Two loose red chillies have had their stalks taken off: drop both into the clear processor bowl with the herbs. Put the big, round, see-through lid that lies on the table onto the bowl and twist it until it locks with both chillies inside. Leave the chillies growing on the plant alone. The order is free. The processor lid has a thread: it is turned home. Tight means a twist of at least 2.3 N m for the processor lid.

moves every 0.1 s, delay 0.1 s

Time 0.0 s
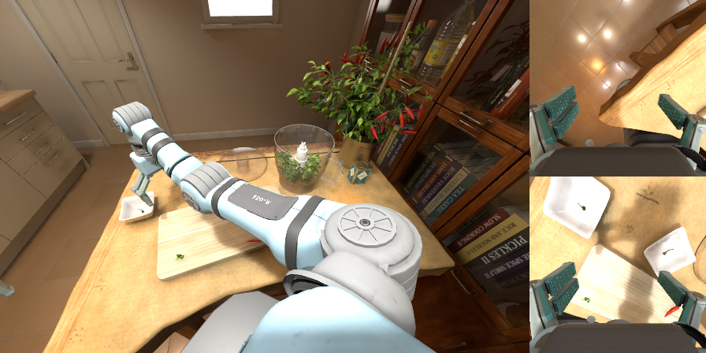C544 R426613352500600500561500579120e472574317 L362613268500600500561500579120e407575233

hold
R500500500500500501500
R498500502500501503500
R495501505500503507500
R492502508499505512500
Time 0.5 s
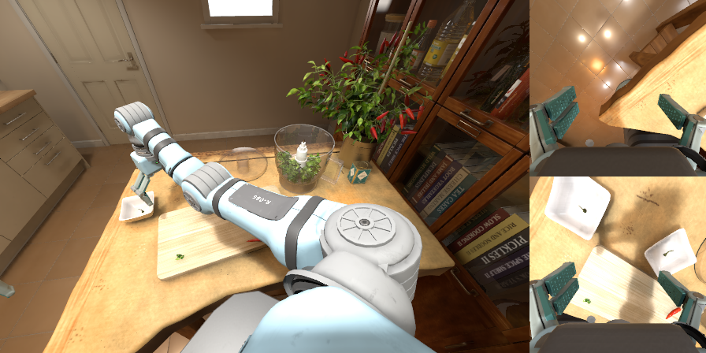C544 R426613353497600500562502579120e472575318 L362613268500600500561500579120e407574233

R490501511499507517500
R488497513499508521500
R490491515499509525500
R500484520499509528500
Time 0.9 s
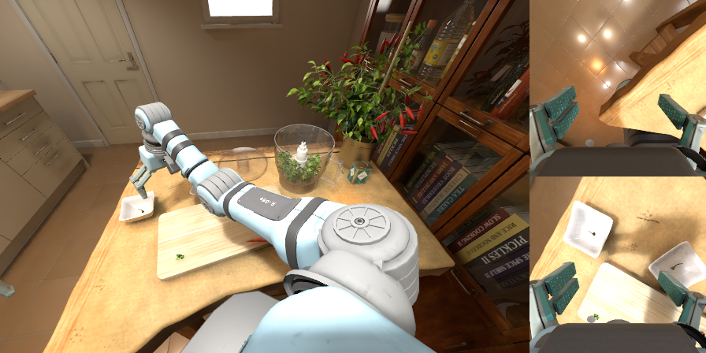C544 R421613357472596500567519572120e477581320 L362613268500600500561500579120e407574233

R522477530498509526500
R546473538499508519500
R563469540500506512500
R572466534501504508500
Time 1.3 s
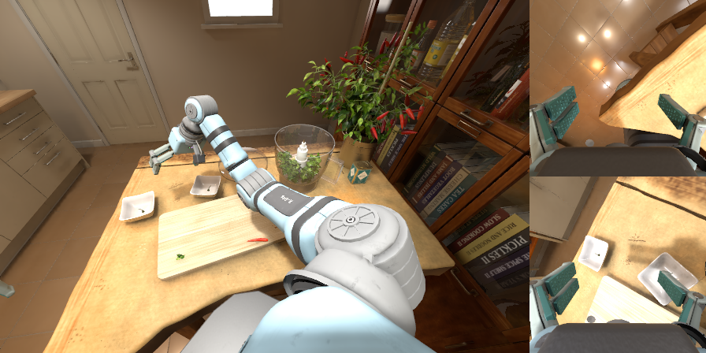C544 R433603370444582505566541563120e496590330 L362613268501600500561500579120e407574233

R575462523502502505500
R573460509503499501500
R571459495502497498500
R568461483502495495500
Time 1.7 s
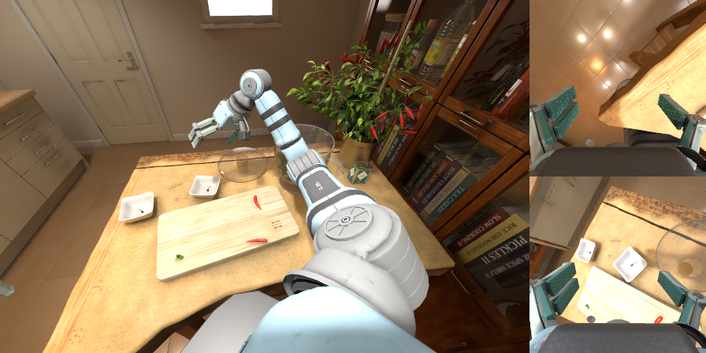C544 R463587377439578509564543564120e526585341 L362613268500600500561500579120e407574233

R565464472501494492500
R559469464499494489500
R554474457497494487500
R549479453495493485500
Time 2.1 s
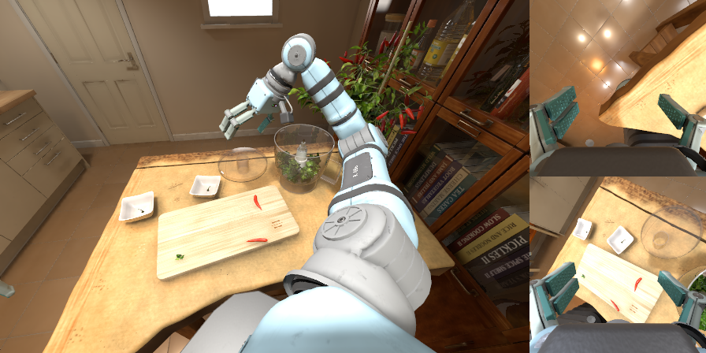C544 R488572365447585507564534569120e555567341 L362613268501600500561500579120e407574233

R542484453494494484500e533458482
R537488454494496484500e527458479
R532491457493497485500e522460478
R528493462493498486500
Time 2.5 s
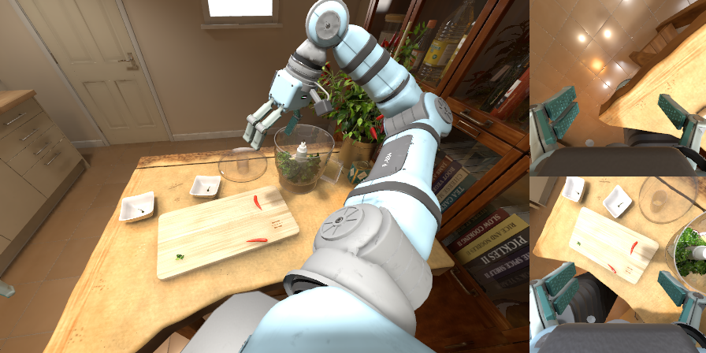C544 R505566347467594500566523571120e570548334 L362613268500600500561500579120e407574233

R523495467493498488500
R517496474494499490500
R512497483495500493500
R506498491
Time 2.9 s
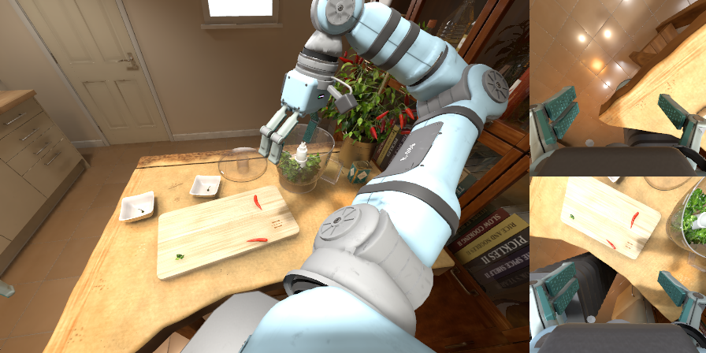C544 R513563334482598493569518571120e576535326 L362613268500600500561500579120e407574233

L500500500
hold
hold
R501500500
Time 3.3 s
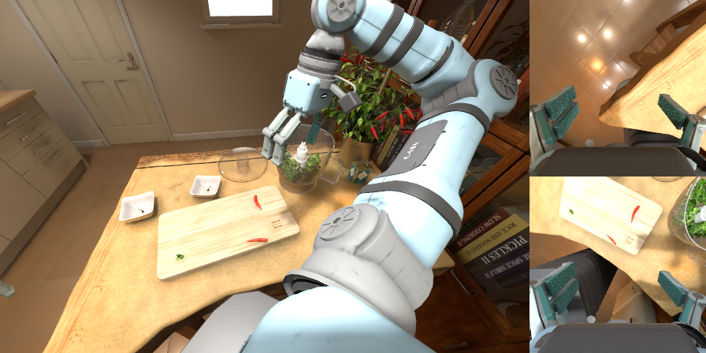C544 R514563333483598491569518570120e576533325 L362613268500600500561500579120e407575233

R501501499
R500505499e500504500 L500505500e500505500
R500512500e500509498 L500512500e500513500
R500520500e500518499 L500521500e500521500
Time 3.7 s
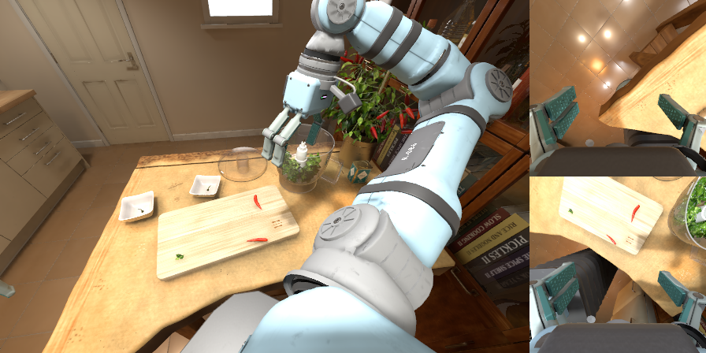C544 R514564333483598491569518570120e576533325 L362614268500600500561500579120e407574233

R500526500e499531504 L500526500e500525500
R501529500e497538508 L500528500e500526499
R501527500e498533505 L500526500e500525500
R501523500e500521499 L500522500e500523500
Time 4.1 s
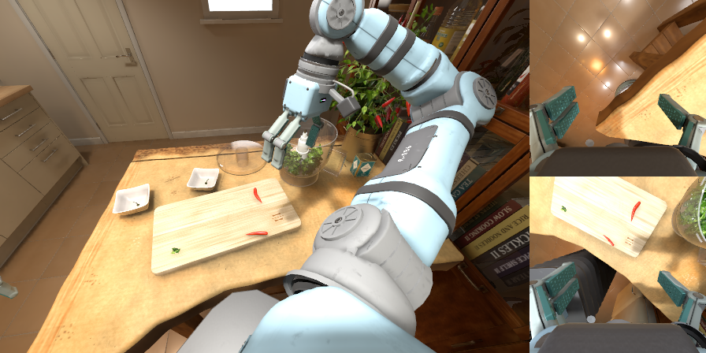C544 R514565333483598491569518570120e576536327 L362615268500600500561500579120e407574233

R501522500e500520499 L500522499e500523500
R501522499e500521499 L500522499e500523500
R500521499e501518498 L500521499e500522500
R500518499e503509492 L500518500e500521501
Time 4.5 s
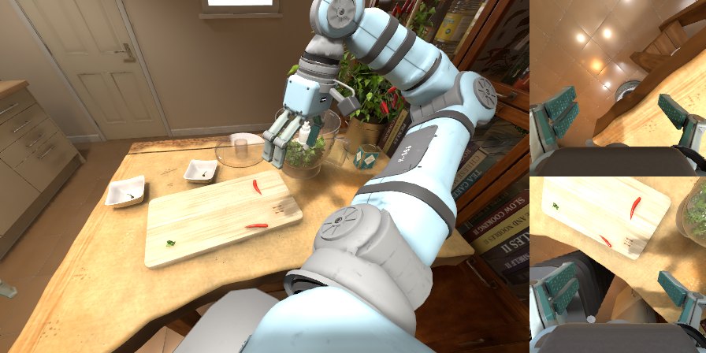C544 R514565333483598491569518570120e575536327 L362615268500600500561500579120e407574233

R500511500e503500491 L500511500e499514501
Re501498495
R500499499500500500500
hold
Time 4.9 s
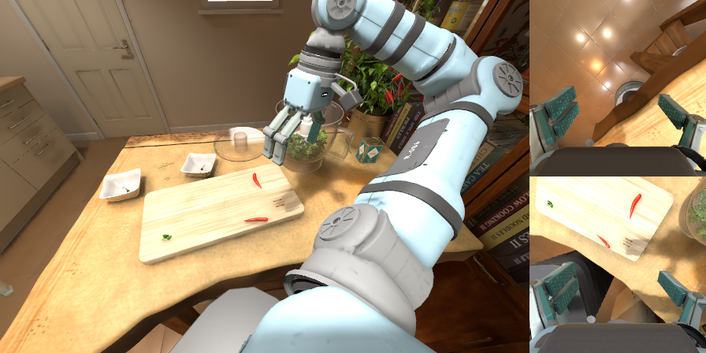C544 R515563333484598491569518570120e577532324 L362613268500600500561500579120e407574233

R500501500
hold
R497505504500501499460
R491514510500505498460 L500500500
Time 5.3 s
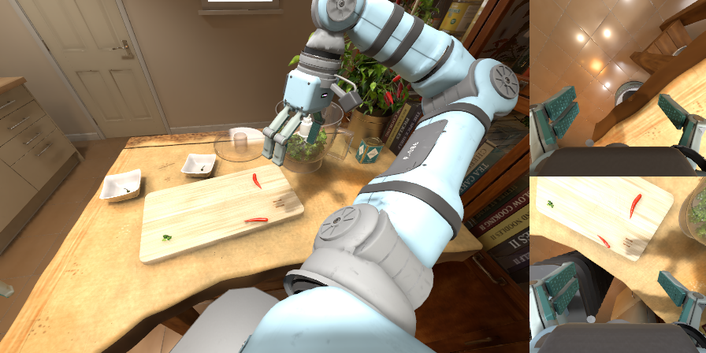C544 R514563333484598491569518570120e576533324 L362613268500600500561500579120e407574233

R485524516500509496460
R480530521501512496460
R478533524502513495460
R477535526502514495471
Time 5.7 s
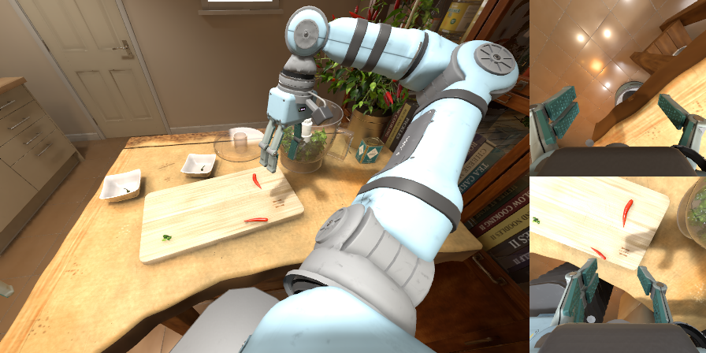C544 R508574340489599492579514560059e572527326 L362613268500600500561500579120e407574233

R477535526503514496500
R476535526503514497500
R477535525504513497500
R479531523504512497500
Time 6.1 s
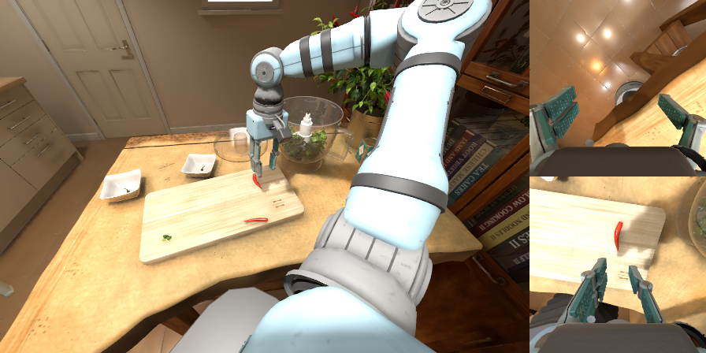C544 R499589351496600495590505544036e555514328 L362613268500600500561500579120e407575233

R482526520503510498500
R486520516503508499500
R491514511503506500500
R496507505
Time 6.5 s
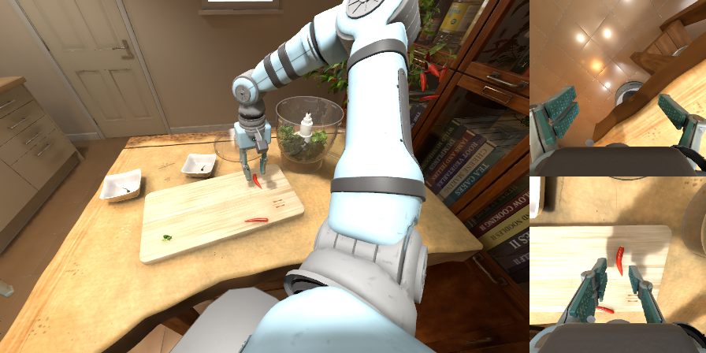C544 R492599358501600499595500532036e537511332 L362613268500600500561500579120e407574233

hold
R500500500
hold
R500501500
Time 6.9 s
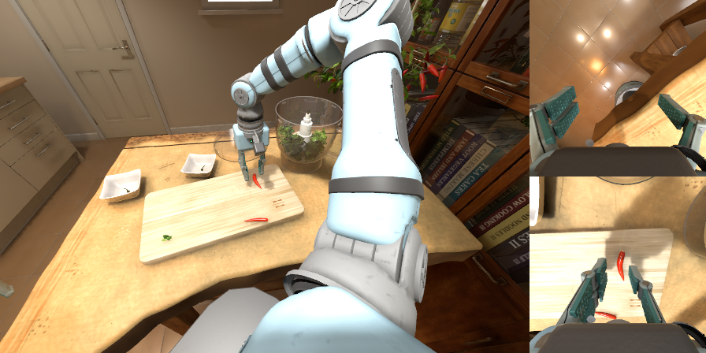C544 R491600359500600500595500530036e535511332 L362613268500600500561500579120e407574233

R500503500
R500504500500499500500
R500505500
R500505500500499500500
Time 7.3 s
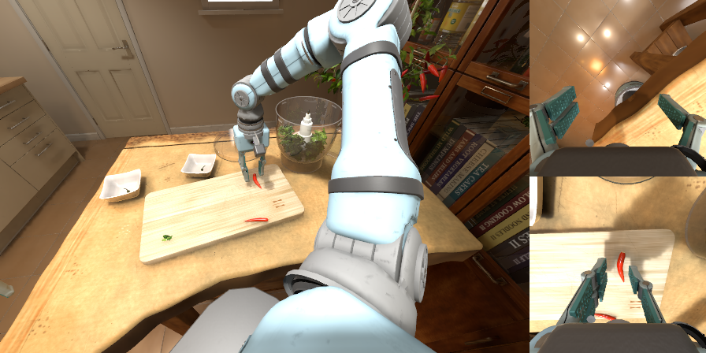C544 R491602359500600500595500531036e535511333 L362613268500600500561500579120e407574233

R500505500500499500500
R500505500
R500505499500499500500
R500505499
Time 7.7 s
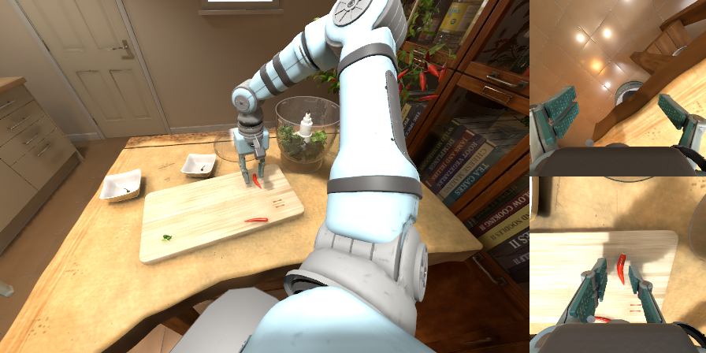C544 R491604359500600500595500532036e534512333 L362613268500600500561500579120e407574233

R500505500500499500500
R500505500
R500504500500499501500
R500504500
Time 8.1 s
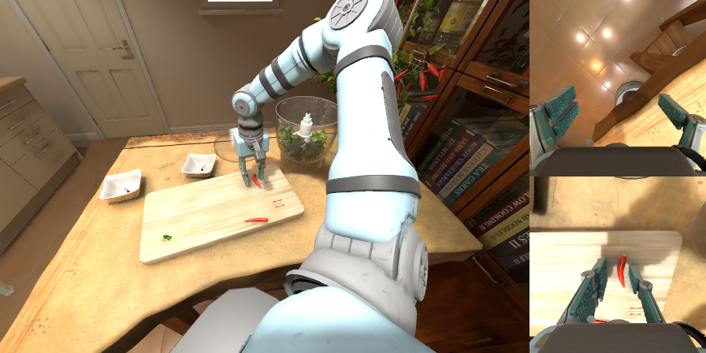C544 R491606359500600500594500533036e533513334 L362613268500600500561500579120e407574233

R500504500500499500500
R500505500
R500505500
R500500500
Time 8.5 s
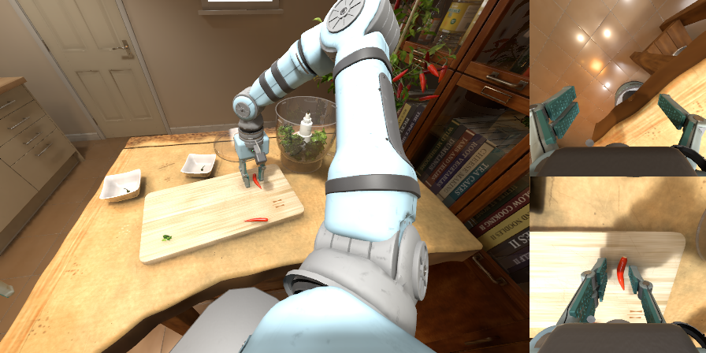C544 R491608359500600500594500534036e533514335 L362613268500600500561500579120e407574233

hold
hold
R500500500
hold
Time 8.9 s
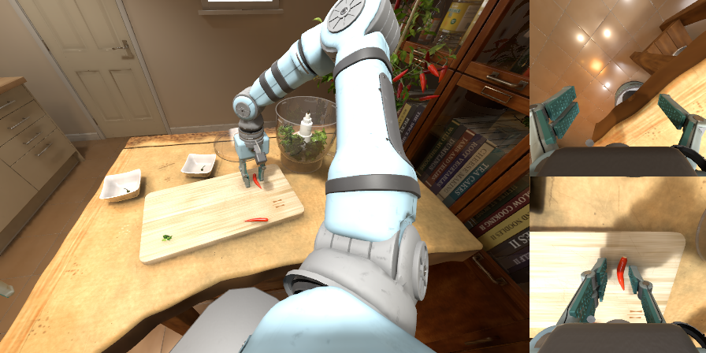C544 R491608359500600500594500534036e533514335 L362613268500600500561500579120e407574233

hold
hold
R500499500500500500473
hold
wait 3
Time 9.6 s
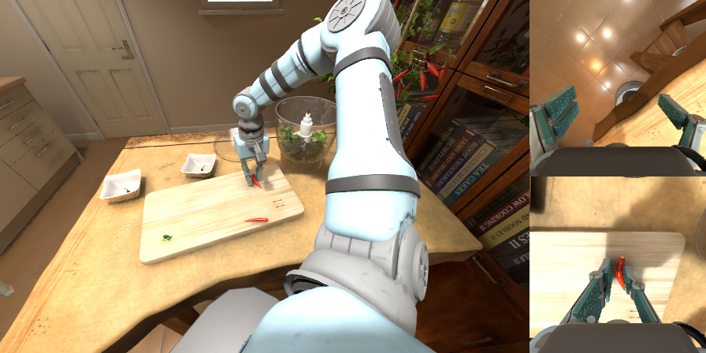C544 R491607359500600500594500534011e533514335 L362613268500600500561500579120e407574233

R500500499500500500497
hold
hold
hold
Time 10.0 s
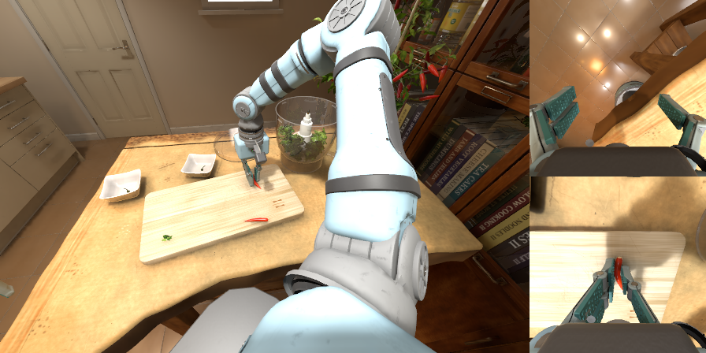C544 R491607359500600500594500534010e533514335 L362613268500600500561500579120e407574233

R501485501
R503469502
R508458506
R513454510
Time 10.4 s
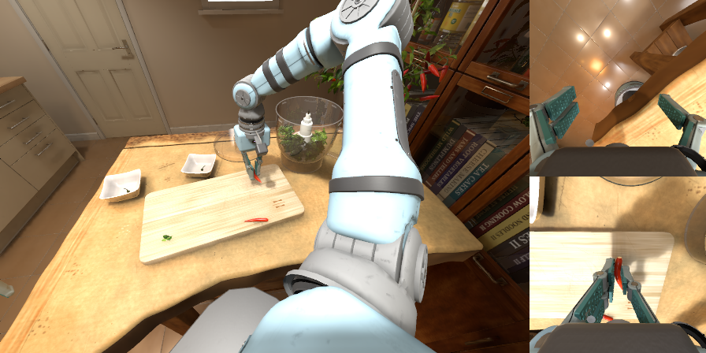C544 R492599360499600500594501534010e536512333 L362613268500600500561500579120e407574233

R517451513
R519451514
R519451515
R518452515
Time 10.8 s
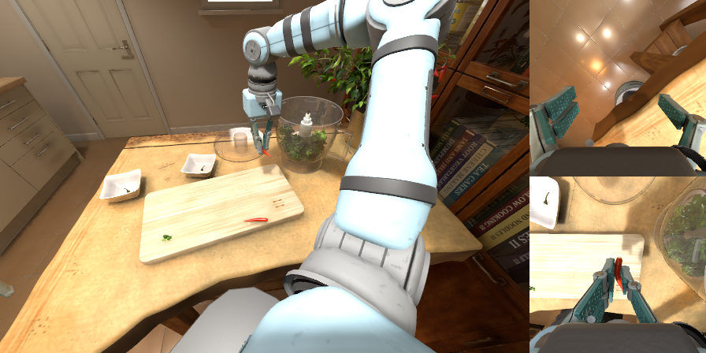C544 R499579365498600500594502534010e544509328 L362613268500600500561500579120e407574233

R520452516
R522455517
R528465522
R534476527
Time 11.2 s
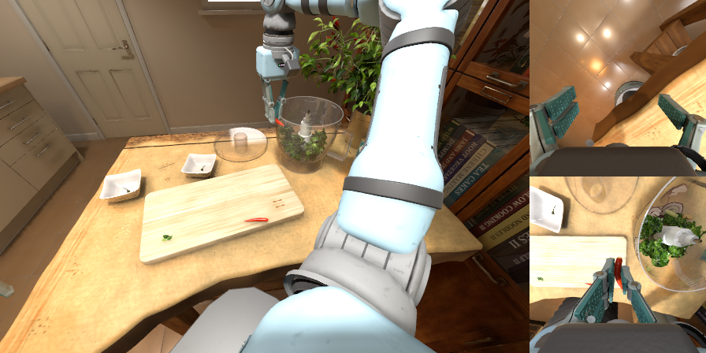C544 R508559372498600500594502534010e546506325 L362613268500600500561500579120e407574233

R534495527
R530511524
R519526515
R507533506
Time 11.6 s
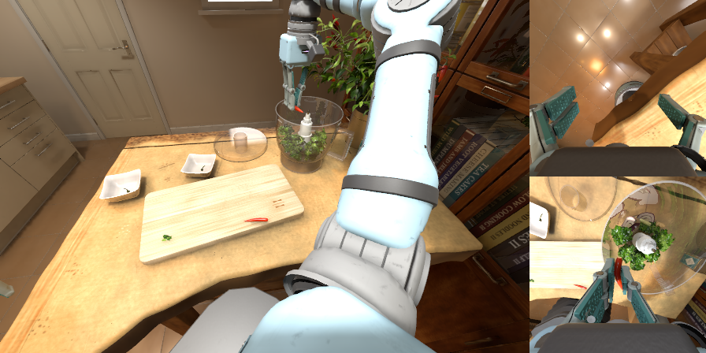C544 R520559382498600499594502534010e547510329 L362613268500600500561500579120e407574233

R501532501
R500525499
R500513499
hold
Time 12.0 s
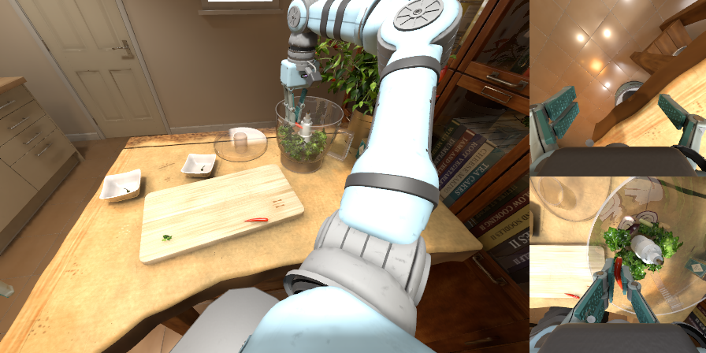C544 R521571383500600500594500534010e552516332 L362613268500600500561500579120e407574233

hold
R500500499
hold
R500500500
hold
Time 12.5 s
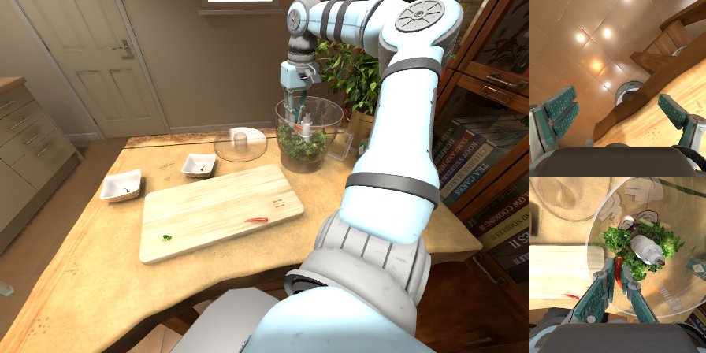C544 R521572383500600500594500534010e553517332 L362613268500600500561500579120e407574233

R500500500500500500518
hold
hold
hold
R500497499500499500500
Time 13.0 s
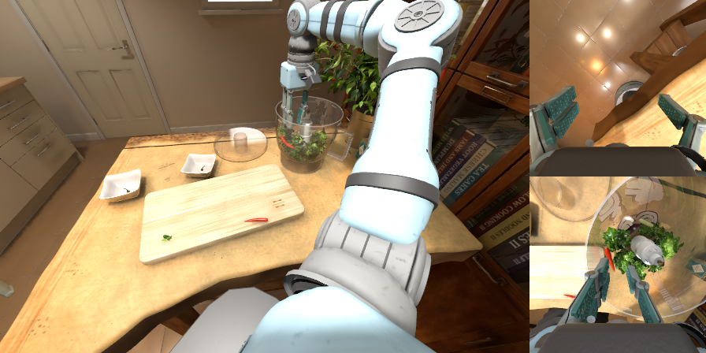C544 R521572383500600500594500534028e552517332 L362613268500600500561500579120e407574233

R500484499500496500500
R499470498500493500508
R496463490500489500500
R491466479500486499500
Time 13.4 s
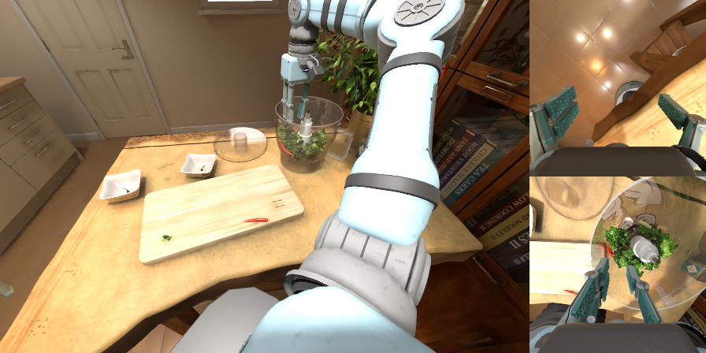C544 R521566383499600500592501539029e550514330 L362613268500600500561500579120e407574233

R485478465500484499500
R481494454500483500500
R480504450499481500500
R481510452498481500500
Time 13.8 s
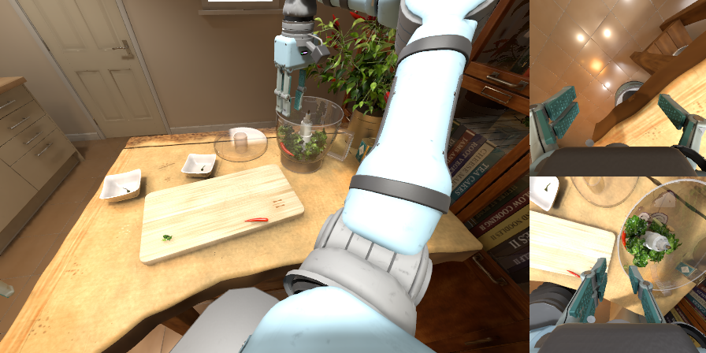C544 R516557370501600501581499559036e553507324 L362613268500600500561500579120e407574233

R482518456498481501500
R484524461498481501500
R486531465498480501500
R487535468498481501500
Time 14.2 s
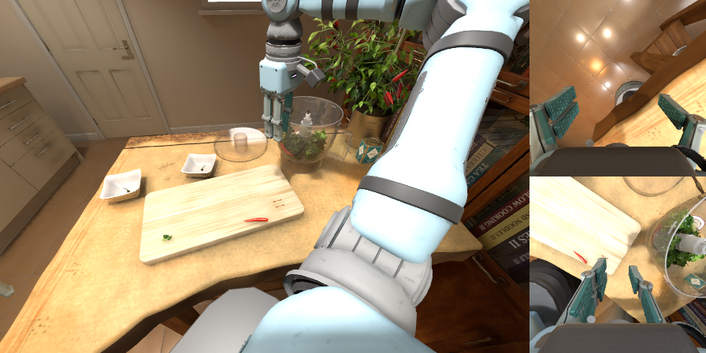C544 R508563352501600502562498578036e558505319 L362613268500600500561500579120e407574233

R487536470498481501500
R488536471498481501500
R488536471499481501500
R487537470499481501500
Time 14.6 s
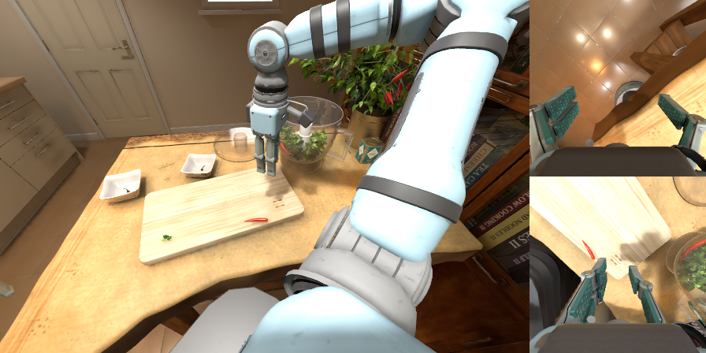C544 R503579339501600501538499592036e557506320 L362613268500600500561500579120e407574233

R488536471499481501500
R489532473499483501500
R491525478499486502500
R493520482498489502500
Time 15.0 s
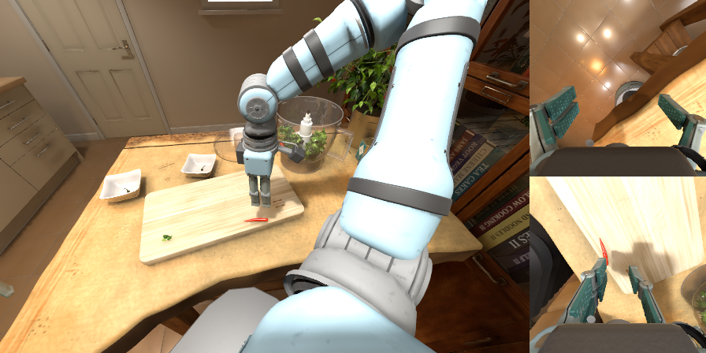C544 R498593328502600501513498599036e546501320 L362613268500600500561500579120e407574233

R496511490
R498504496499498501500
R500501499
hold
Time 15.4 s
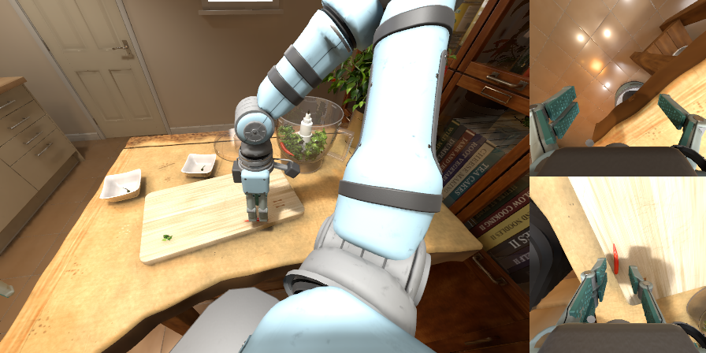C544 R496599323501600500503499600036e538499320 L362613268500600500561500579120e407574233

hold
R499510499
R498519498
R498520498500500501500
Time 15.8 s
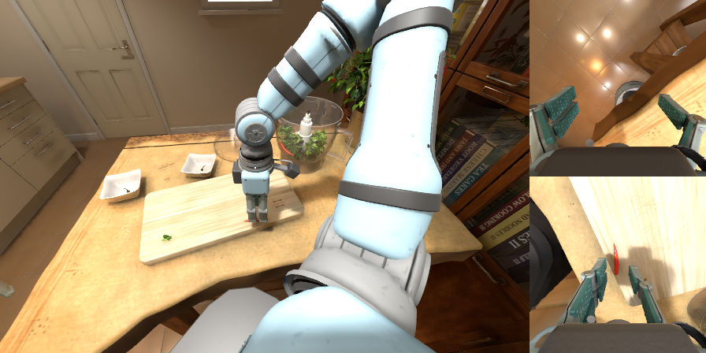C544 R496601323501600500503500600036e538500322 L362613268500600500561500579120e407574233

R499516499
R500508499
R501502499
hold
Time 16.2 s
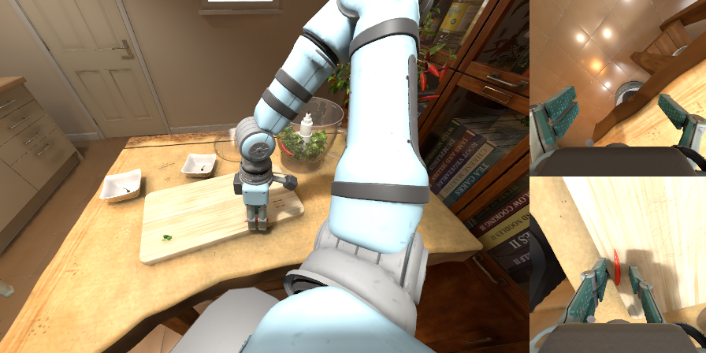C544 R495607323500600500503500600036e534503325 L362613268500600500561500579120e407574233

R500499499500499500471
R500500500
hold
hold
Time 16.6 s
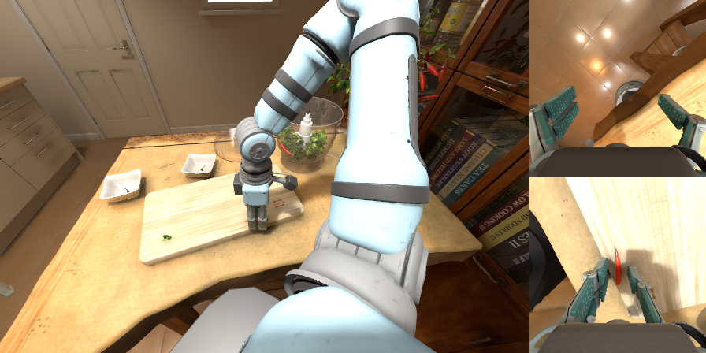C544 R495607323500600500502500600026e534503326 L362613268500600500561500579120e407574233

hold
hold
R500499500500501500497
hold
R500500500500500500500
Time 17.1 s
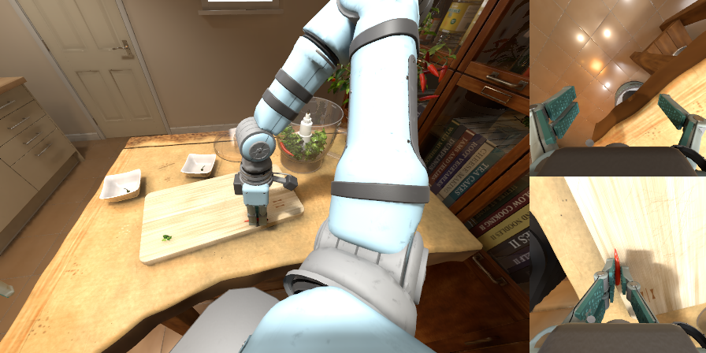C544 R495607323500600500502500600008e534503326 L362613268500600500561500579120e407574233

hold
hold
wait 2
R501485501
R502470505
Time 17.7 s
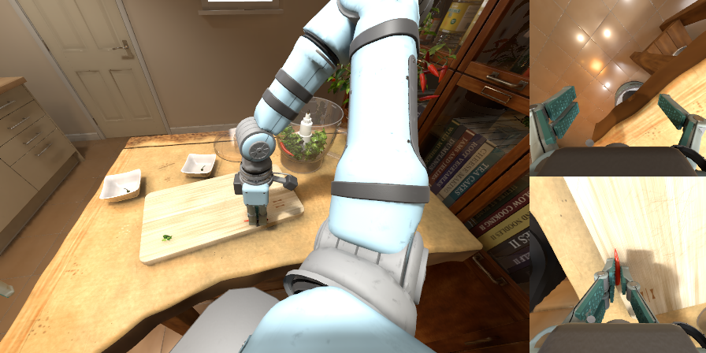C544 R495607323500600500502500600008e534503326 L362613268500600500561500579120e407574233

R507462512
R512460520
R515459527
R516460529
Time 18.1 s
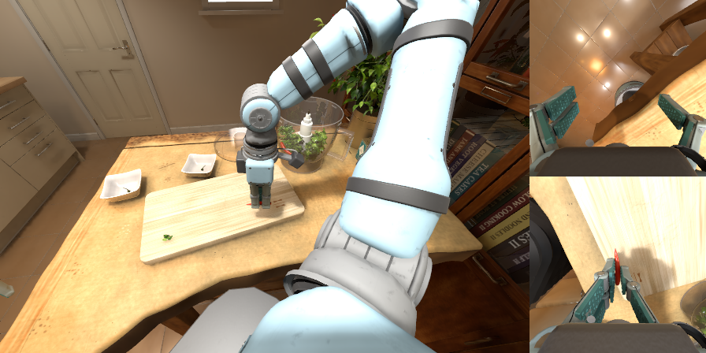C544 R498593328499600500503500600008e550504322 L362613268501600500561500579120e407574233

R516460530
R515459530
R515459529
R516459529
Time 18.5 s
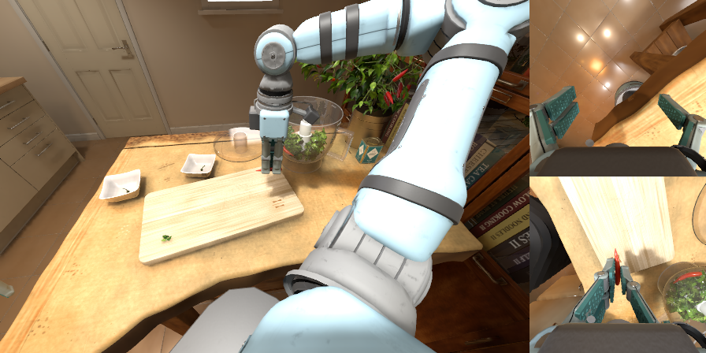C544 R504575340498600499502501600008e561509320 L362613268500600500561500579120e407574233

R518462532
R520467536
R522475540
R523483544
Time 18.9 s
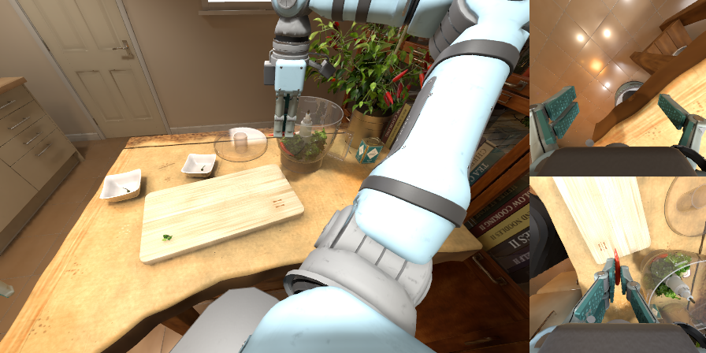C544 R512560353499600499502501600008e561508319 L362613268500600500561500579120e407574233

R525491547
R525498547
R521507540
R517516532
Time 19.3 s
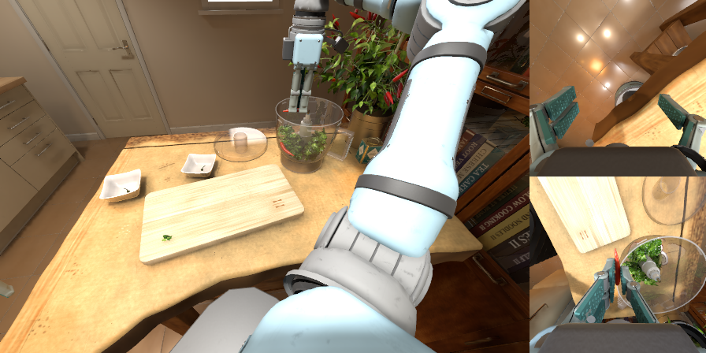C544 R522555372498600498502502600008e556510324 L362613268500600500561500579120e407574233

R510526519
R504533508
R501532502
R500524500
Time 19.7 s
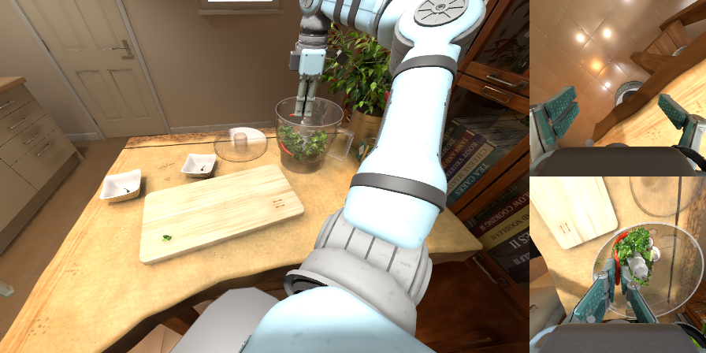C544 R526565381499600499503501600008e556516329 L362613268500600500561500579120e407574233

R500514500
hold
hold
hold
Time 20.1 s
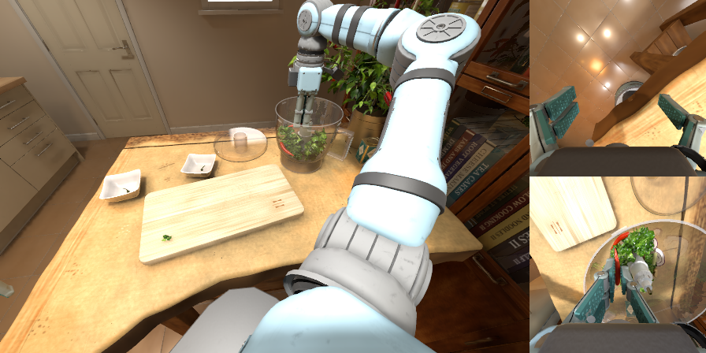C544 R526572381500600500503500600008e559521331 L362613268500600500561500579120e407574233

hold
R500500499500500500520
hold
hold
hold
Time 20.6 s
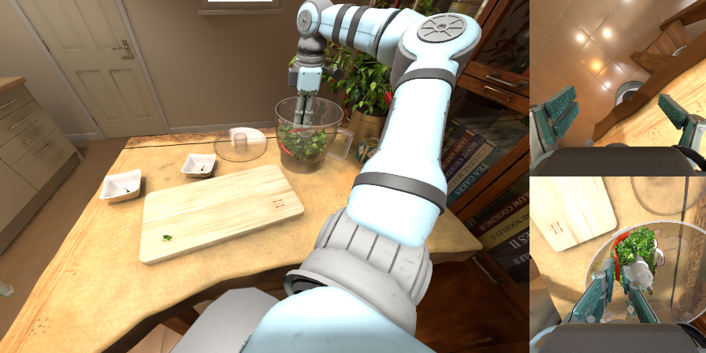C544 R526572381500600500502500600020e559521331 L362613268500600500561500579120e407574233

R500497500500500500506
R500485500
R499471500500500500540
R491464500501500501500
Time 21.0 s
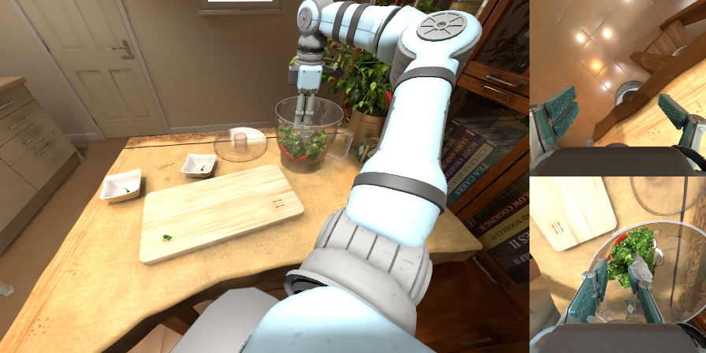C544 R526570381500600500503500600034e558519330 L362613268500600500561500579120e407574233

R480466500502500503500
R465478502503500506500
R453493503503500508500
R447500505504500510500
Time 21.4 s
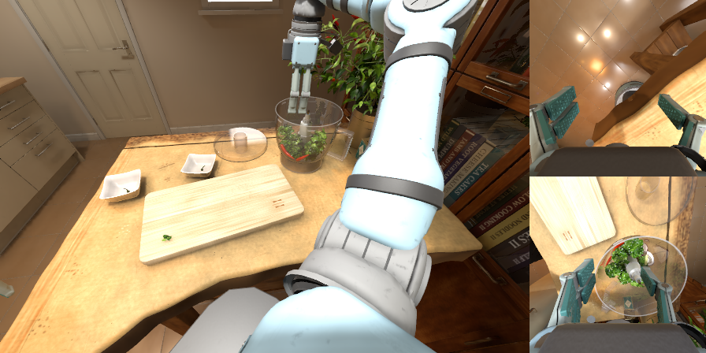C544 R519557381496600502503498600075e549510328 L362613268500600500561500579120e407574233

R448502505504500510500
R451501504504500510500
R458501502504500509500
R473500501503500507500
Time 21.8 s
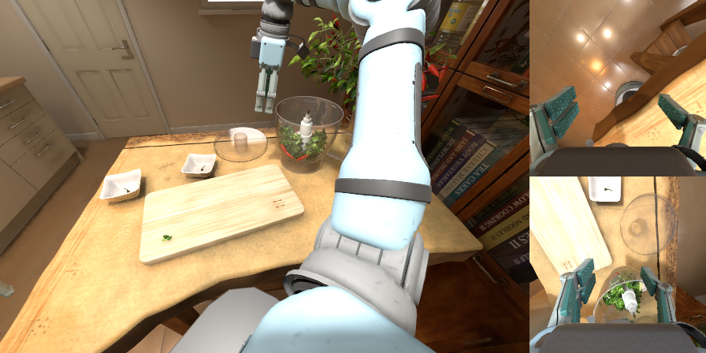C544 R498557383485599507503493600075e538506328 L362613268500600500561500579120e407574233

hold
hold
hold
hold
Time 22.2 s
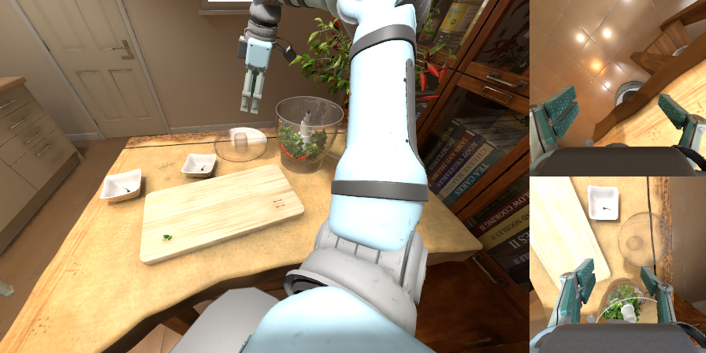C544 R491557383480597510504491600075e535505328 L362613268500600500561500579120e407574233

hold
R499500500
R501502503502500498500
R504505510506501496500
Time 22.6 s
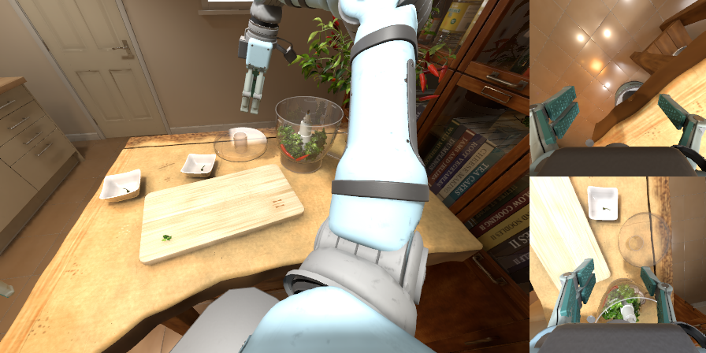C544 R491557383479597509504491600075e535505327 L362613268500600500561500579120e407574233

R508507518510502494500
R510508525514502492500
R510507531519500491500
R507505536523498490500
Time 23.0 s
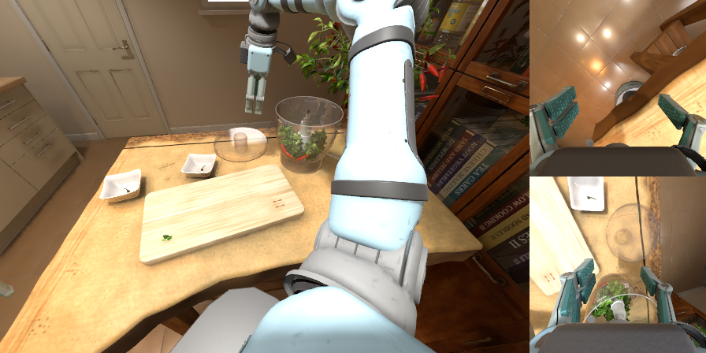C544 R493560390488597522504478597075e535506328 L362613268500600500561500579120e407574233

R502500539527495491500
R493495539530489492500
R481491535531483493500
R465488526531476495500
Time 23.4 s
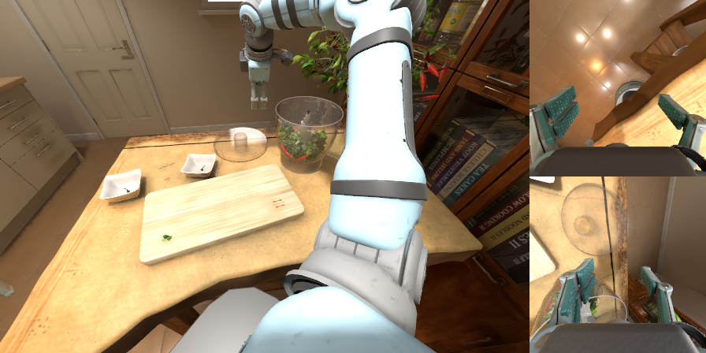C544 R494561406496584555492445583075e535506328 L362613268500600500561500579120e407574233

R447487514530467498500
R431484500528456501500
R425477489527449502500
R431471484528445499500
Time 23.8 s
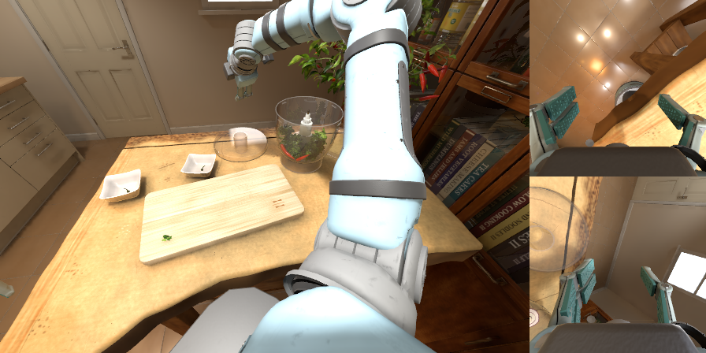C544 R474556413469556577461419543075e534507329 L362613268500600500561500579120e407574233

R446477482527448494500
R461496481524452486500
R477519480519457478500
R495539481512464471500
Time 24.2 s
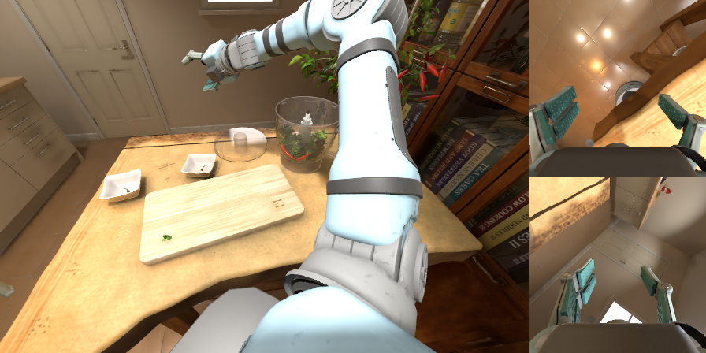C544 R449549406424537553444421475075e531511332 L362613268500600500561500579120e407574233

R511551483507469466500
R527556487503475462500
R539553493501481462500
R547547497500487462500
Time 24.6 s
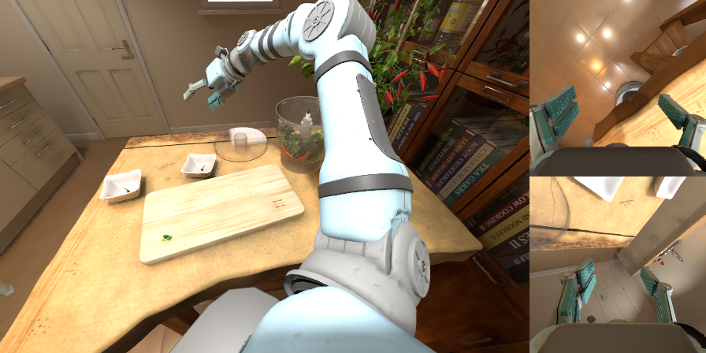C544 R453568400430567524435454439075e525516336 L362613268500600500561500579120e407574233

R549536501499492465500
R547526503499496469500
R540516503499499474500
R531510503499500480500
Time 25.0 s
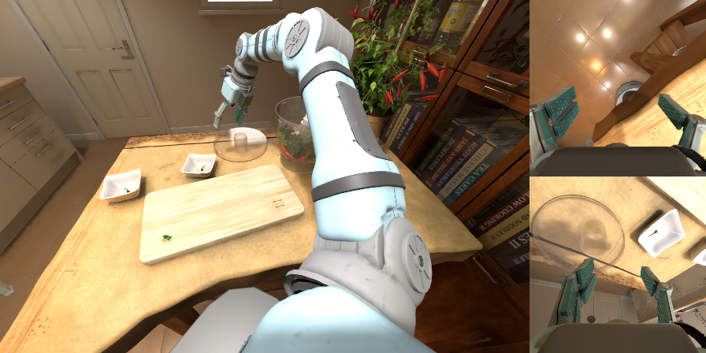C544 R472584400466593516430486430075e519520338 L362613268500600500561500579120e407574233

R520505502500500487500
hold
R502500500500500497500
hold
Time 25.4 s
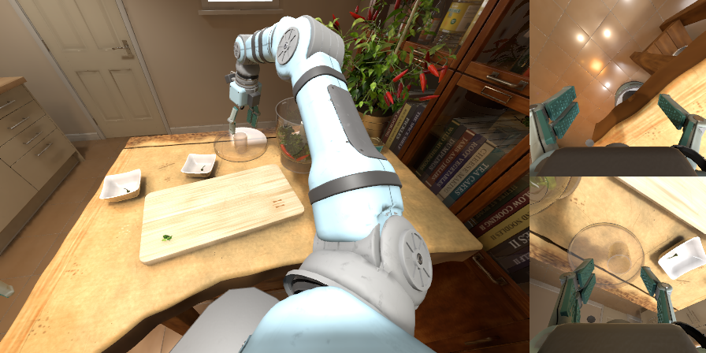C544 R481586401484598515429499430075e517522338 L362613268500600500561500579120e407574233

hold
R497513500
R494526501501501500495
R493532503
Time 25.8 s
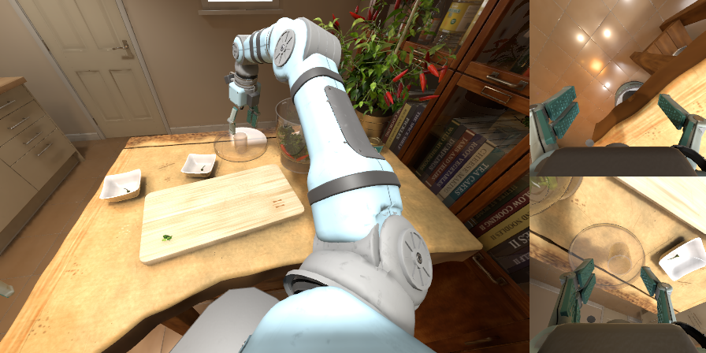C544 R481588401485598515429500430075e516523339 L362613268500600500561500579120e407574233

R494530503
R496525503
R497519502
R498510501
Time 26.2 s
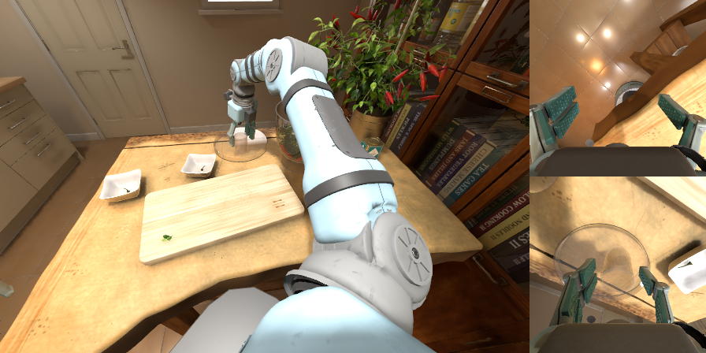C544 R478601402486598515428501430070e512529341 L362613268500600500561500579120e407574233

hold
hold
R501500500500500501464
hold
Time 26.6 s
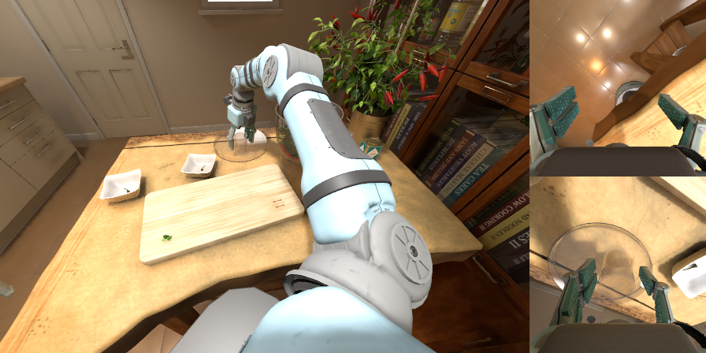C544 R478603402486598516428501430070e511530341 L362613268500600500561500579120e407574233

R500500500
hold
hold
hold
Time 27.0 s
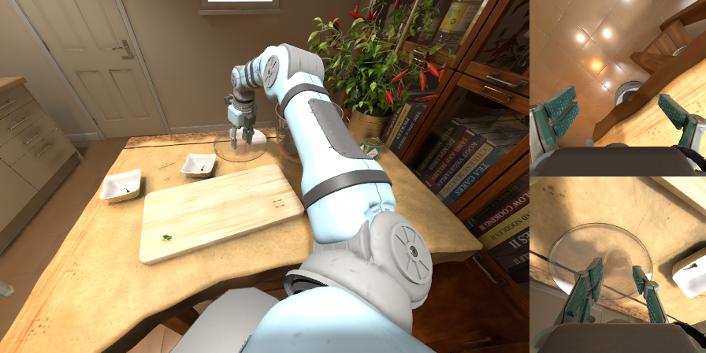C544 R478603402485598516428500430049e512530341 L362613268500600500561500579120e407574233

hold
hold
R502485499501499500500
R504470499502498501500
R505462498502498502500
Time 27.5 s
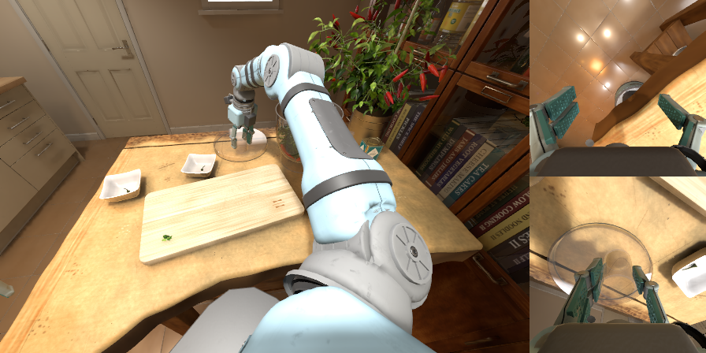C544 R478602402485598516429500430049e513529341 L362613268500600500561500579120e407574233

R505459497502498502500
R505456497502498502500
R505452498502498502500
R505450498502498502500
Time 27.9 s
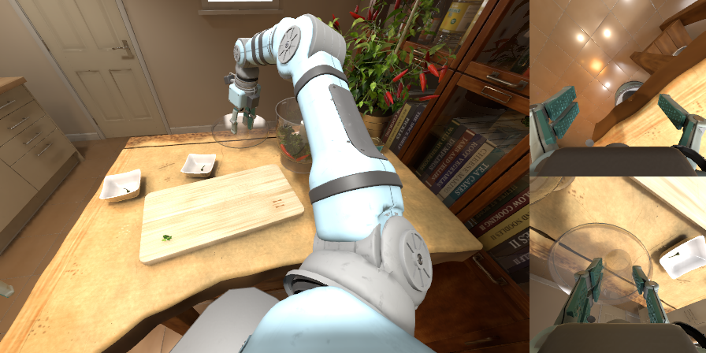C544 R480585401481597518431500428049e518520338 L362613268500600500561500579120e407574233

R505449498502498502500
R506447498503498502500
R507449497503497502500
R512452495502497501500
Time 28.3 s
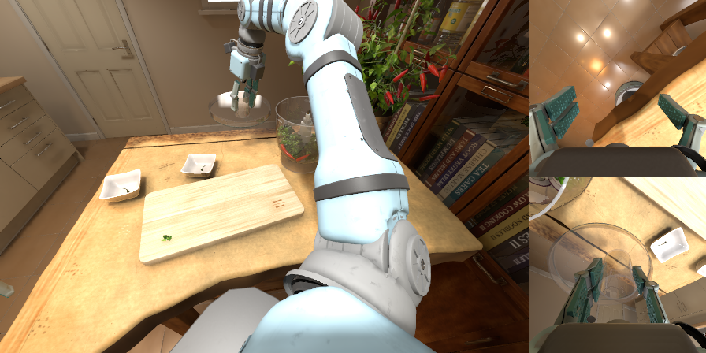C544 R482564401478595520433500426049e521514334 L362613268500600500561500579120e407574233

R519459492501497501500
R529472489500497500500
R537485486500497498500
R542494484499497497500
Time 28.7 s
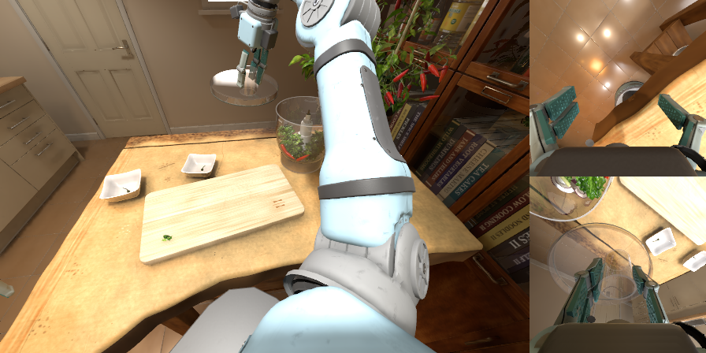C544 R490548398475595521436500423049e526510331 L362613268501600500561500579120e407574233

R543498483498496497500
R544500483498496497500
R543501483498496497500
R543500483498497497500
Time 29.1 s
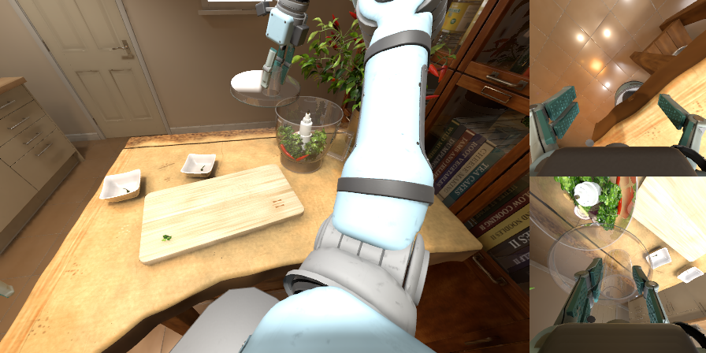C544 R507546391477596518440501420049e543507327 L362613268500600500561500579120e407574233

R543500483497497497500
R542500483497496497500
R541501484498496497500
R536503486498497497500
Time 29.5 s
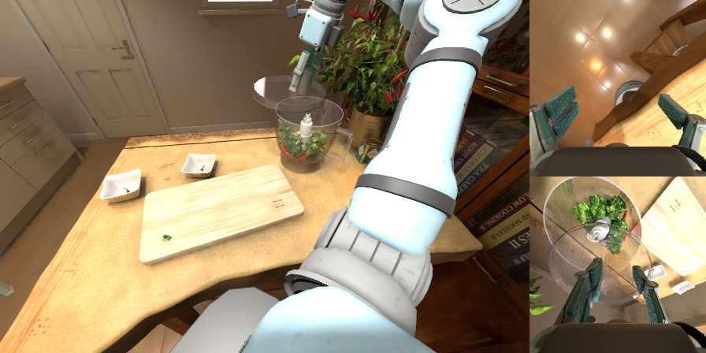C544 R525547385479597515444500417049e560512324 L362613268501600500561500579120e407574233

R529505488498498497500
R518509492
R509512496499499498500
R503509498
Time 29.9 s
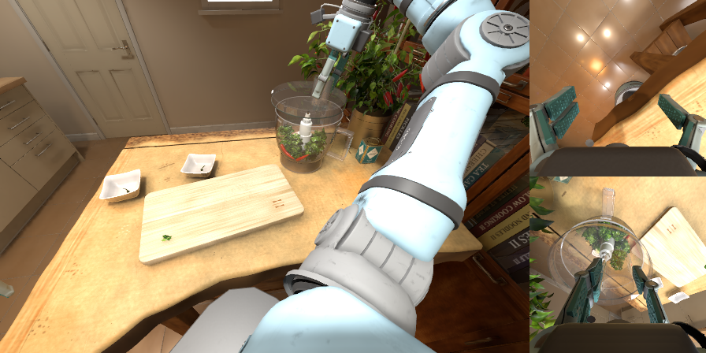C544 R537549380481597512447500415049e569521324 L362613268500600500561500579120e407574233

hold
hold
hold
hold
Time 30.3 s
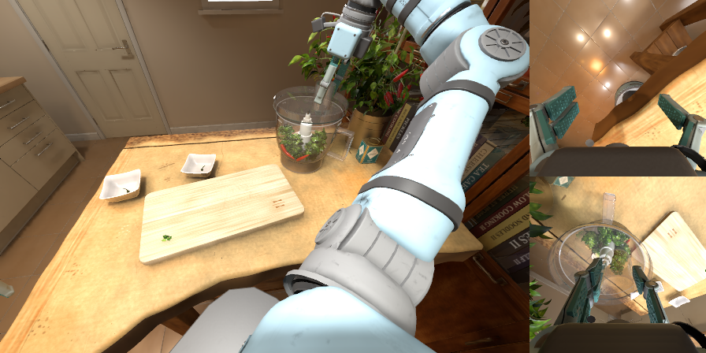C544 R539552380482598511447500415049e571523324 L362613268500600500561500579120e407574233

hold
hold
R500499499
hold
hold
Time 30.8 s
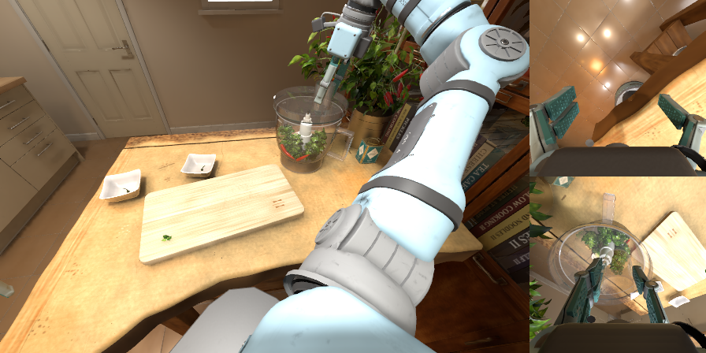C544 R539552380482598511447500415049e571523324 L362613268500600500561500579120e407574233

hold
R500500500
R501502500
R501503500
R500504500
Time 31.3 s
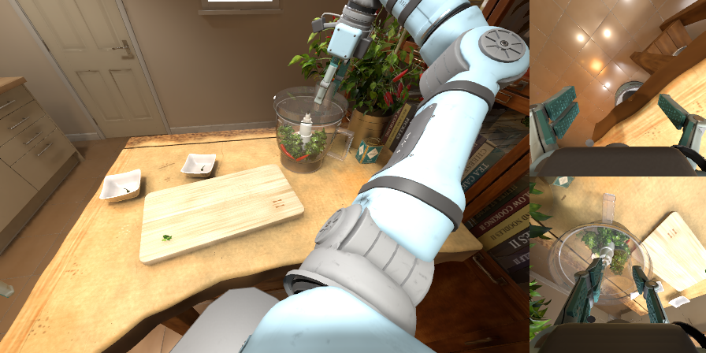C544 R539552380482598511447500415049e571524325 L362613268500600500561500579120e407574233

R500505500
R500505499
R500505499
R500505499
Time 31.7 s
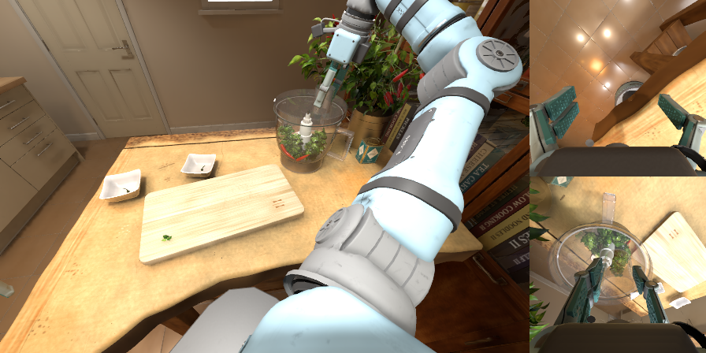C544 R539554380482598511447500415049e572527325 L362613268500600500561500579120e407574233

R500505500
R500505500
R500505499
R500505499
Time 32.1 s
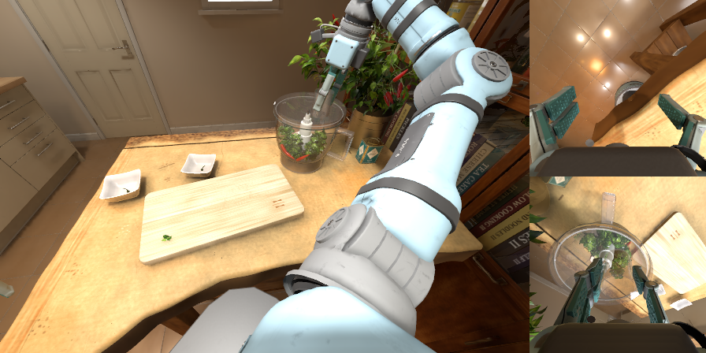C544 R539557380482598511447500415049e573530326 L362613268500600500561500579120e407574233

R500505499
R500505499
R500499499
hold
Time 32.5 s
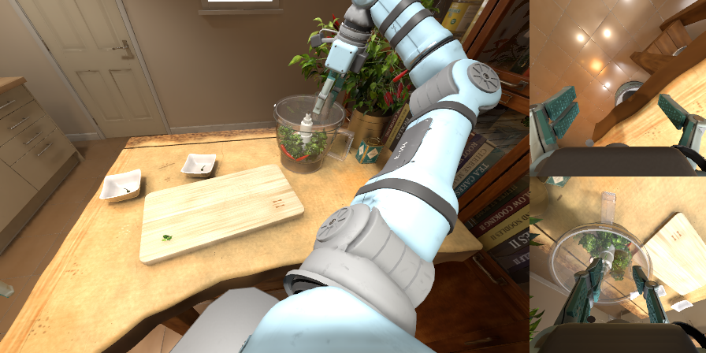C544 R539559380482598512447500415049e574534328 L362613268500600500561500579120e407574233

hold
hold
hold
hold
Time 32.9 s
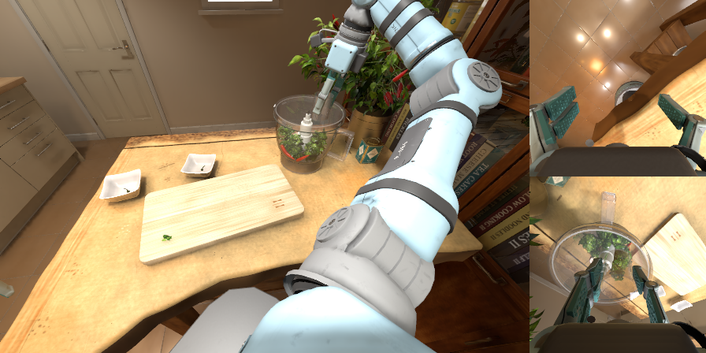C544 R539559380482598511448500415049e573533328 L362613268500600500561500579120e407574233

hold
R498500500501505500500
R495502499501511500500
R493504499501514500500
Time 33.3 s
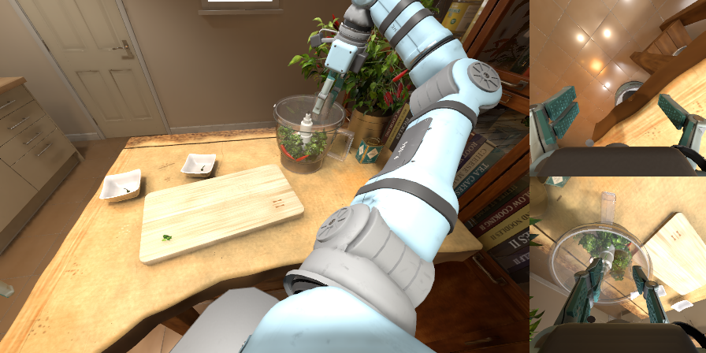C544 R538559379482598511445500416049e573533328 L362613268500600500561500579120e407574233

R492504500501514500500
R492503501500514500500
R492503502500514500500
R493503503501509500500
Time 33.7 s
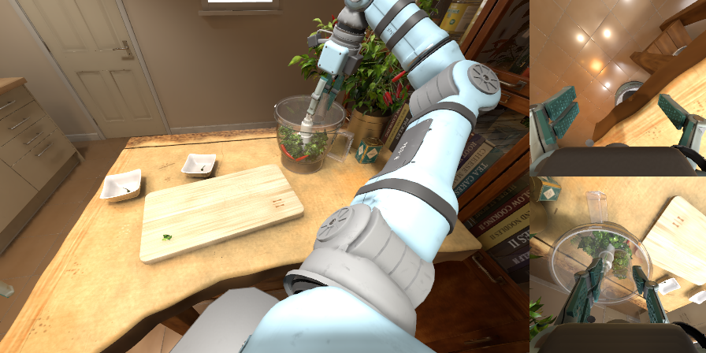C544 R536559379485598515429500429049e573533328 L362613268500600500561500579120e407574234

hold
hold
R500501502500500500500
hold
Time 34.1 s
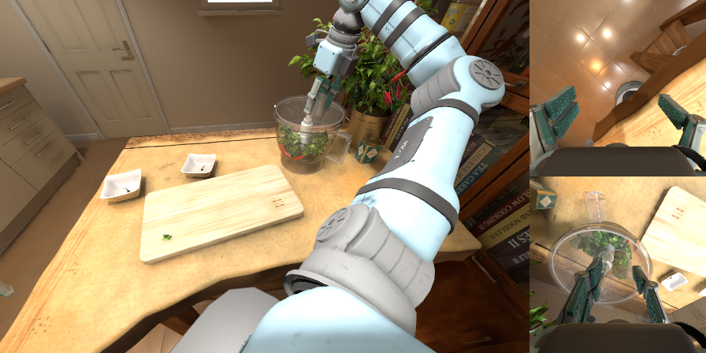C544 R535559379486598516424500435049e573532328 L362613268500600500561500579120e407574234

hold
hold
R500501501
R500500500
hold
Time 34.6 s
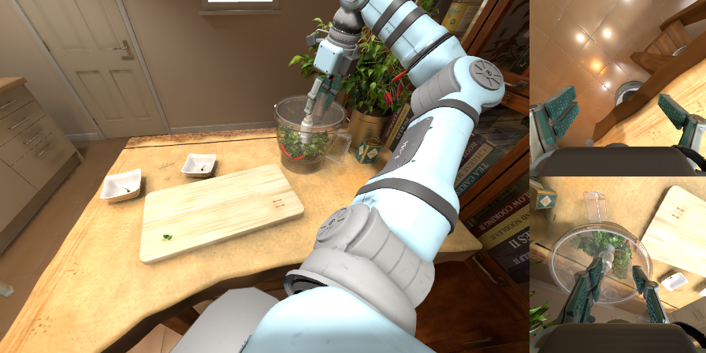C544 R535559379486598516424500435049e573532327 L362613268500600500561500579120e407574233

hold
hold
R500500500500500500504 L502495507503499500460
R500499500499501499500 L505490516507497500460
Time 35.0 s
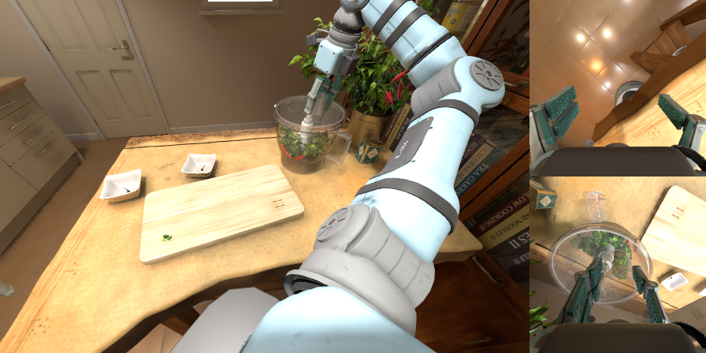C544 R535559379486598516424500435049e573533327 L362613268500600500561500579120e407574233

R498492499496504497500 L509485524511496499460
R495485497493508494500 L512483529514495497469
R492478493493513493500 L515480531515495495500
R490476490495516494500 L516480528514495493500
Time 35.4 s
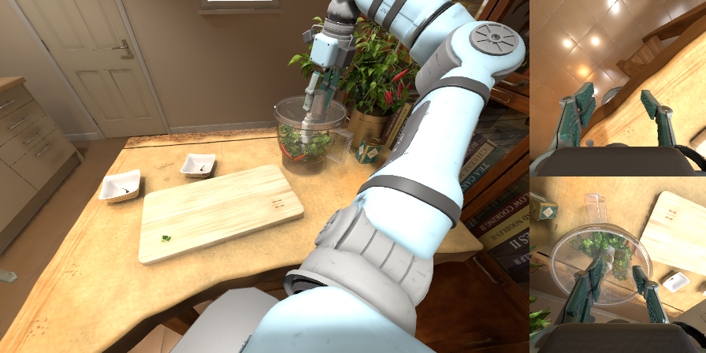C545 R533556377492599507419497442049e568522325 L366606278502599517555485582075e407574234

R488476488497517495500 L520483524512495490500
R486475486496517496500 L524486521510495488500
R483477486496516496500 L526486518507496486500
R480481486495516496500 L525485516505496484500
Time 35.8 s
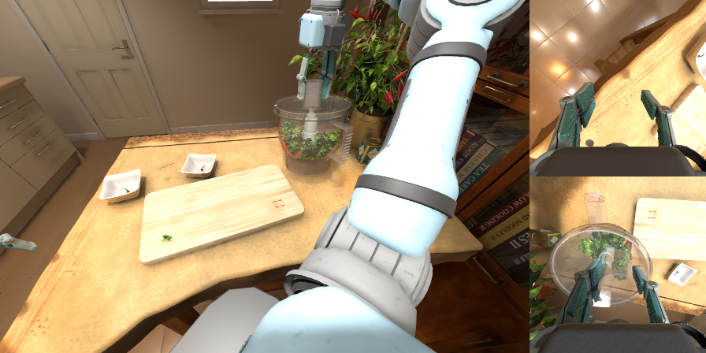C544 R528547373499600498407499464049e557509323 L375600289513594532546466582075e409572236

R475488484495517497500 L525486514503496483500
R472493483495517498500 L525486513502497483500
R471496483494516498500 L526486512502497483500
R471496484492515499500 L526486511502496483500
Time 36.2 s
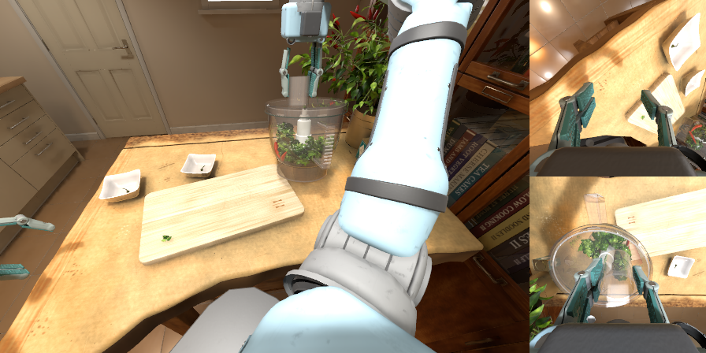C544 R518544367501599489401499489049e547504322 L386594296532588536532454583075e409566238

R472497486491515499500 L525487509501496483500
R472497487491515499500 L524487508500497483500
R473498488491515500500 L524488507499497483500
R472497488491516501500 L525488507499497483500
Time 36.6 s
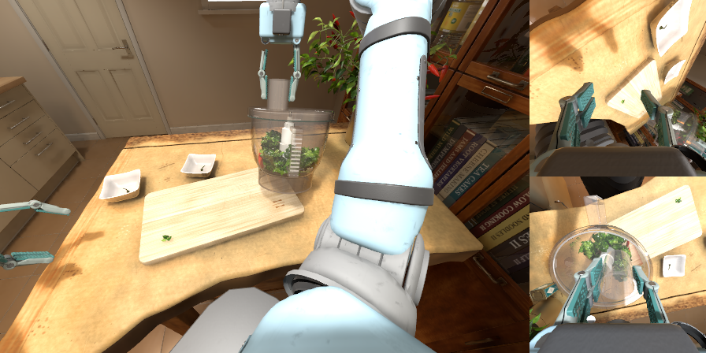C544 R506544362496597475401499512049e537503324 L396588300550578539516448584075e410563239

R474498489490515501500 L524489506499497484500
R474498489489514502500 L523489505498497484500
R475498490488514503500 L521490504498497484500
R474498491487515504500 L521490504498497483500
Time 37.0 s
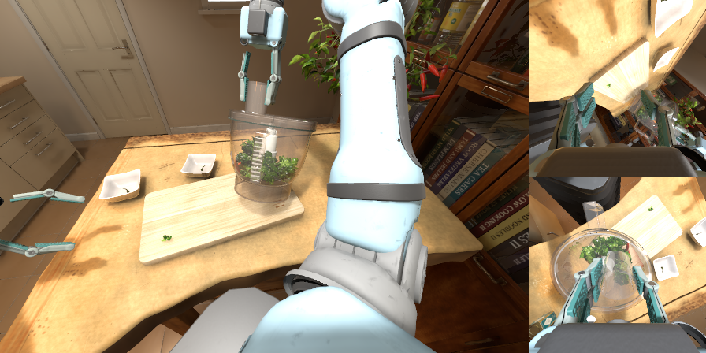C544 R494545358486592464406499534048e530504326 L406584304564566539500449586075e411562240

R473498492488514504500 L520491504497498483500
R472498493488513506500 L520491504496498483500
R471499494488513507500 L519491503496498484500
R471501495488514508500 L518493503496498484500
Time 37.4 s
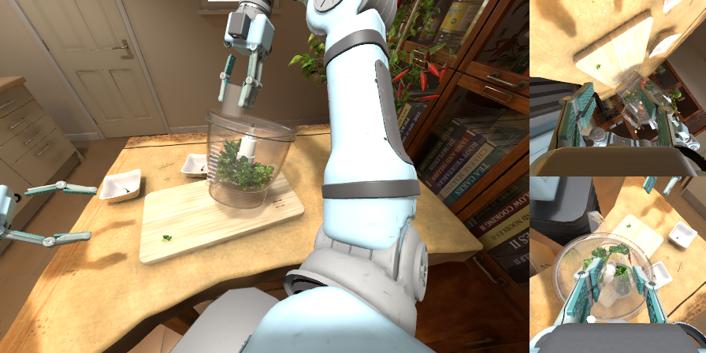C544 R483545356470584454415499553048e526507329 L414580306576551539485455588075e412562241

R470503496490514507500 L517493502496498484500
R469505497492512507500 L516493502496499484500
R470507495493510508500 L514494503495499484500
R473510493494507508500 L513495504495499484500
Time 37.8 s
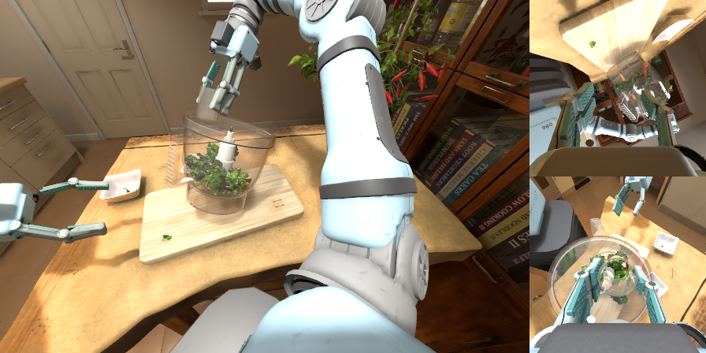C544 R470546354455573449426502568049e524509332 L421577308585535538474465590075e413565243

R478512490495503508500 L512496504495499484500
R483513488495501507500 L512496504494499484500
R486514488495500506500 L511497505494500485500
R490514489495499505500 L511497505494500485500
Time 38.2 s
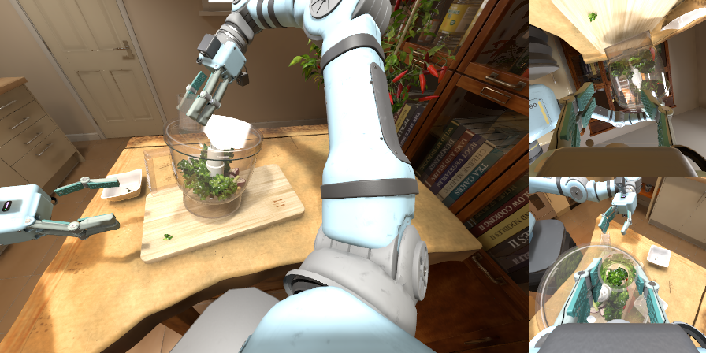C544 R461549349445564446430500571049e526509332 L426575309591519538466480592075e415568244

R491515490495499504500 L511498505494500485500
R492514491495499503500 L510499505494500486500
R493514492495499502500 L507499505495501488500
R493510491494499504512 L505499503496501490500
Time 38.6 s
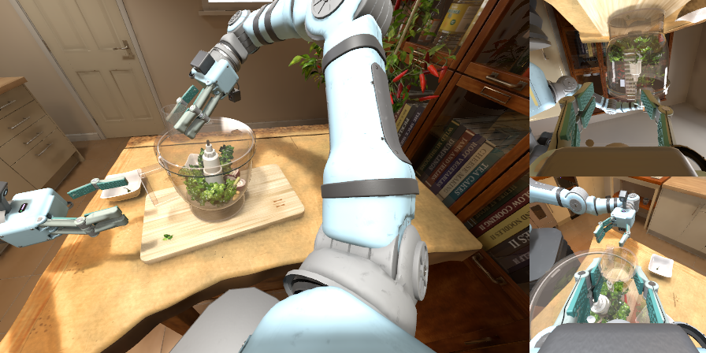C544 R455553344441557443430499571048e526509331 L430574310593502536464495593075e416571244

R496505493 L502498500e502499500
L500499499499500499500
L499500499
hold
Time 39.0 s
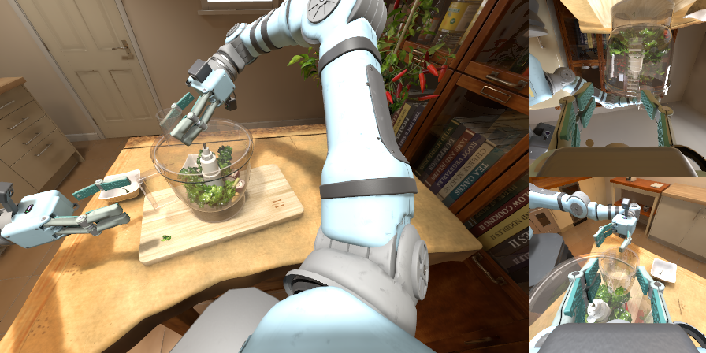C544 R453555342440552440429500571060e525510331 L431574310593497536464500593075e416569244

hold
hold
R500499499500501500500 L507499508500499500490
R499498499501502500500 L515499517500498501500
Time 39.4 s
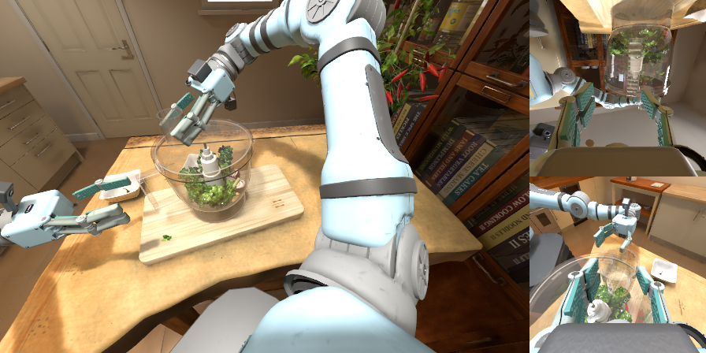C544 R453555342440553440429501571060e525510331 L431574310593497536464500593075e416569244

R500496499501503501500 L519499521500497501500
R501495499500504501500 L518499521499496502500
R501495499500503501500 L516500518
R500495499500503500500 L513499515500498501500
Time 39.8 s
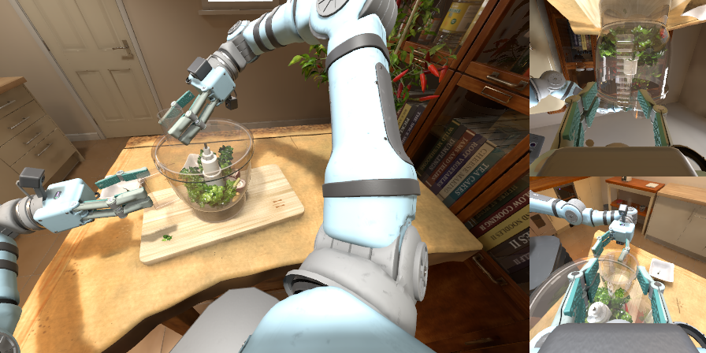C544 R453554341437552443433500574060e528509331 L438574319592500539461500592065e421572247

L506499509
L501500504
R499500499 L499500501500499500500
R500500499500500500474 L499500500500499500460
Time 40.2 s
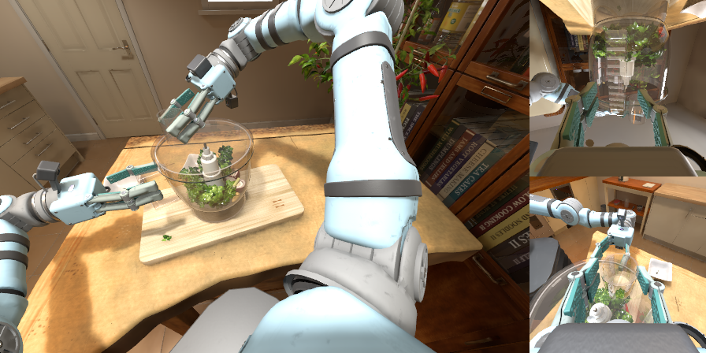C544 R453553341436553444434500575060e529508330 L441573322591500541459500591065e422568249

L500500500500500500460
L501500499500500500460
L501500499500500500460
L500500500500500500474
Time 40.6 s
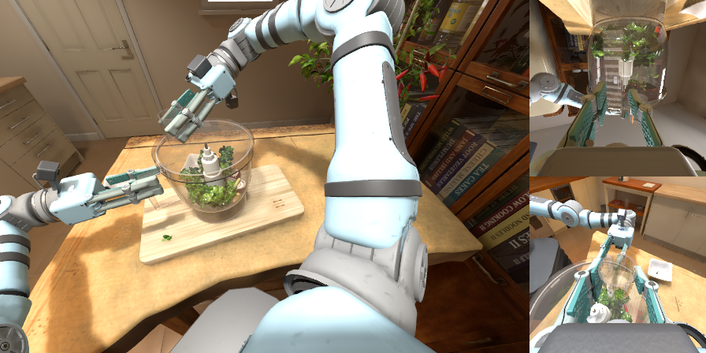C544 R453553341436553444434500575048e529508330 L441573322591500541459500591027e423570249

hold
hold
hold
hold
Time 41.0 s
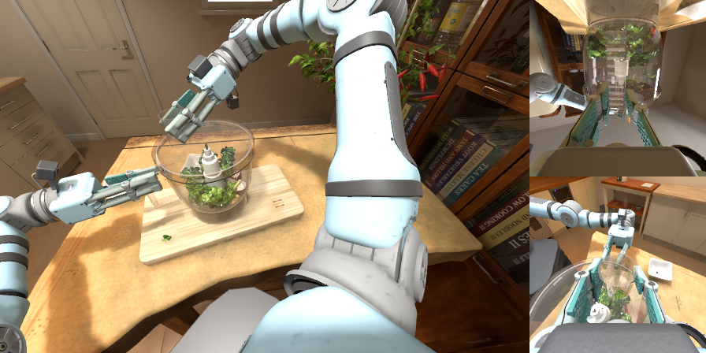C544 R453553341435552444435501576048e530508330 L440573323590500544456500590023e422570249

L505500495
hold
hold
R499500504501505501500
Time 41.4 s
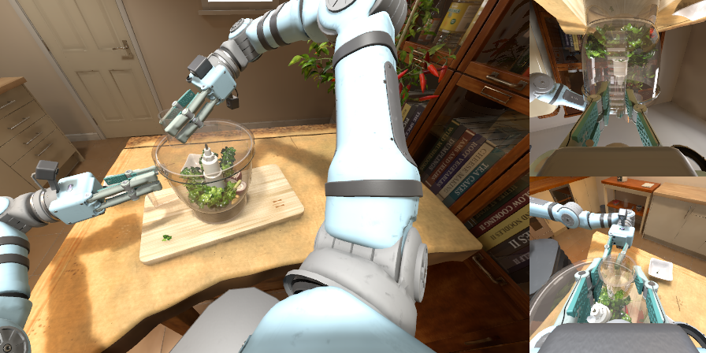C544 R454553341436552444435501576048e530508330 L439573323590500544456500590023e423571249

R500500508501512501500
R501500510501517501500
R501500511501518500500
R502500512501518500500
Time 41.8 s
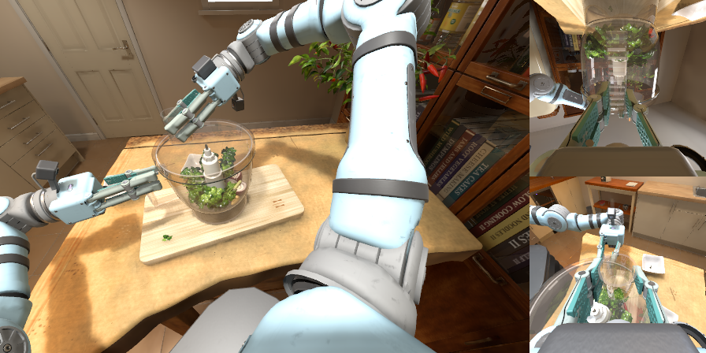C544 R454553343427552456449501586048e537508329 L439573324590500545455500590022e423571249

R502500512501518500500
R502500513501519500500
R503499513501519500500
R501499511501515501500
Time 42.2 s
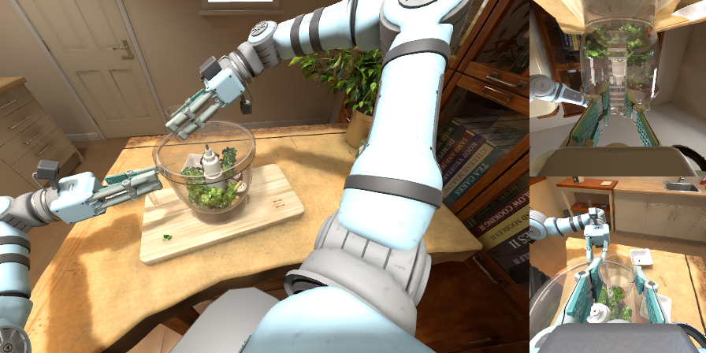C544 R456553346420553472468501595048e549510328 L440573324589500545455500589022e423571249

R500499509
hold
hold
R500499510502512501500
R502500513502518500500
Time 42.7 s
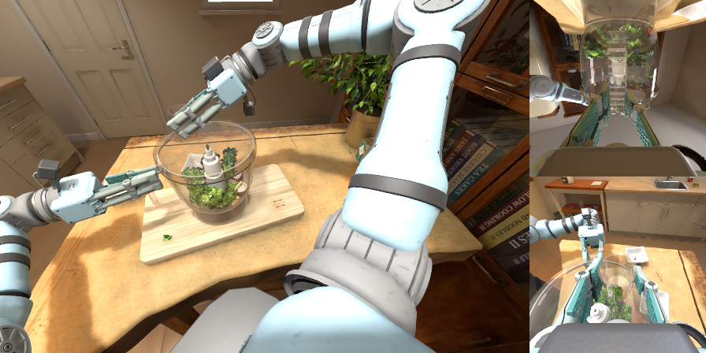C544 R456553346418553477473501596048e553511328 L440573324590500544456501590022e423571249

R504500514502521500500
R504499514502520501500
R502499513502514501500
R500499513502509501500
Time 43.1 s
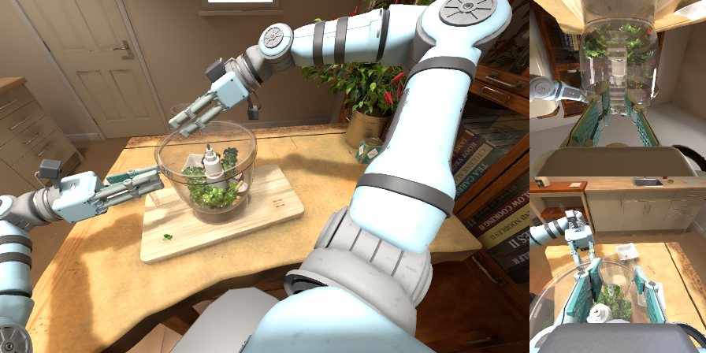C544 R458553348416553494493501600049e561516327 L440573325589500545455500589022e424571250

L503501493
hold
hold
R502500514502510500500
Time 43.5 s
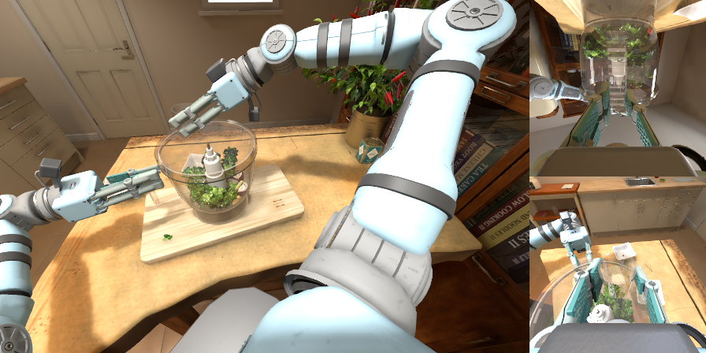C544 R458553348415553497497502600049e562516327 L440573325589500545455501589022e424571250

R503500515502515500500
R503499515503512501500
hold
R500500515503504500500
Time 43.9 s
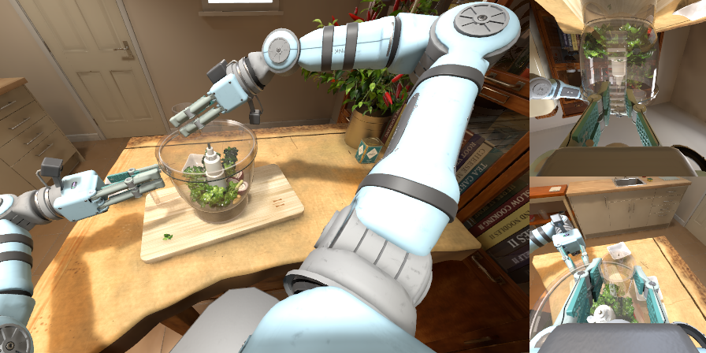C544 R459553349415553505507502600049e564518327 L440573325589500545455501589022e424571251

hold
hold
R499498504
R498497495503503501531
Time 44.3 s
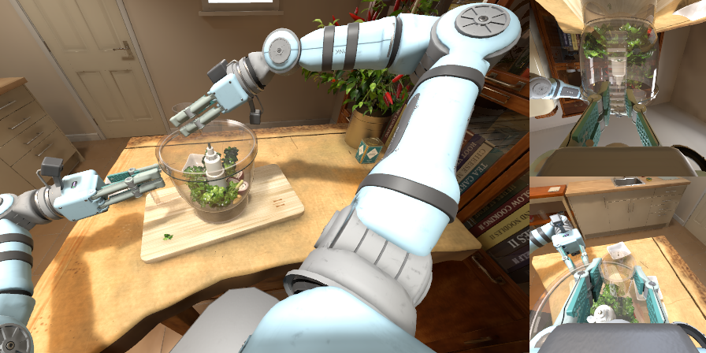C544 R459553349415553505508502600049e565518327 L441573325589500545455502589022e424571251

R498497495
hold
R499498497501500500500
hold
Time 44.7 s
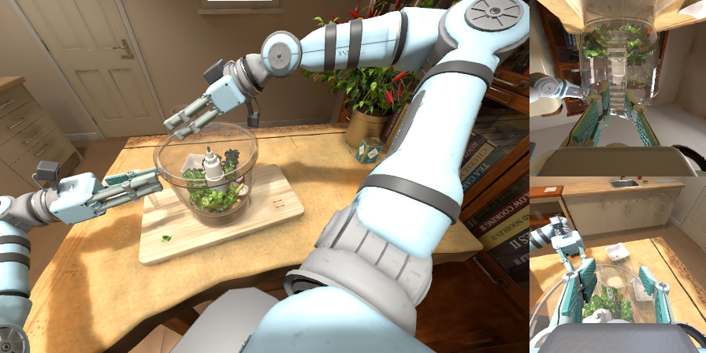C544 R458552346415552508510500599079e564516324 L440573322591499542458500591021e423571249

hold
R500500500500499500500
R500501500500492499500
R500501499500485499500
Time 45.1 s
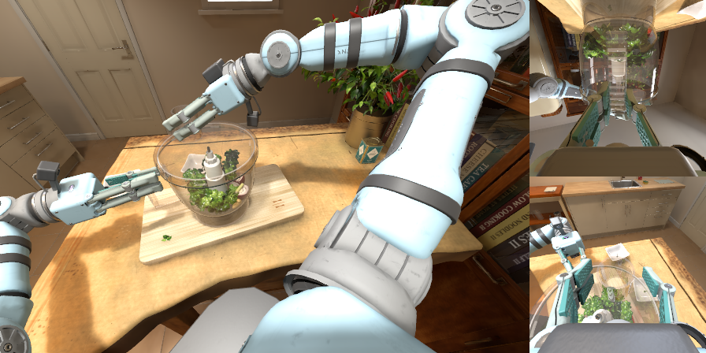C544 R458552346415552508509500600080e564515324 L440573323591499542458500591021e423571249

R499500499500481500500
R498500499500480501500
R498500499500480501500
R498500499500481501500
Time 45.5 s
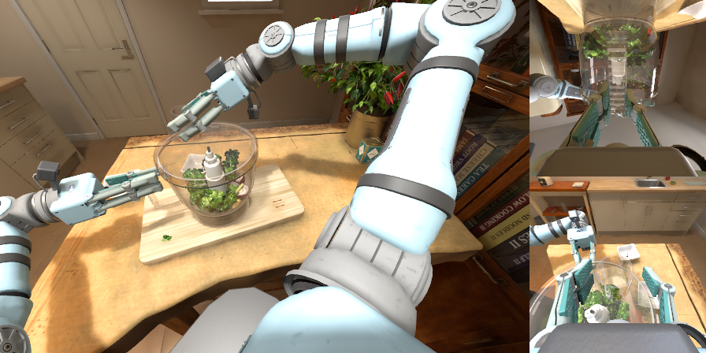C544 R458552346416553487485500599080e559514326 L440573323591499542458500591021e423571249

R498500499501481501500
R498500499501481500500
R498500499500480500500
R499500498500481501500
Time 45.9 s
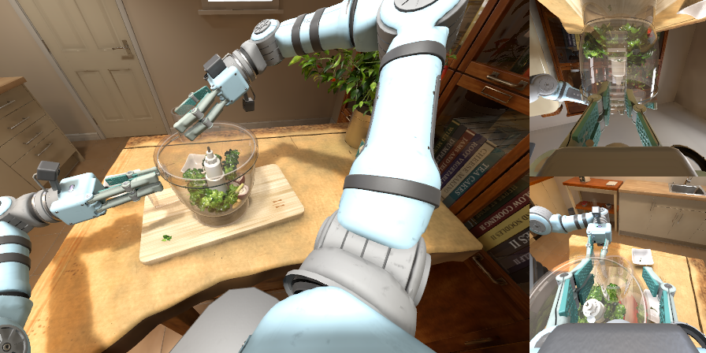C544 R457553346423553464457500591080e546510329 L440573323591499542458500591021e423571249

R499501498500481501500
R499501498500481500500
R499501498500481500500
R500501497500482500500
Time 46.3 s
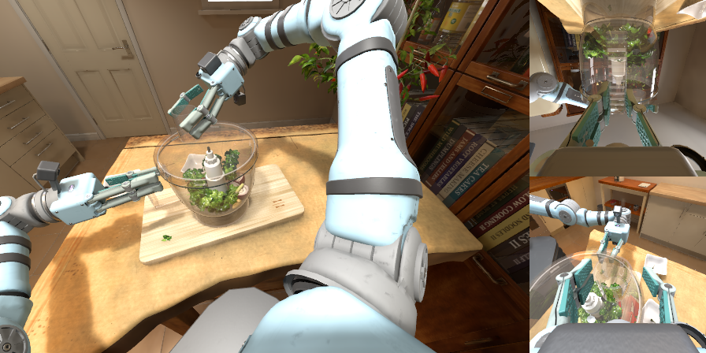C544 R457553346436552444434500575080e530510332 L440573323591499542458500591021e423571249

R500501498500489500500
R500501498500496500500
hold
hold
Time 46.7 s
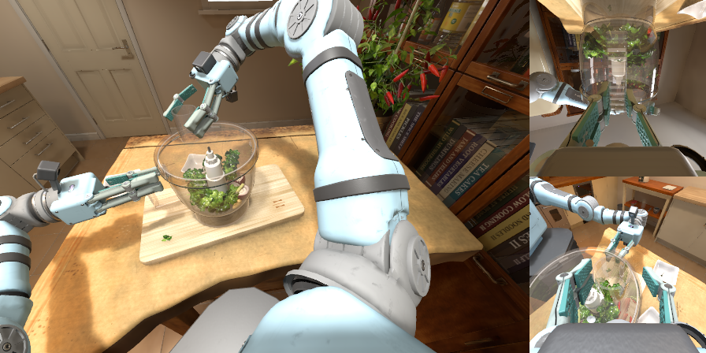C544 R457553346447552434422499563080e520513334 L441573322591499542458500591021e423571249

R501500496500499500488
R502500493500497500500
R501500493500498500460
R500500496500499500461
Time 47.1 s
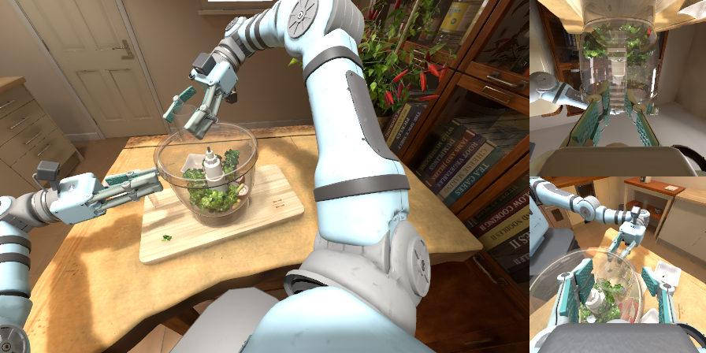C544 R457553344448552433421500561073e520513333 L440573322591499542458500591021e423571249

hold
R500500500
R501500501500501500500
R503500502500502500500
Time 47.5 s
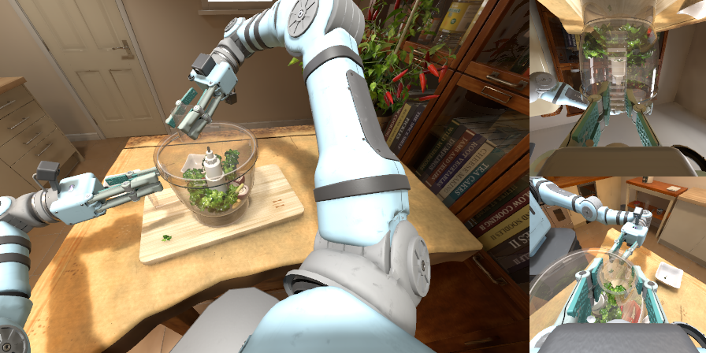C544 R457553344448552432420500560046e520513333 L440573323591499542458500591021e423571249

R504500503500503500500
R506500504500504500500
R507500506500505500500
R508500507500505500500
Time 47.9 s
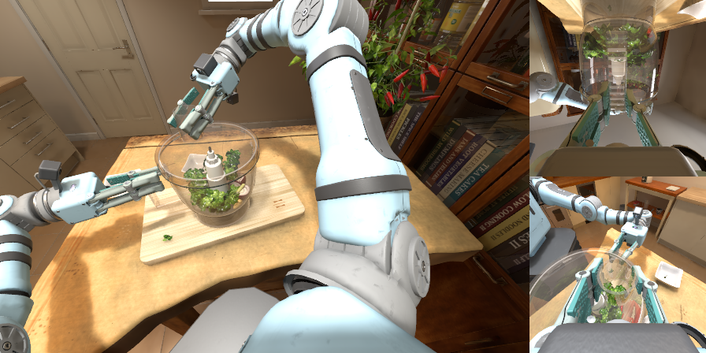C544 R458553344448552433421500561046e522513333 L441573323591499542458500591021e424570249

R508500507500505500500
R507500508501505500500
R507500508
hold
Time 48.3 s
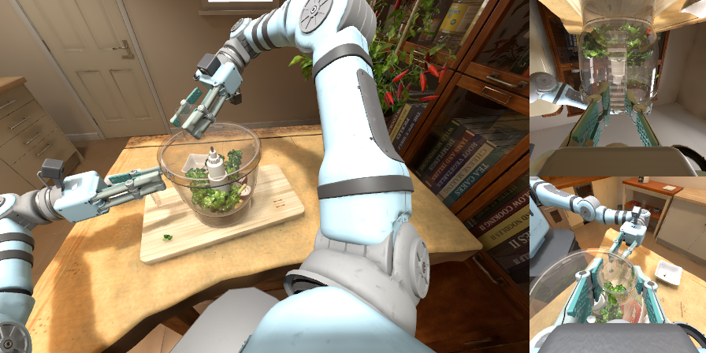C544 R459553344446552434423500563046e524512334 L442573323591500541459500591021e424570250

hold
R507500508501505500500
R508500509501506500500
R509500509501507500500
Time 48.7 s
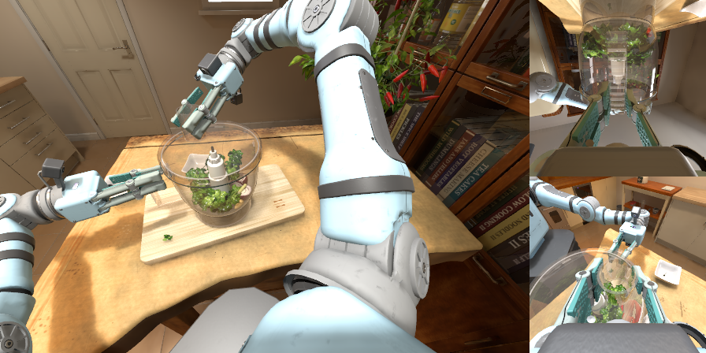C544 R459553344445552434423500564046e525512334 L442573323591499541459500591021e424570250

R510501509501506500500
hold
hold
R506501509
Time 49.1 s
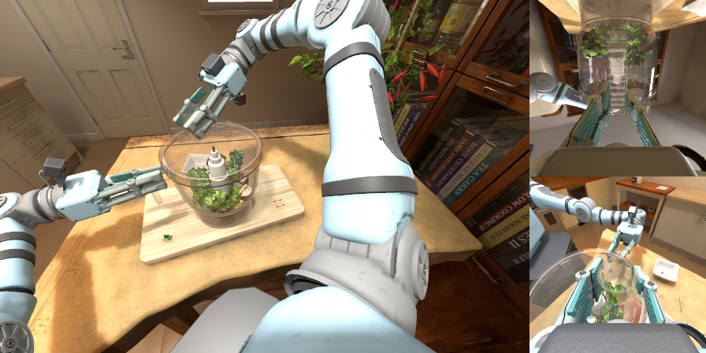C544 R460553345442551437426500567046e528512334 L442573324591500542458500591021e424570250

hold
R507501509501504500500
R509501510501507500500
R509501510501510500500
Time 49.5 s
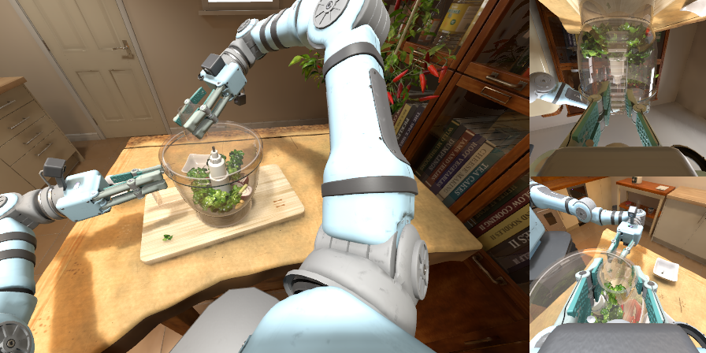C544 R460553345442551437426500567046e528512334 L443573324591499542458500591021e424570250

R510501510501511500500
R511501510501510500500
R510501510501508500500
R509500510
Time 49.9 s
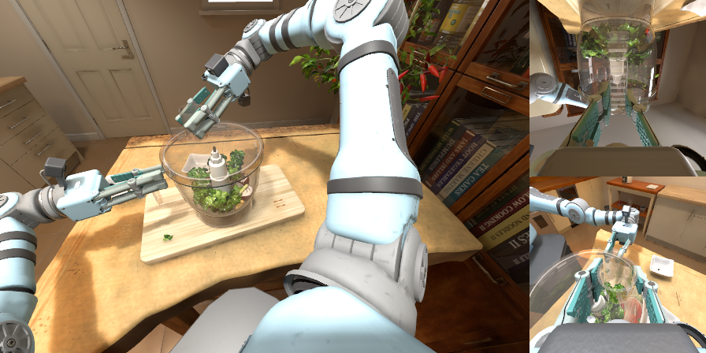C544 R461553345437551442433501574047e535511333 L443573324591499541459500591021e425570251

hold
hold
R501501502501502500500
R496501497501500501506 L493502494500500500540
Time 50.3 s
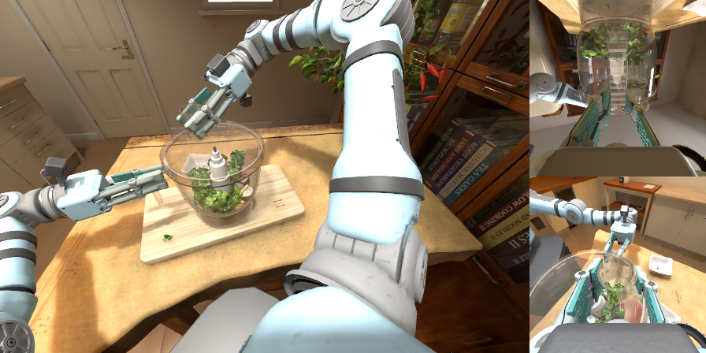C544 R461553345436551443434501575047e536511333 L443573324591500541459500591021e425570251

R496500497 L494501495500500500540
L497500497500500500540
L500499498500500500538
R498500498
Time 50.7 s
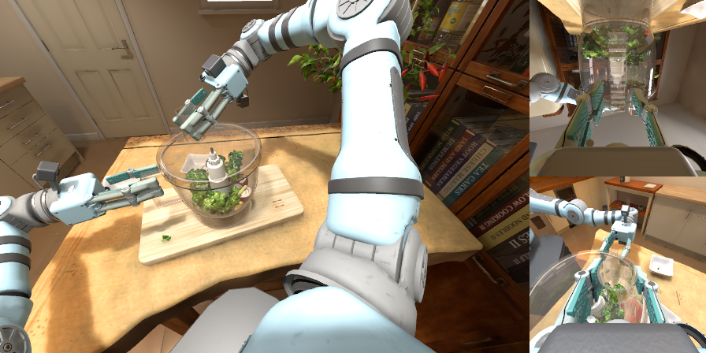C544 R460553344436552443433501575048e534510331 L441574322591500541459500591056e423571249

hold
L498500498
L491500494
R499498498 L484500488
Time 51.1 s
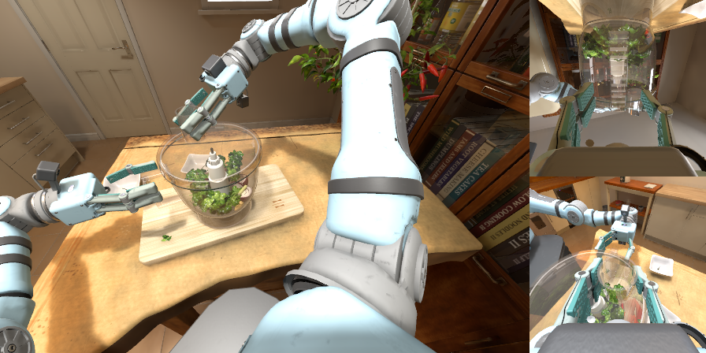C544 R460553344436552443433500574048e534510332 L441573322591500541459500591075e423572249

R503491499503499498500 L480500485
R510484500506495495500 L479500484
R521480501507490493500 L483499486
R531482501507487492500 L487499487
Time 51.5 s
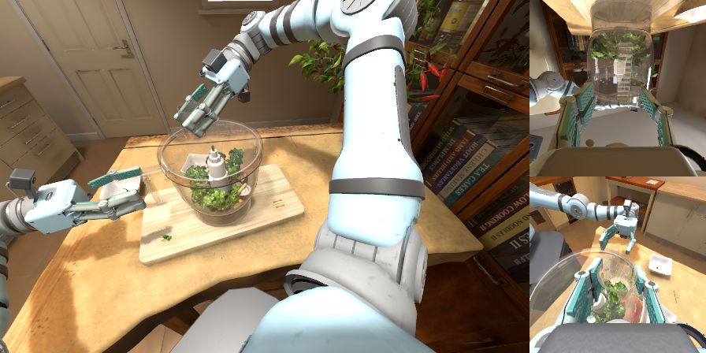C544 R462551344439556444431498573048e534509330 L433574317591500542458500591075e419570246

R538485504508486491500 L494499492
R539490507509486491500
R534495508511487491500
R529497507512489491500
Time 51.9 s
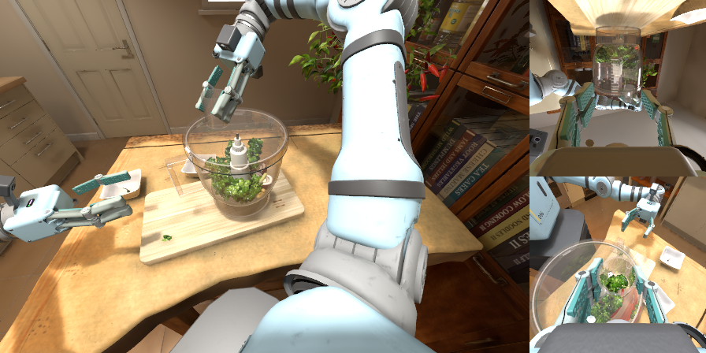C544 R476545347457569442419498558047e533507329 L430573314591500541459500591075e416569245

R525496506513490491500
R525496505514489492500
R525496505513488492500
R526496506513488493500
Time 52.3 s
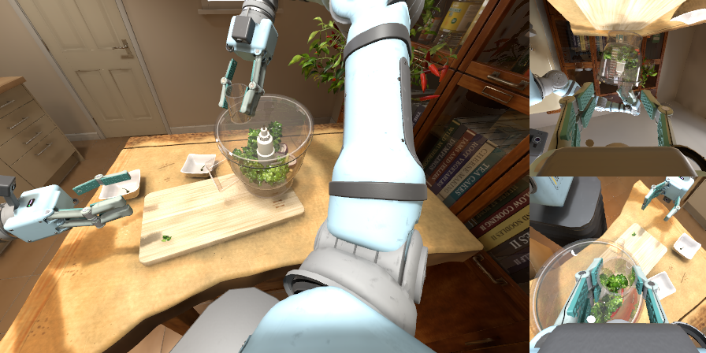C544 R487545350474583452410497544047e533504326 L430574314591500541459500591075e417569244

R526497509512487494500
R525497510512485495500
R524497510511484495500
R523496510510483495500
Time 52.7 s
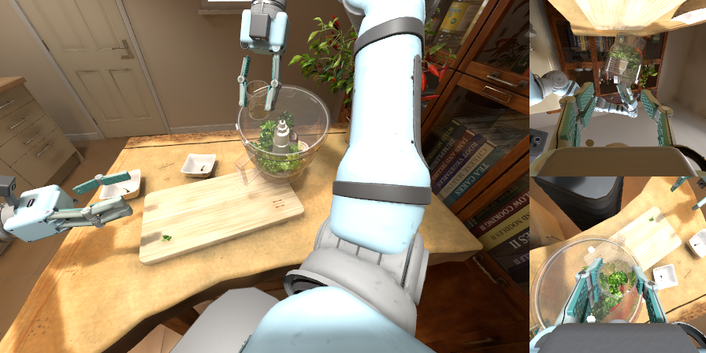C544 R497545354487592463403497525047e535503324 L430573314591500541459500591075e416569244

R522496510509483496500
R521496511509483497500
R520496511508483498500
R520496511507482498500
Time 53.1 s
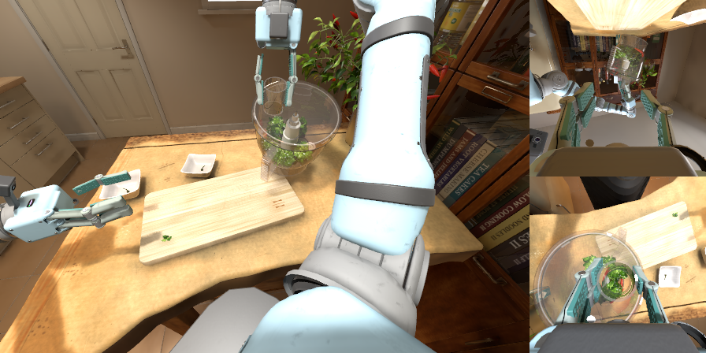C544 R506545359497596472400497500048e538503324 L430574314591500541459500591075e416569244

R519496512506482499500
R518497513506482499500
R517497513505482499500
R517498513504481499500
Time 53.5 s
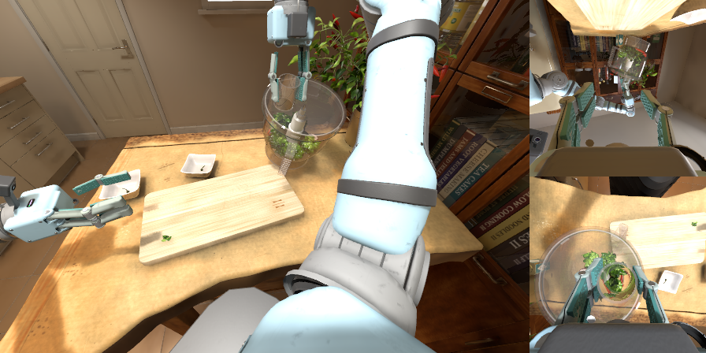C544 R514545364503598479404497473048e540504324 L430573314591500541459500591075e416569244

R515499512503481499500
R513500512503482499500
R511501512504482499500
R511503512504482499500
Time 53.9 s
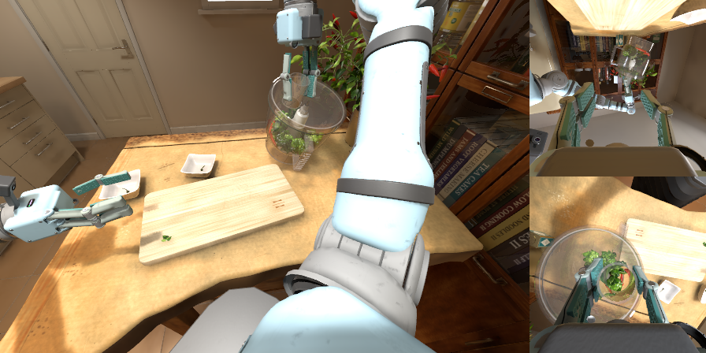C544 R520547370507598483415497447048e540506326 L430574314591500541459500591075e416569244

R509505512504482500500
R508506512504482502500
R507506511505482503500
R507506509506483505500
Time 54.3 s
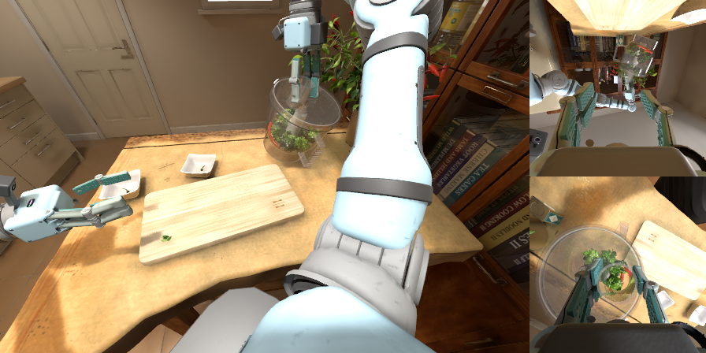C544 R524550375509599487433497426048e541508328 L430574314591500541459500591075e416569244

R507506508507483506500
R508505506507485507500
R511505501506490506500
R514504495504495505500
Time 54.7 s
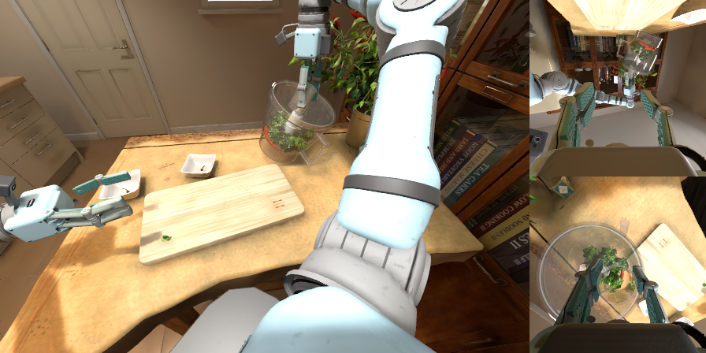C544 R528555380503600496454498411048e550511328 L430574314591500541459500591075e416569244

R514504493
R512504492501500500500
R508504495
hold
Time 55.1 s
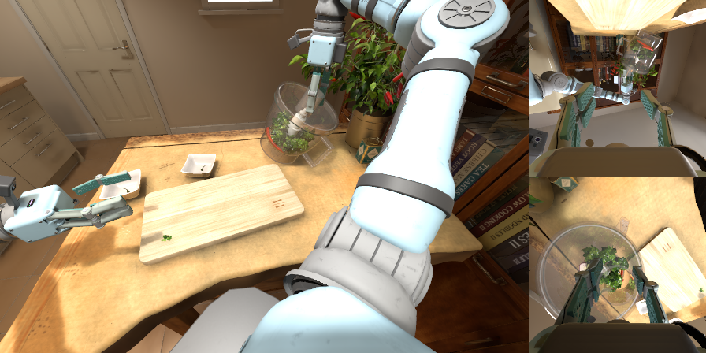C544 R533557378498600500458500409048e561516327 L430573314591500541459500591075e416569245

hold
hold
hold
hold
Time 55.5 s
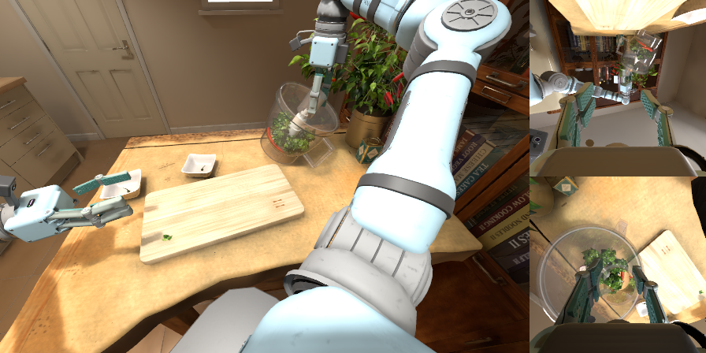C544 R534557378499600500458499409047e561516327 L430573314591500541459500591075e417569245

R501503501500500499490
hold
R500502501
hold
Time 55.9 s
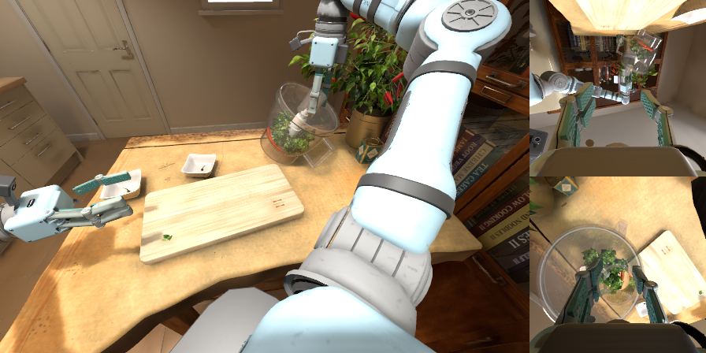C544 R534557378499600500458499409047e561517327 L430573314591500541459500591075e416569245

R500500501
R500495500499500499500
R499490499498500498500
R497488499499501496500
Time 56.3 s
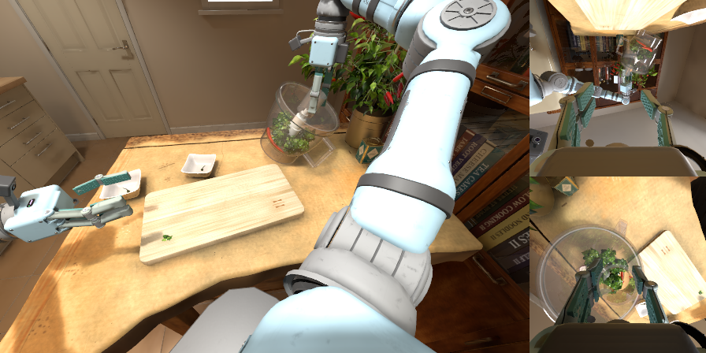C544 R534557378499600498458498409047e560516327 L430573314591500541459500591075e416569245

R496487499500501493500
R494488499501500491500
R493491499500500490500
R494494501500500489500
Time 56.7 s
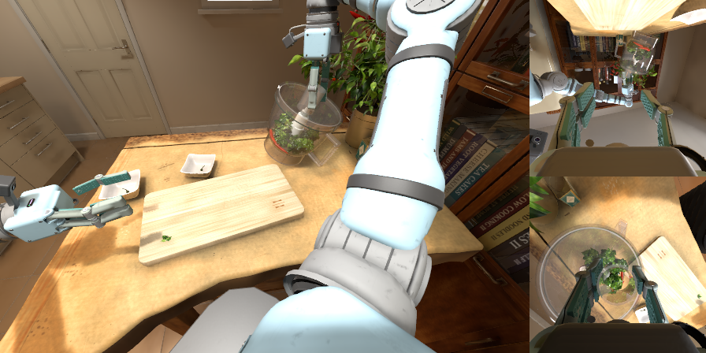C544 R532554377510599492457497410047e550511328 L430573314591500541459500591075e416569244

R493498502498500488500
R493501502498499488500
R493502501498499489500
R494502500499500490500
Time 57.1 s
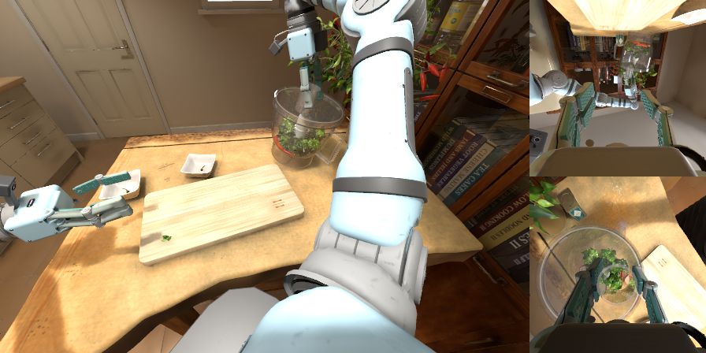C544 R530554378528595487457500410047e537510331 L430574314591500541459500591075e416569244

R495502499500500492500
R497502499500500494500
R498500499500500496500
hold
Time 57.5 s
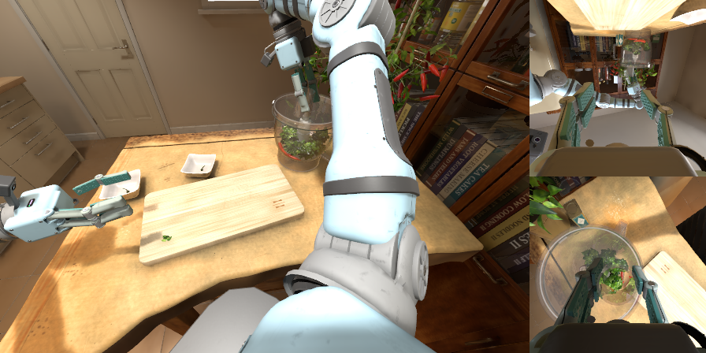C544 R528557379539591483458502409047e529512333 L430574314591500541459500591075e416569244

hold
R499496498502500499500
hold
hold
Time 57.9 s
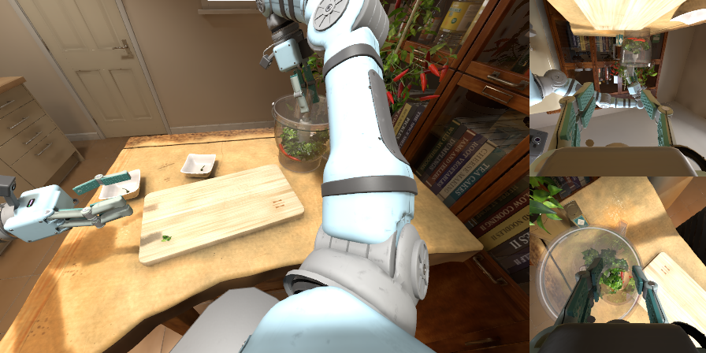C544 R528557379540590483458502409047e528512333 L430574314591500541459500591075e416569244

hold
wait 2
R499495498
R499495498501500498500
hold
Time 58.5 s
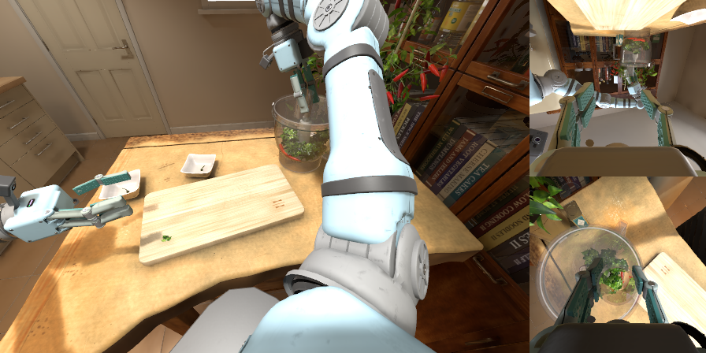C544 R528557379541590483458502409047e528512333 L430574314591500541459500591075e416569244

R499497498502500499500
hold
hold
hold
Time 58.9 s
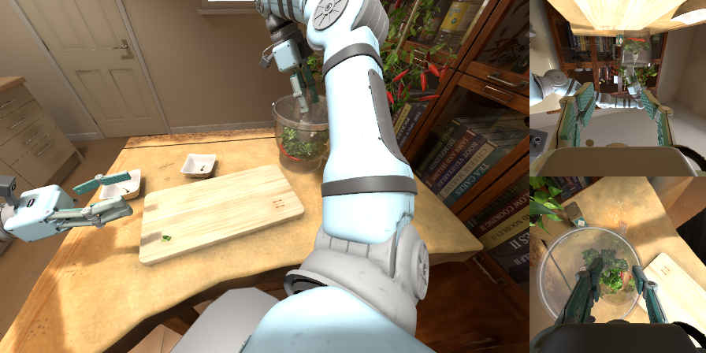C544 R528557379541589483458502409047e528512333 L430574314591500541459500591075e416569244

R499497499
R499498499
R499499499
R499499498
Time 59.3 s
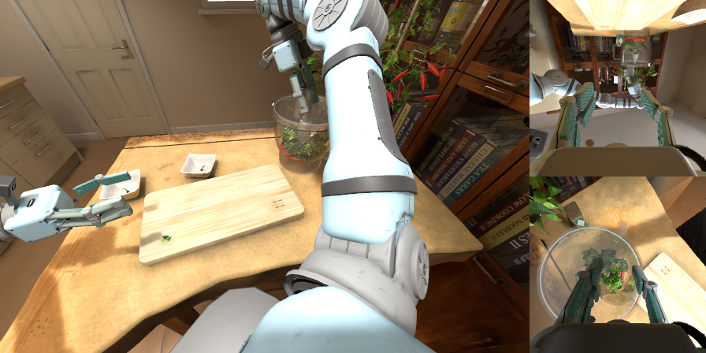C544 R528558379541589483458502409047e528513333 L430574314591500541459500591075e416569244

R499499498
R499499498
R500499499
R500499499
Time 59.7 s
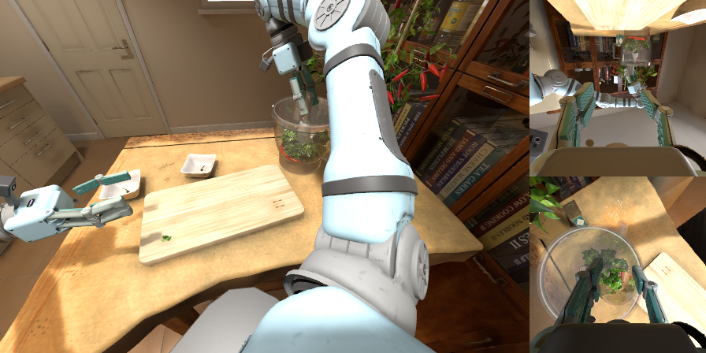C544 R528559379541589483458502409047e528512333 L430574314591500541459500591075e416569244

R500500499
R500497499
hold
hold
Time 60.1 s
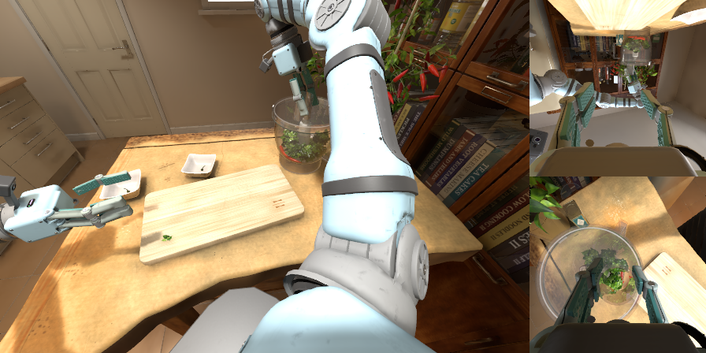C544 R528559379541589483458503409047e529513334 L430574314591500541459500591075e416569245

hold
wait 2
R500498499
R500502499499500500538
hold
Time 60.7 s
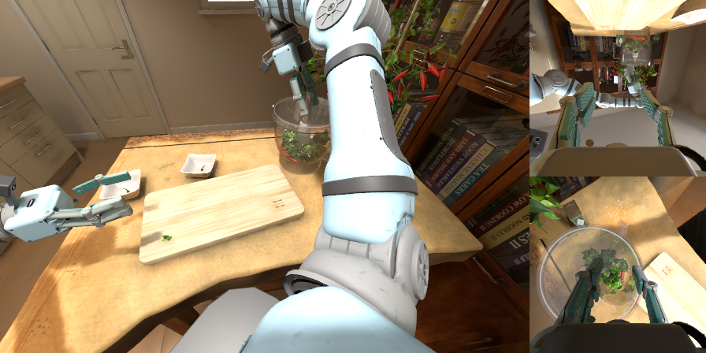C544 R528559379541589483458503409047e529512333 L430573314591500541459500591075e416569244

hold
R500500500501500500500
hold
hold
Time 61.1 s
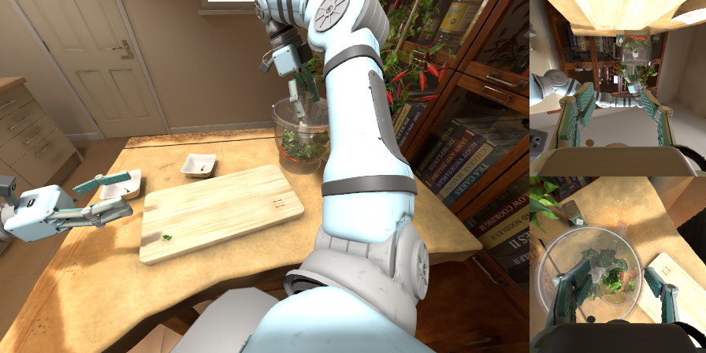C544 R528560379541589483458502409085e528513334 L430573314591500541459500591075e416569245

R500498500500500501500
R497487501502500505500
R494476503504500510500
R492470504505500512500
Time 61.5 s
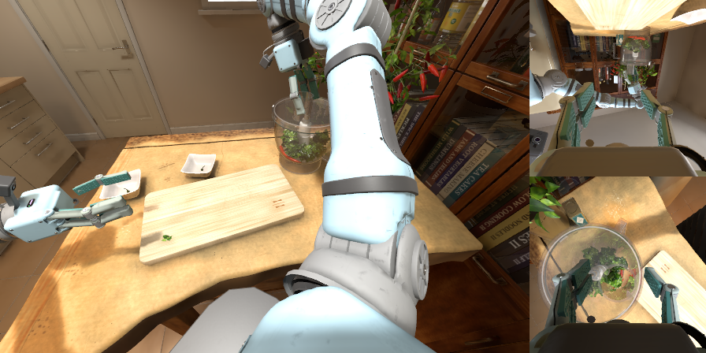C544 R527556379537592484458502409085e529512333 L430574314591500541459500591075e416569245

R489471503505500513500
R481479501505500513500
R473487499506500513500
R466492496505500512500
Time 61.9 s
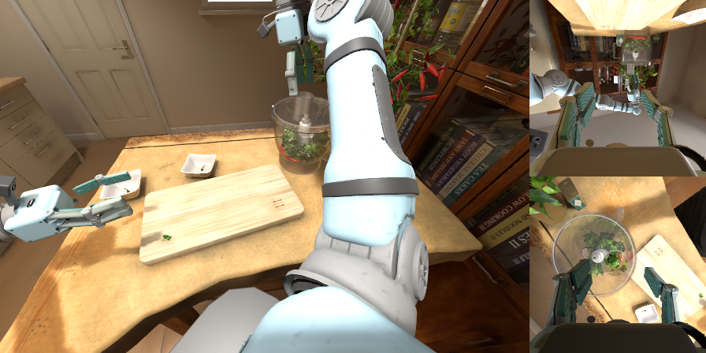C544 R521546380519598491457500409085e527510332 L430573314591500541459500591075e416569245

R463496494505500512500
R466498494504500511500
R472498495503500510500
R483499497502500507500
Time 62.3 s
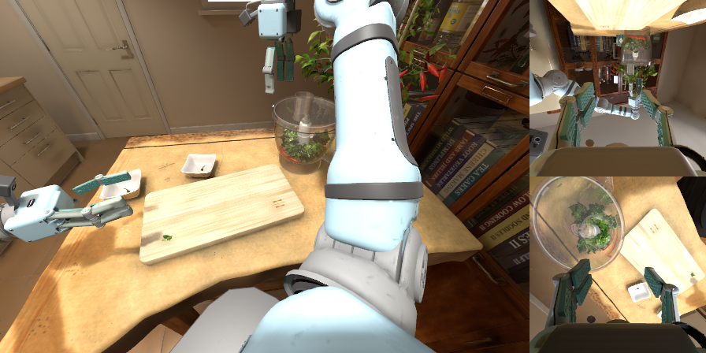C544 R506544378504600498458500409085e528505328 L430573314591500541459500591075e417569245

hold
hold
hold
hold
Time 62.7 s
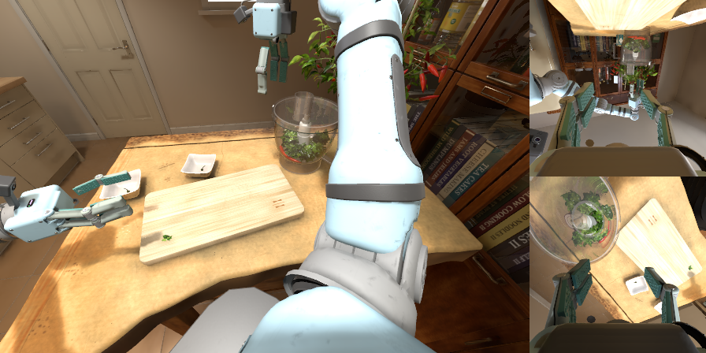C544 R504544378500600499458499409085e529504326 L430573314591500541459500591075e416569245

hold
R500500500
R500500501
hold
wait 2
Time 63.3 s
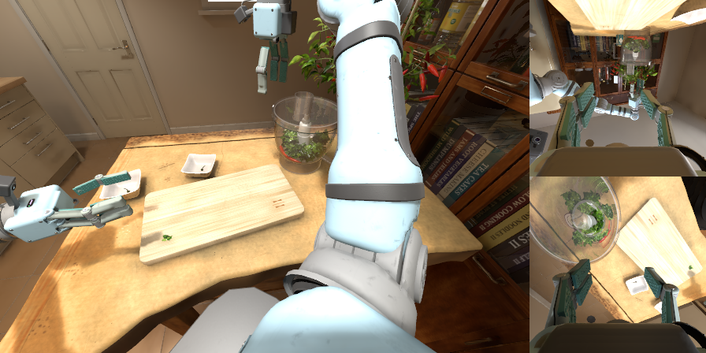C544 R504544378500600499458499409085e529504327 L430573314591500541459500591075e416569245

R500500499
hold
hold
hold
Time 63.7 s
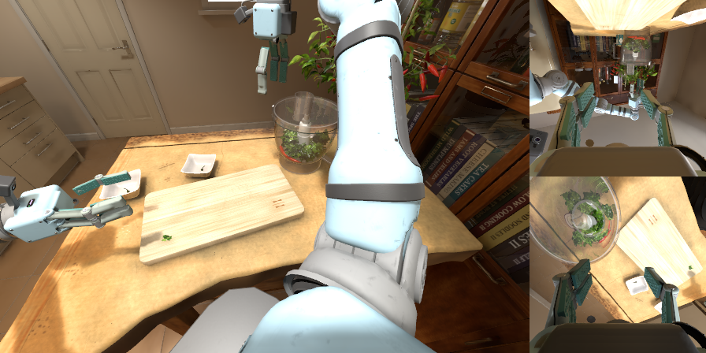C544 R504544378500600499458499409085e529504327 L430573314591500541459500591075e416569245

R500500500
hold
hold
hold
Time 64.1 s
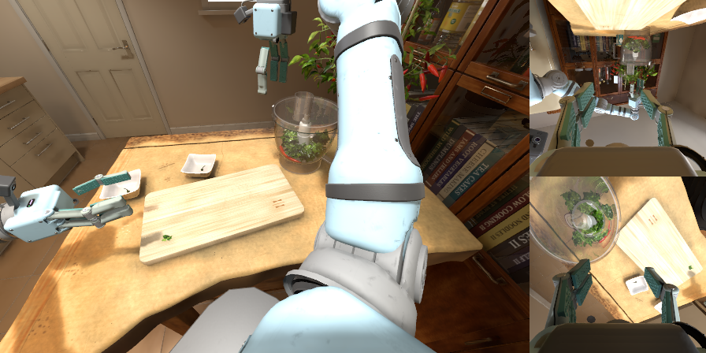C544 R504544378500600499458499409085e529504327 L430573314591500541459500591075e416569245

done
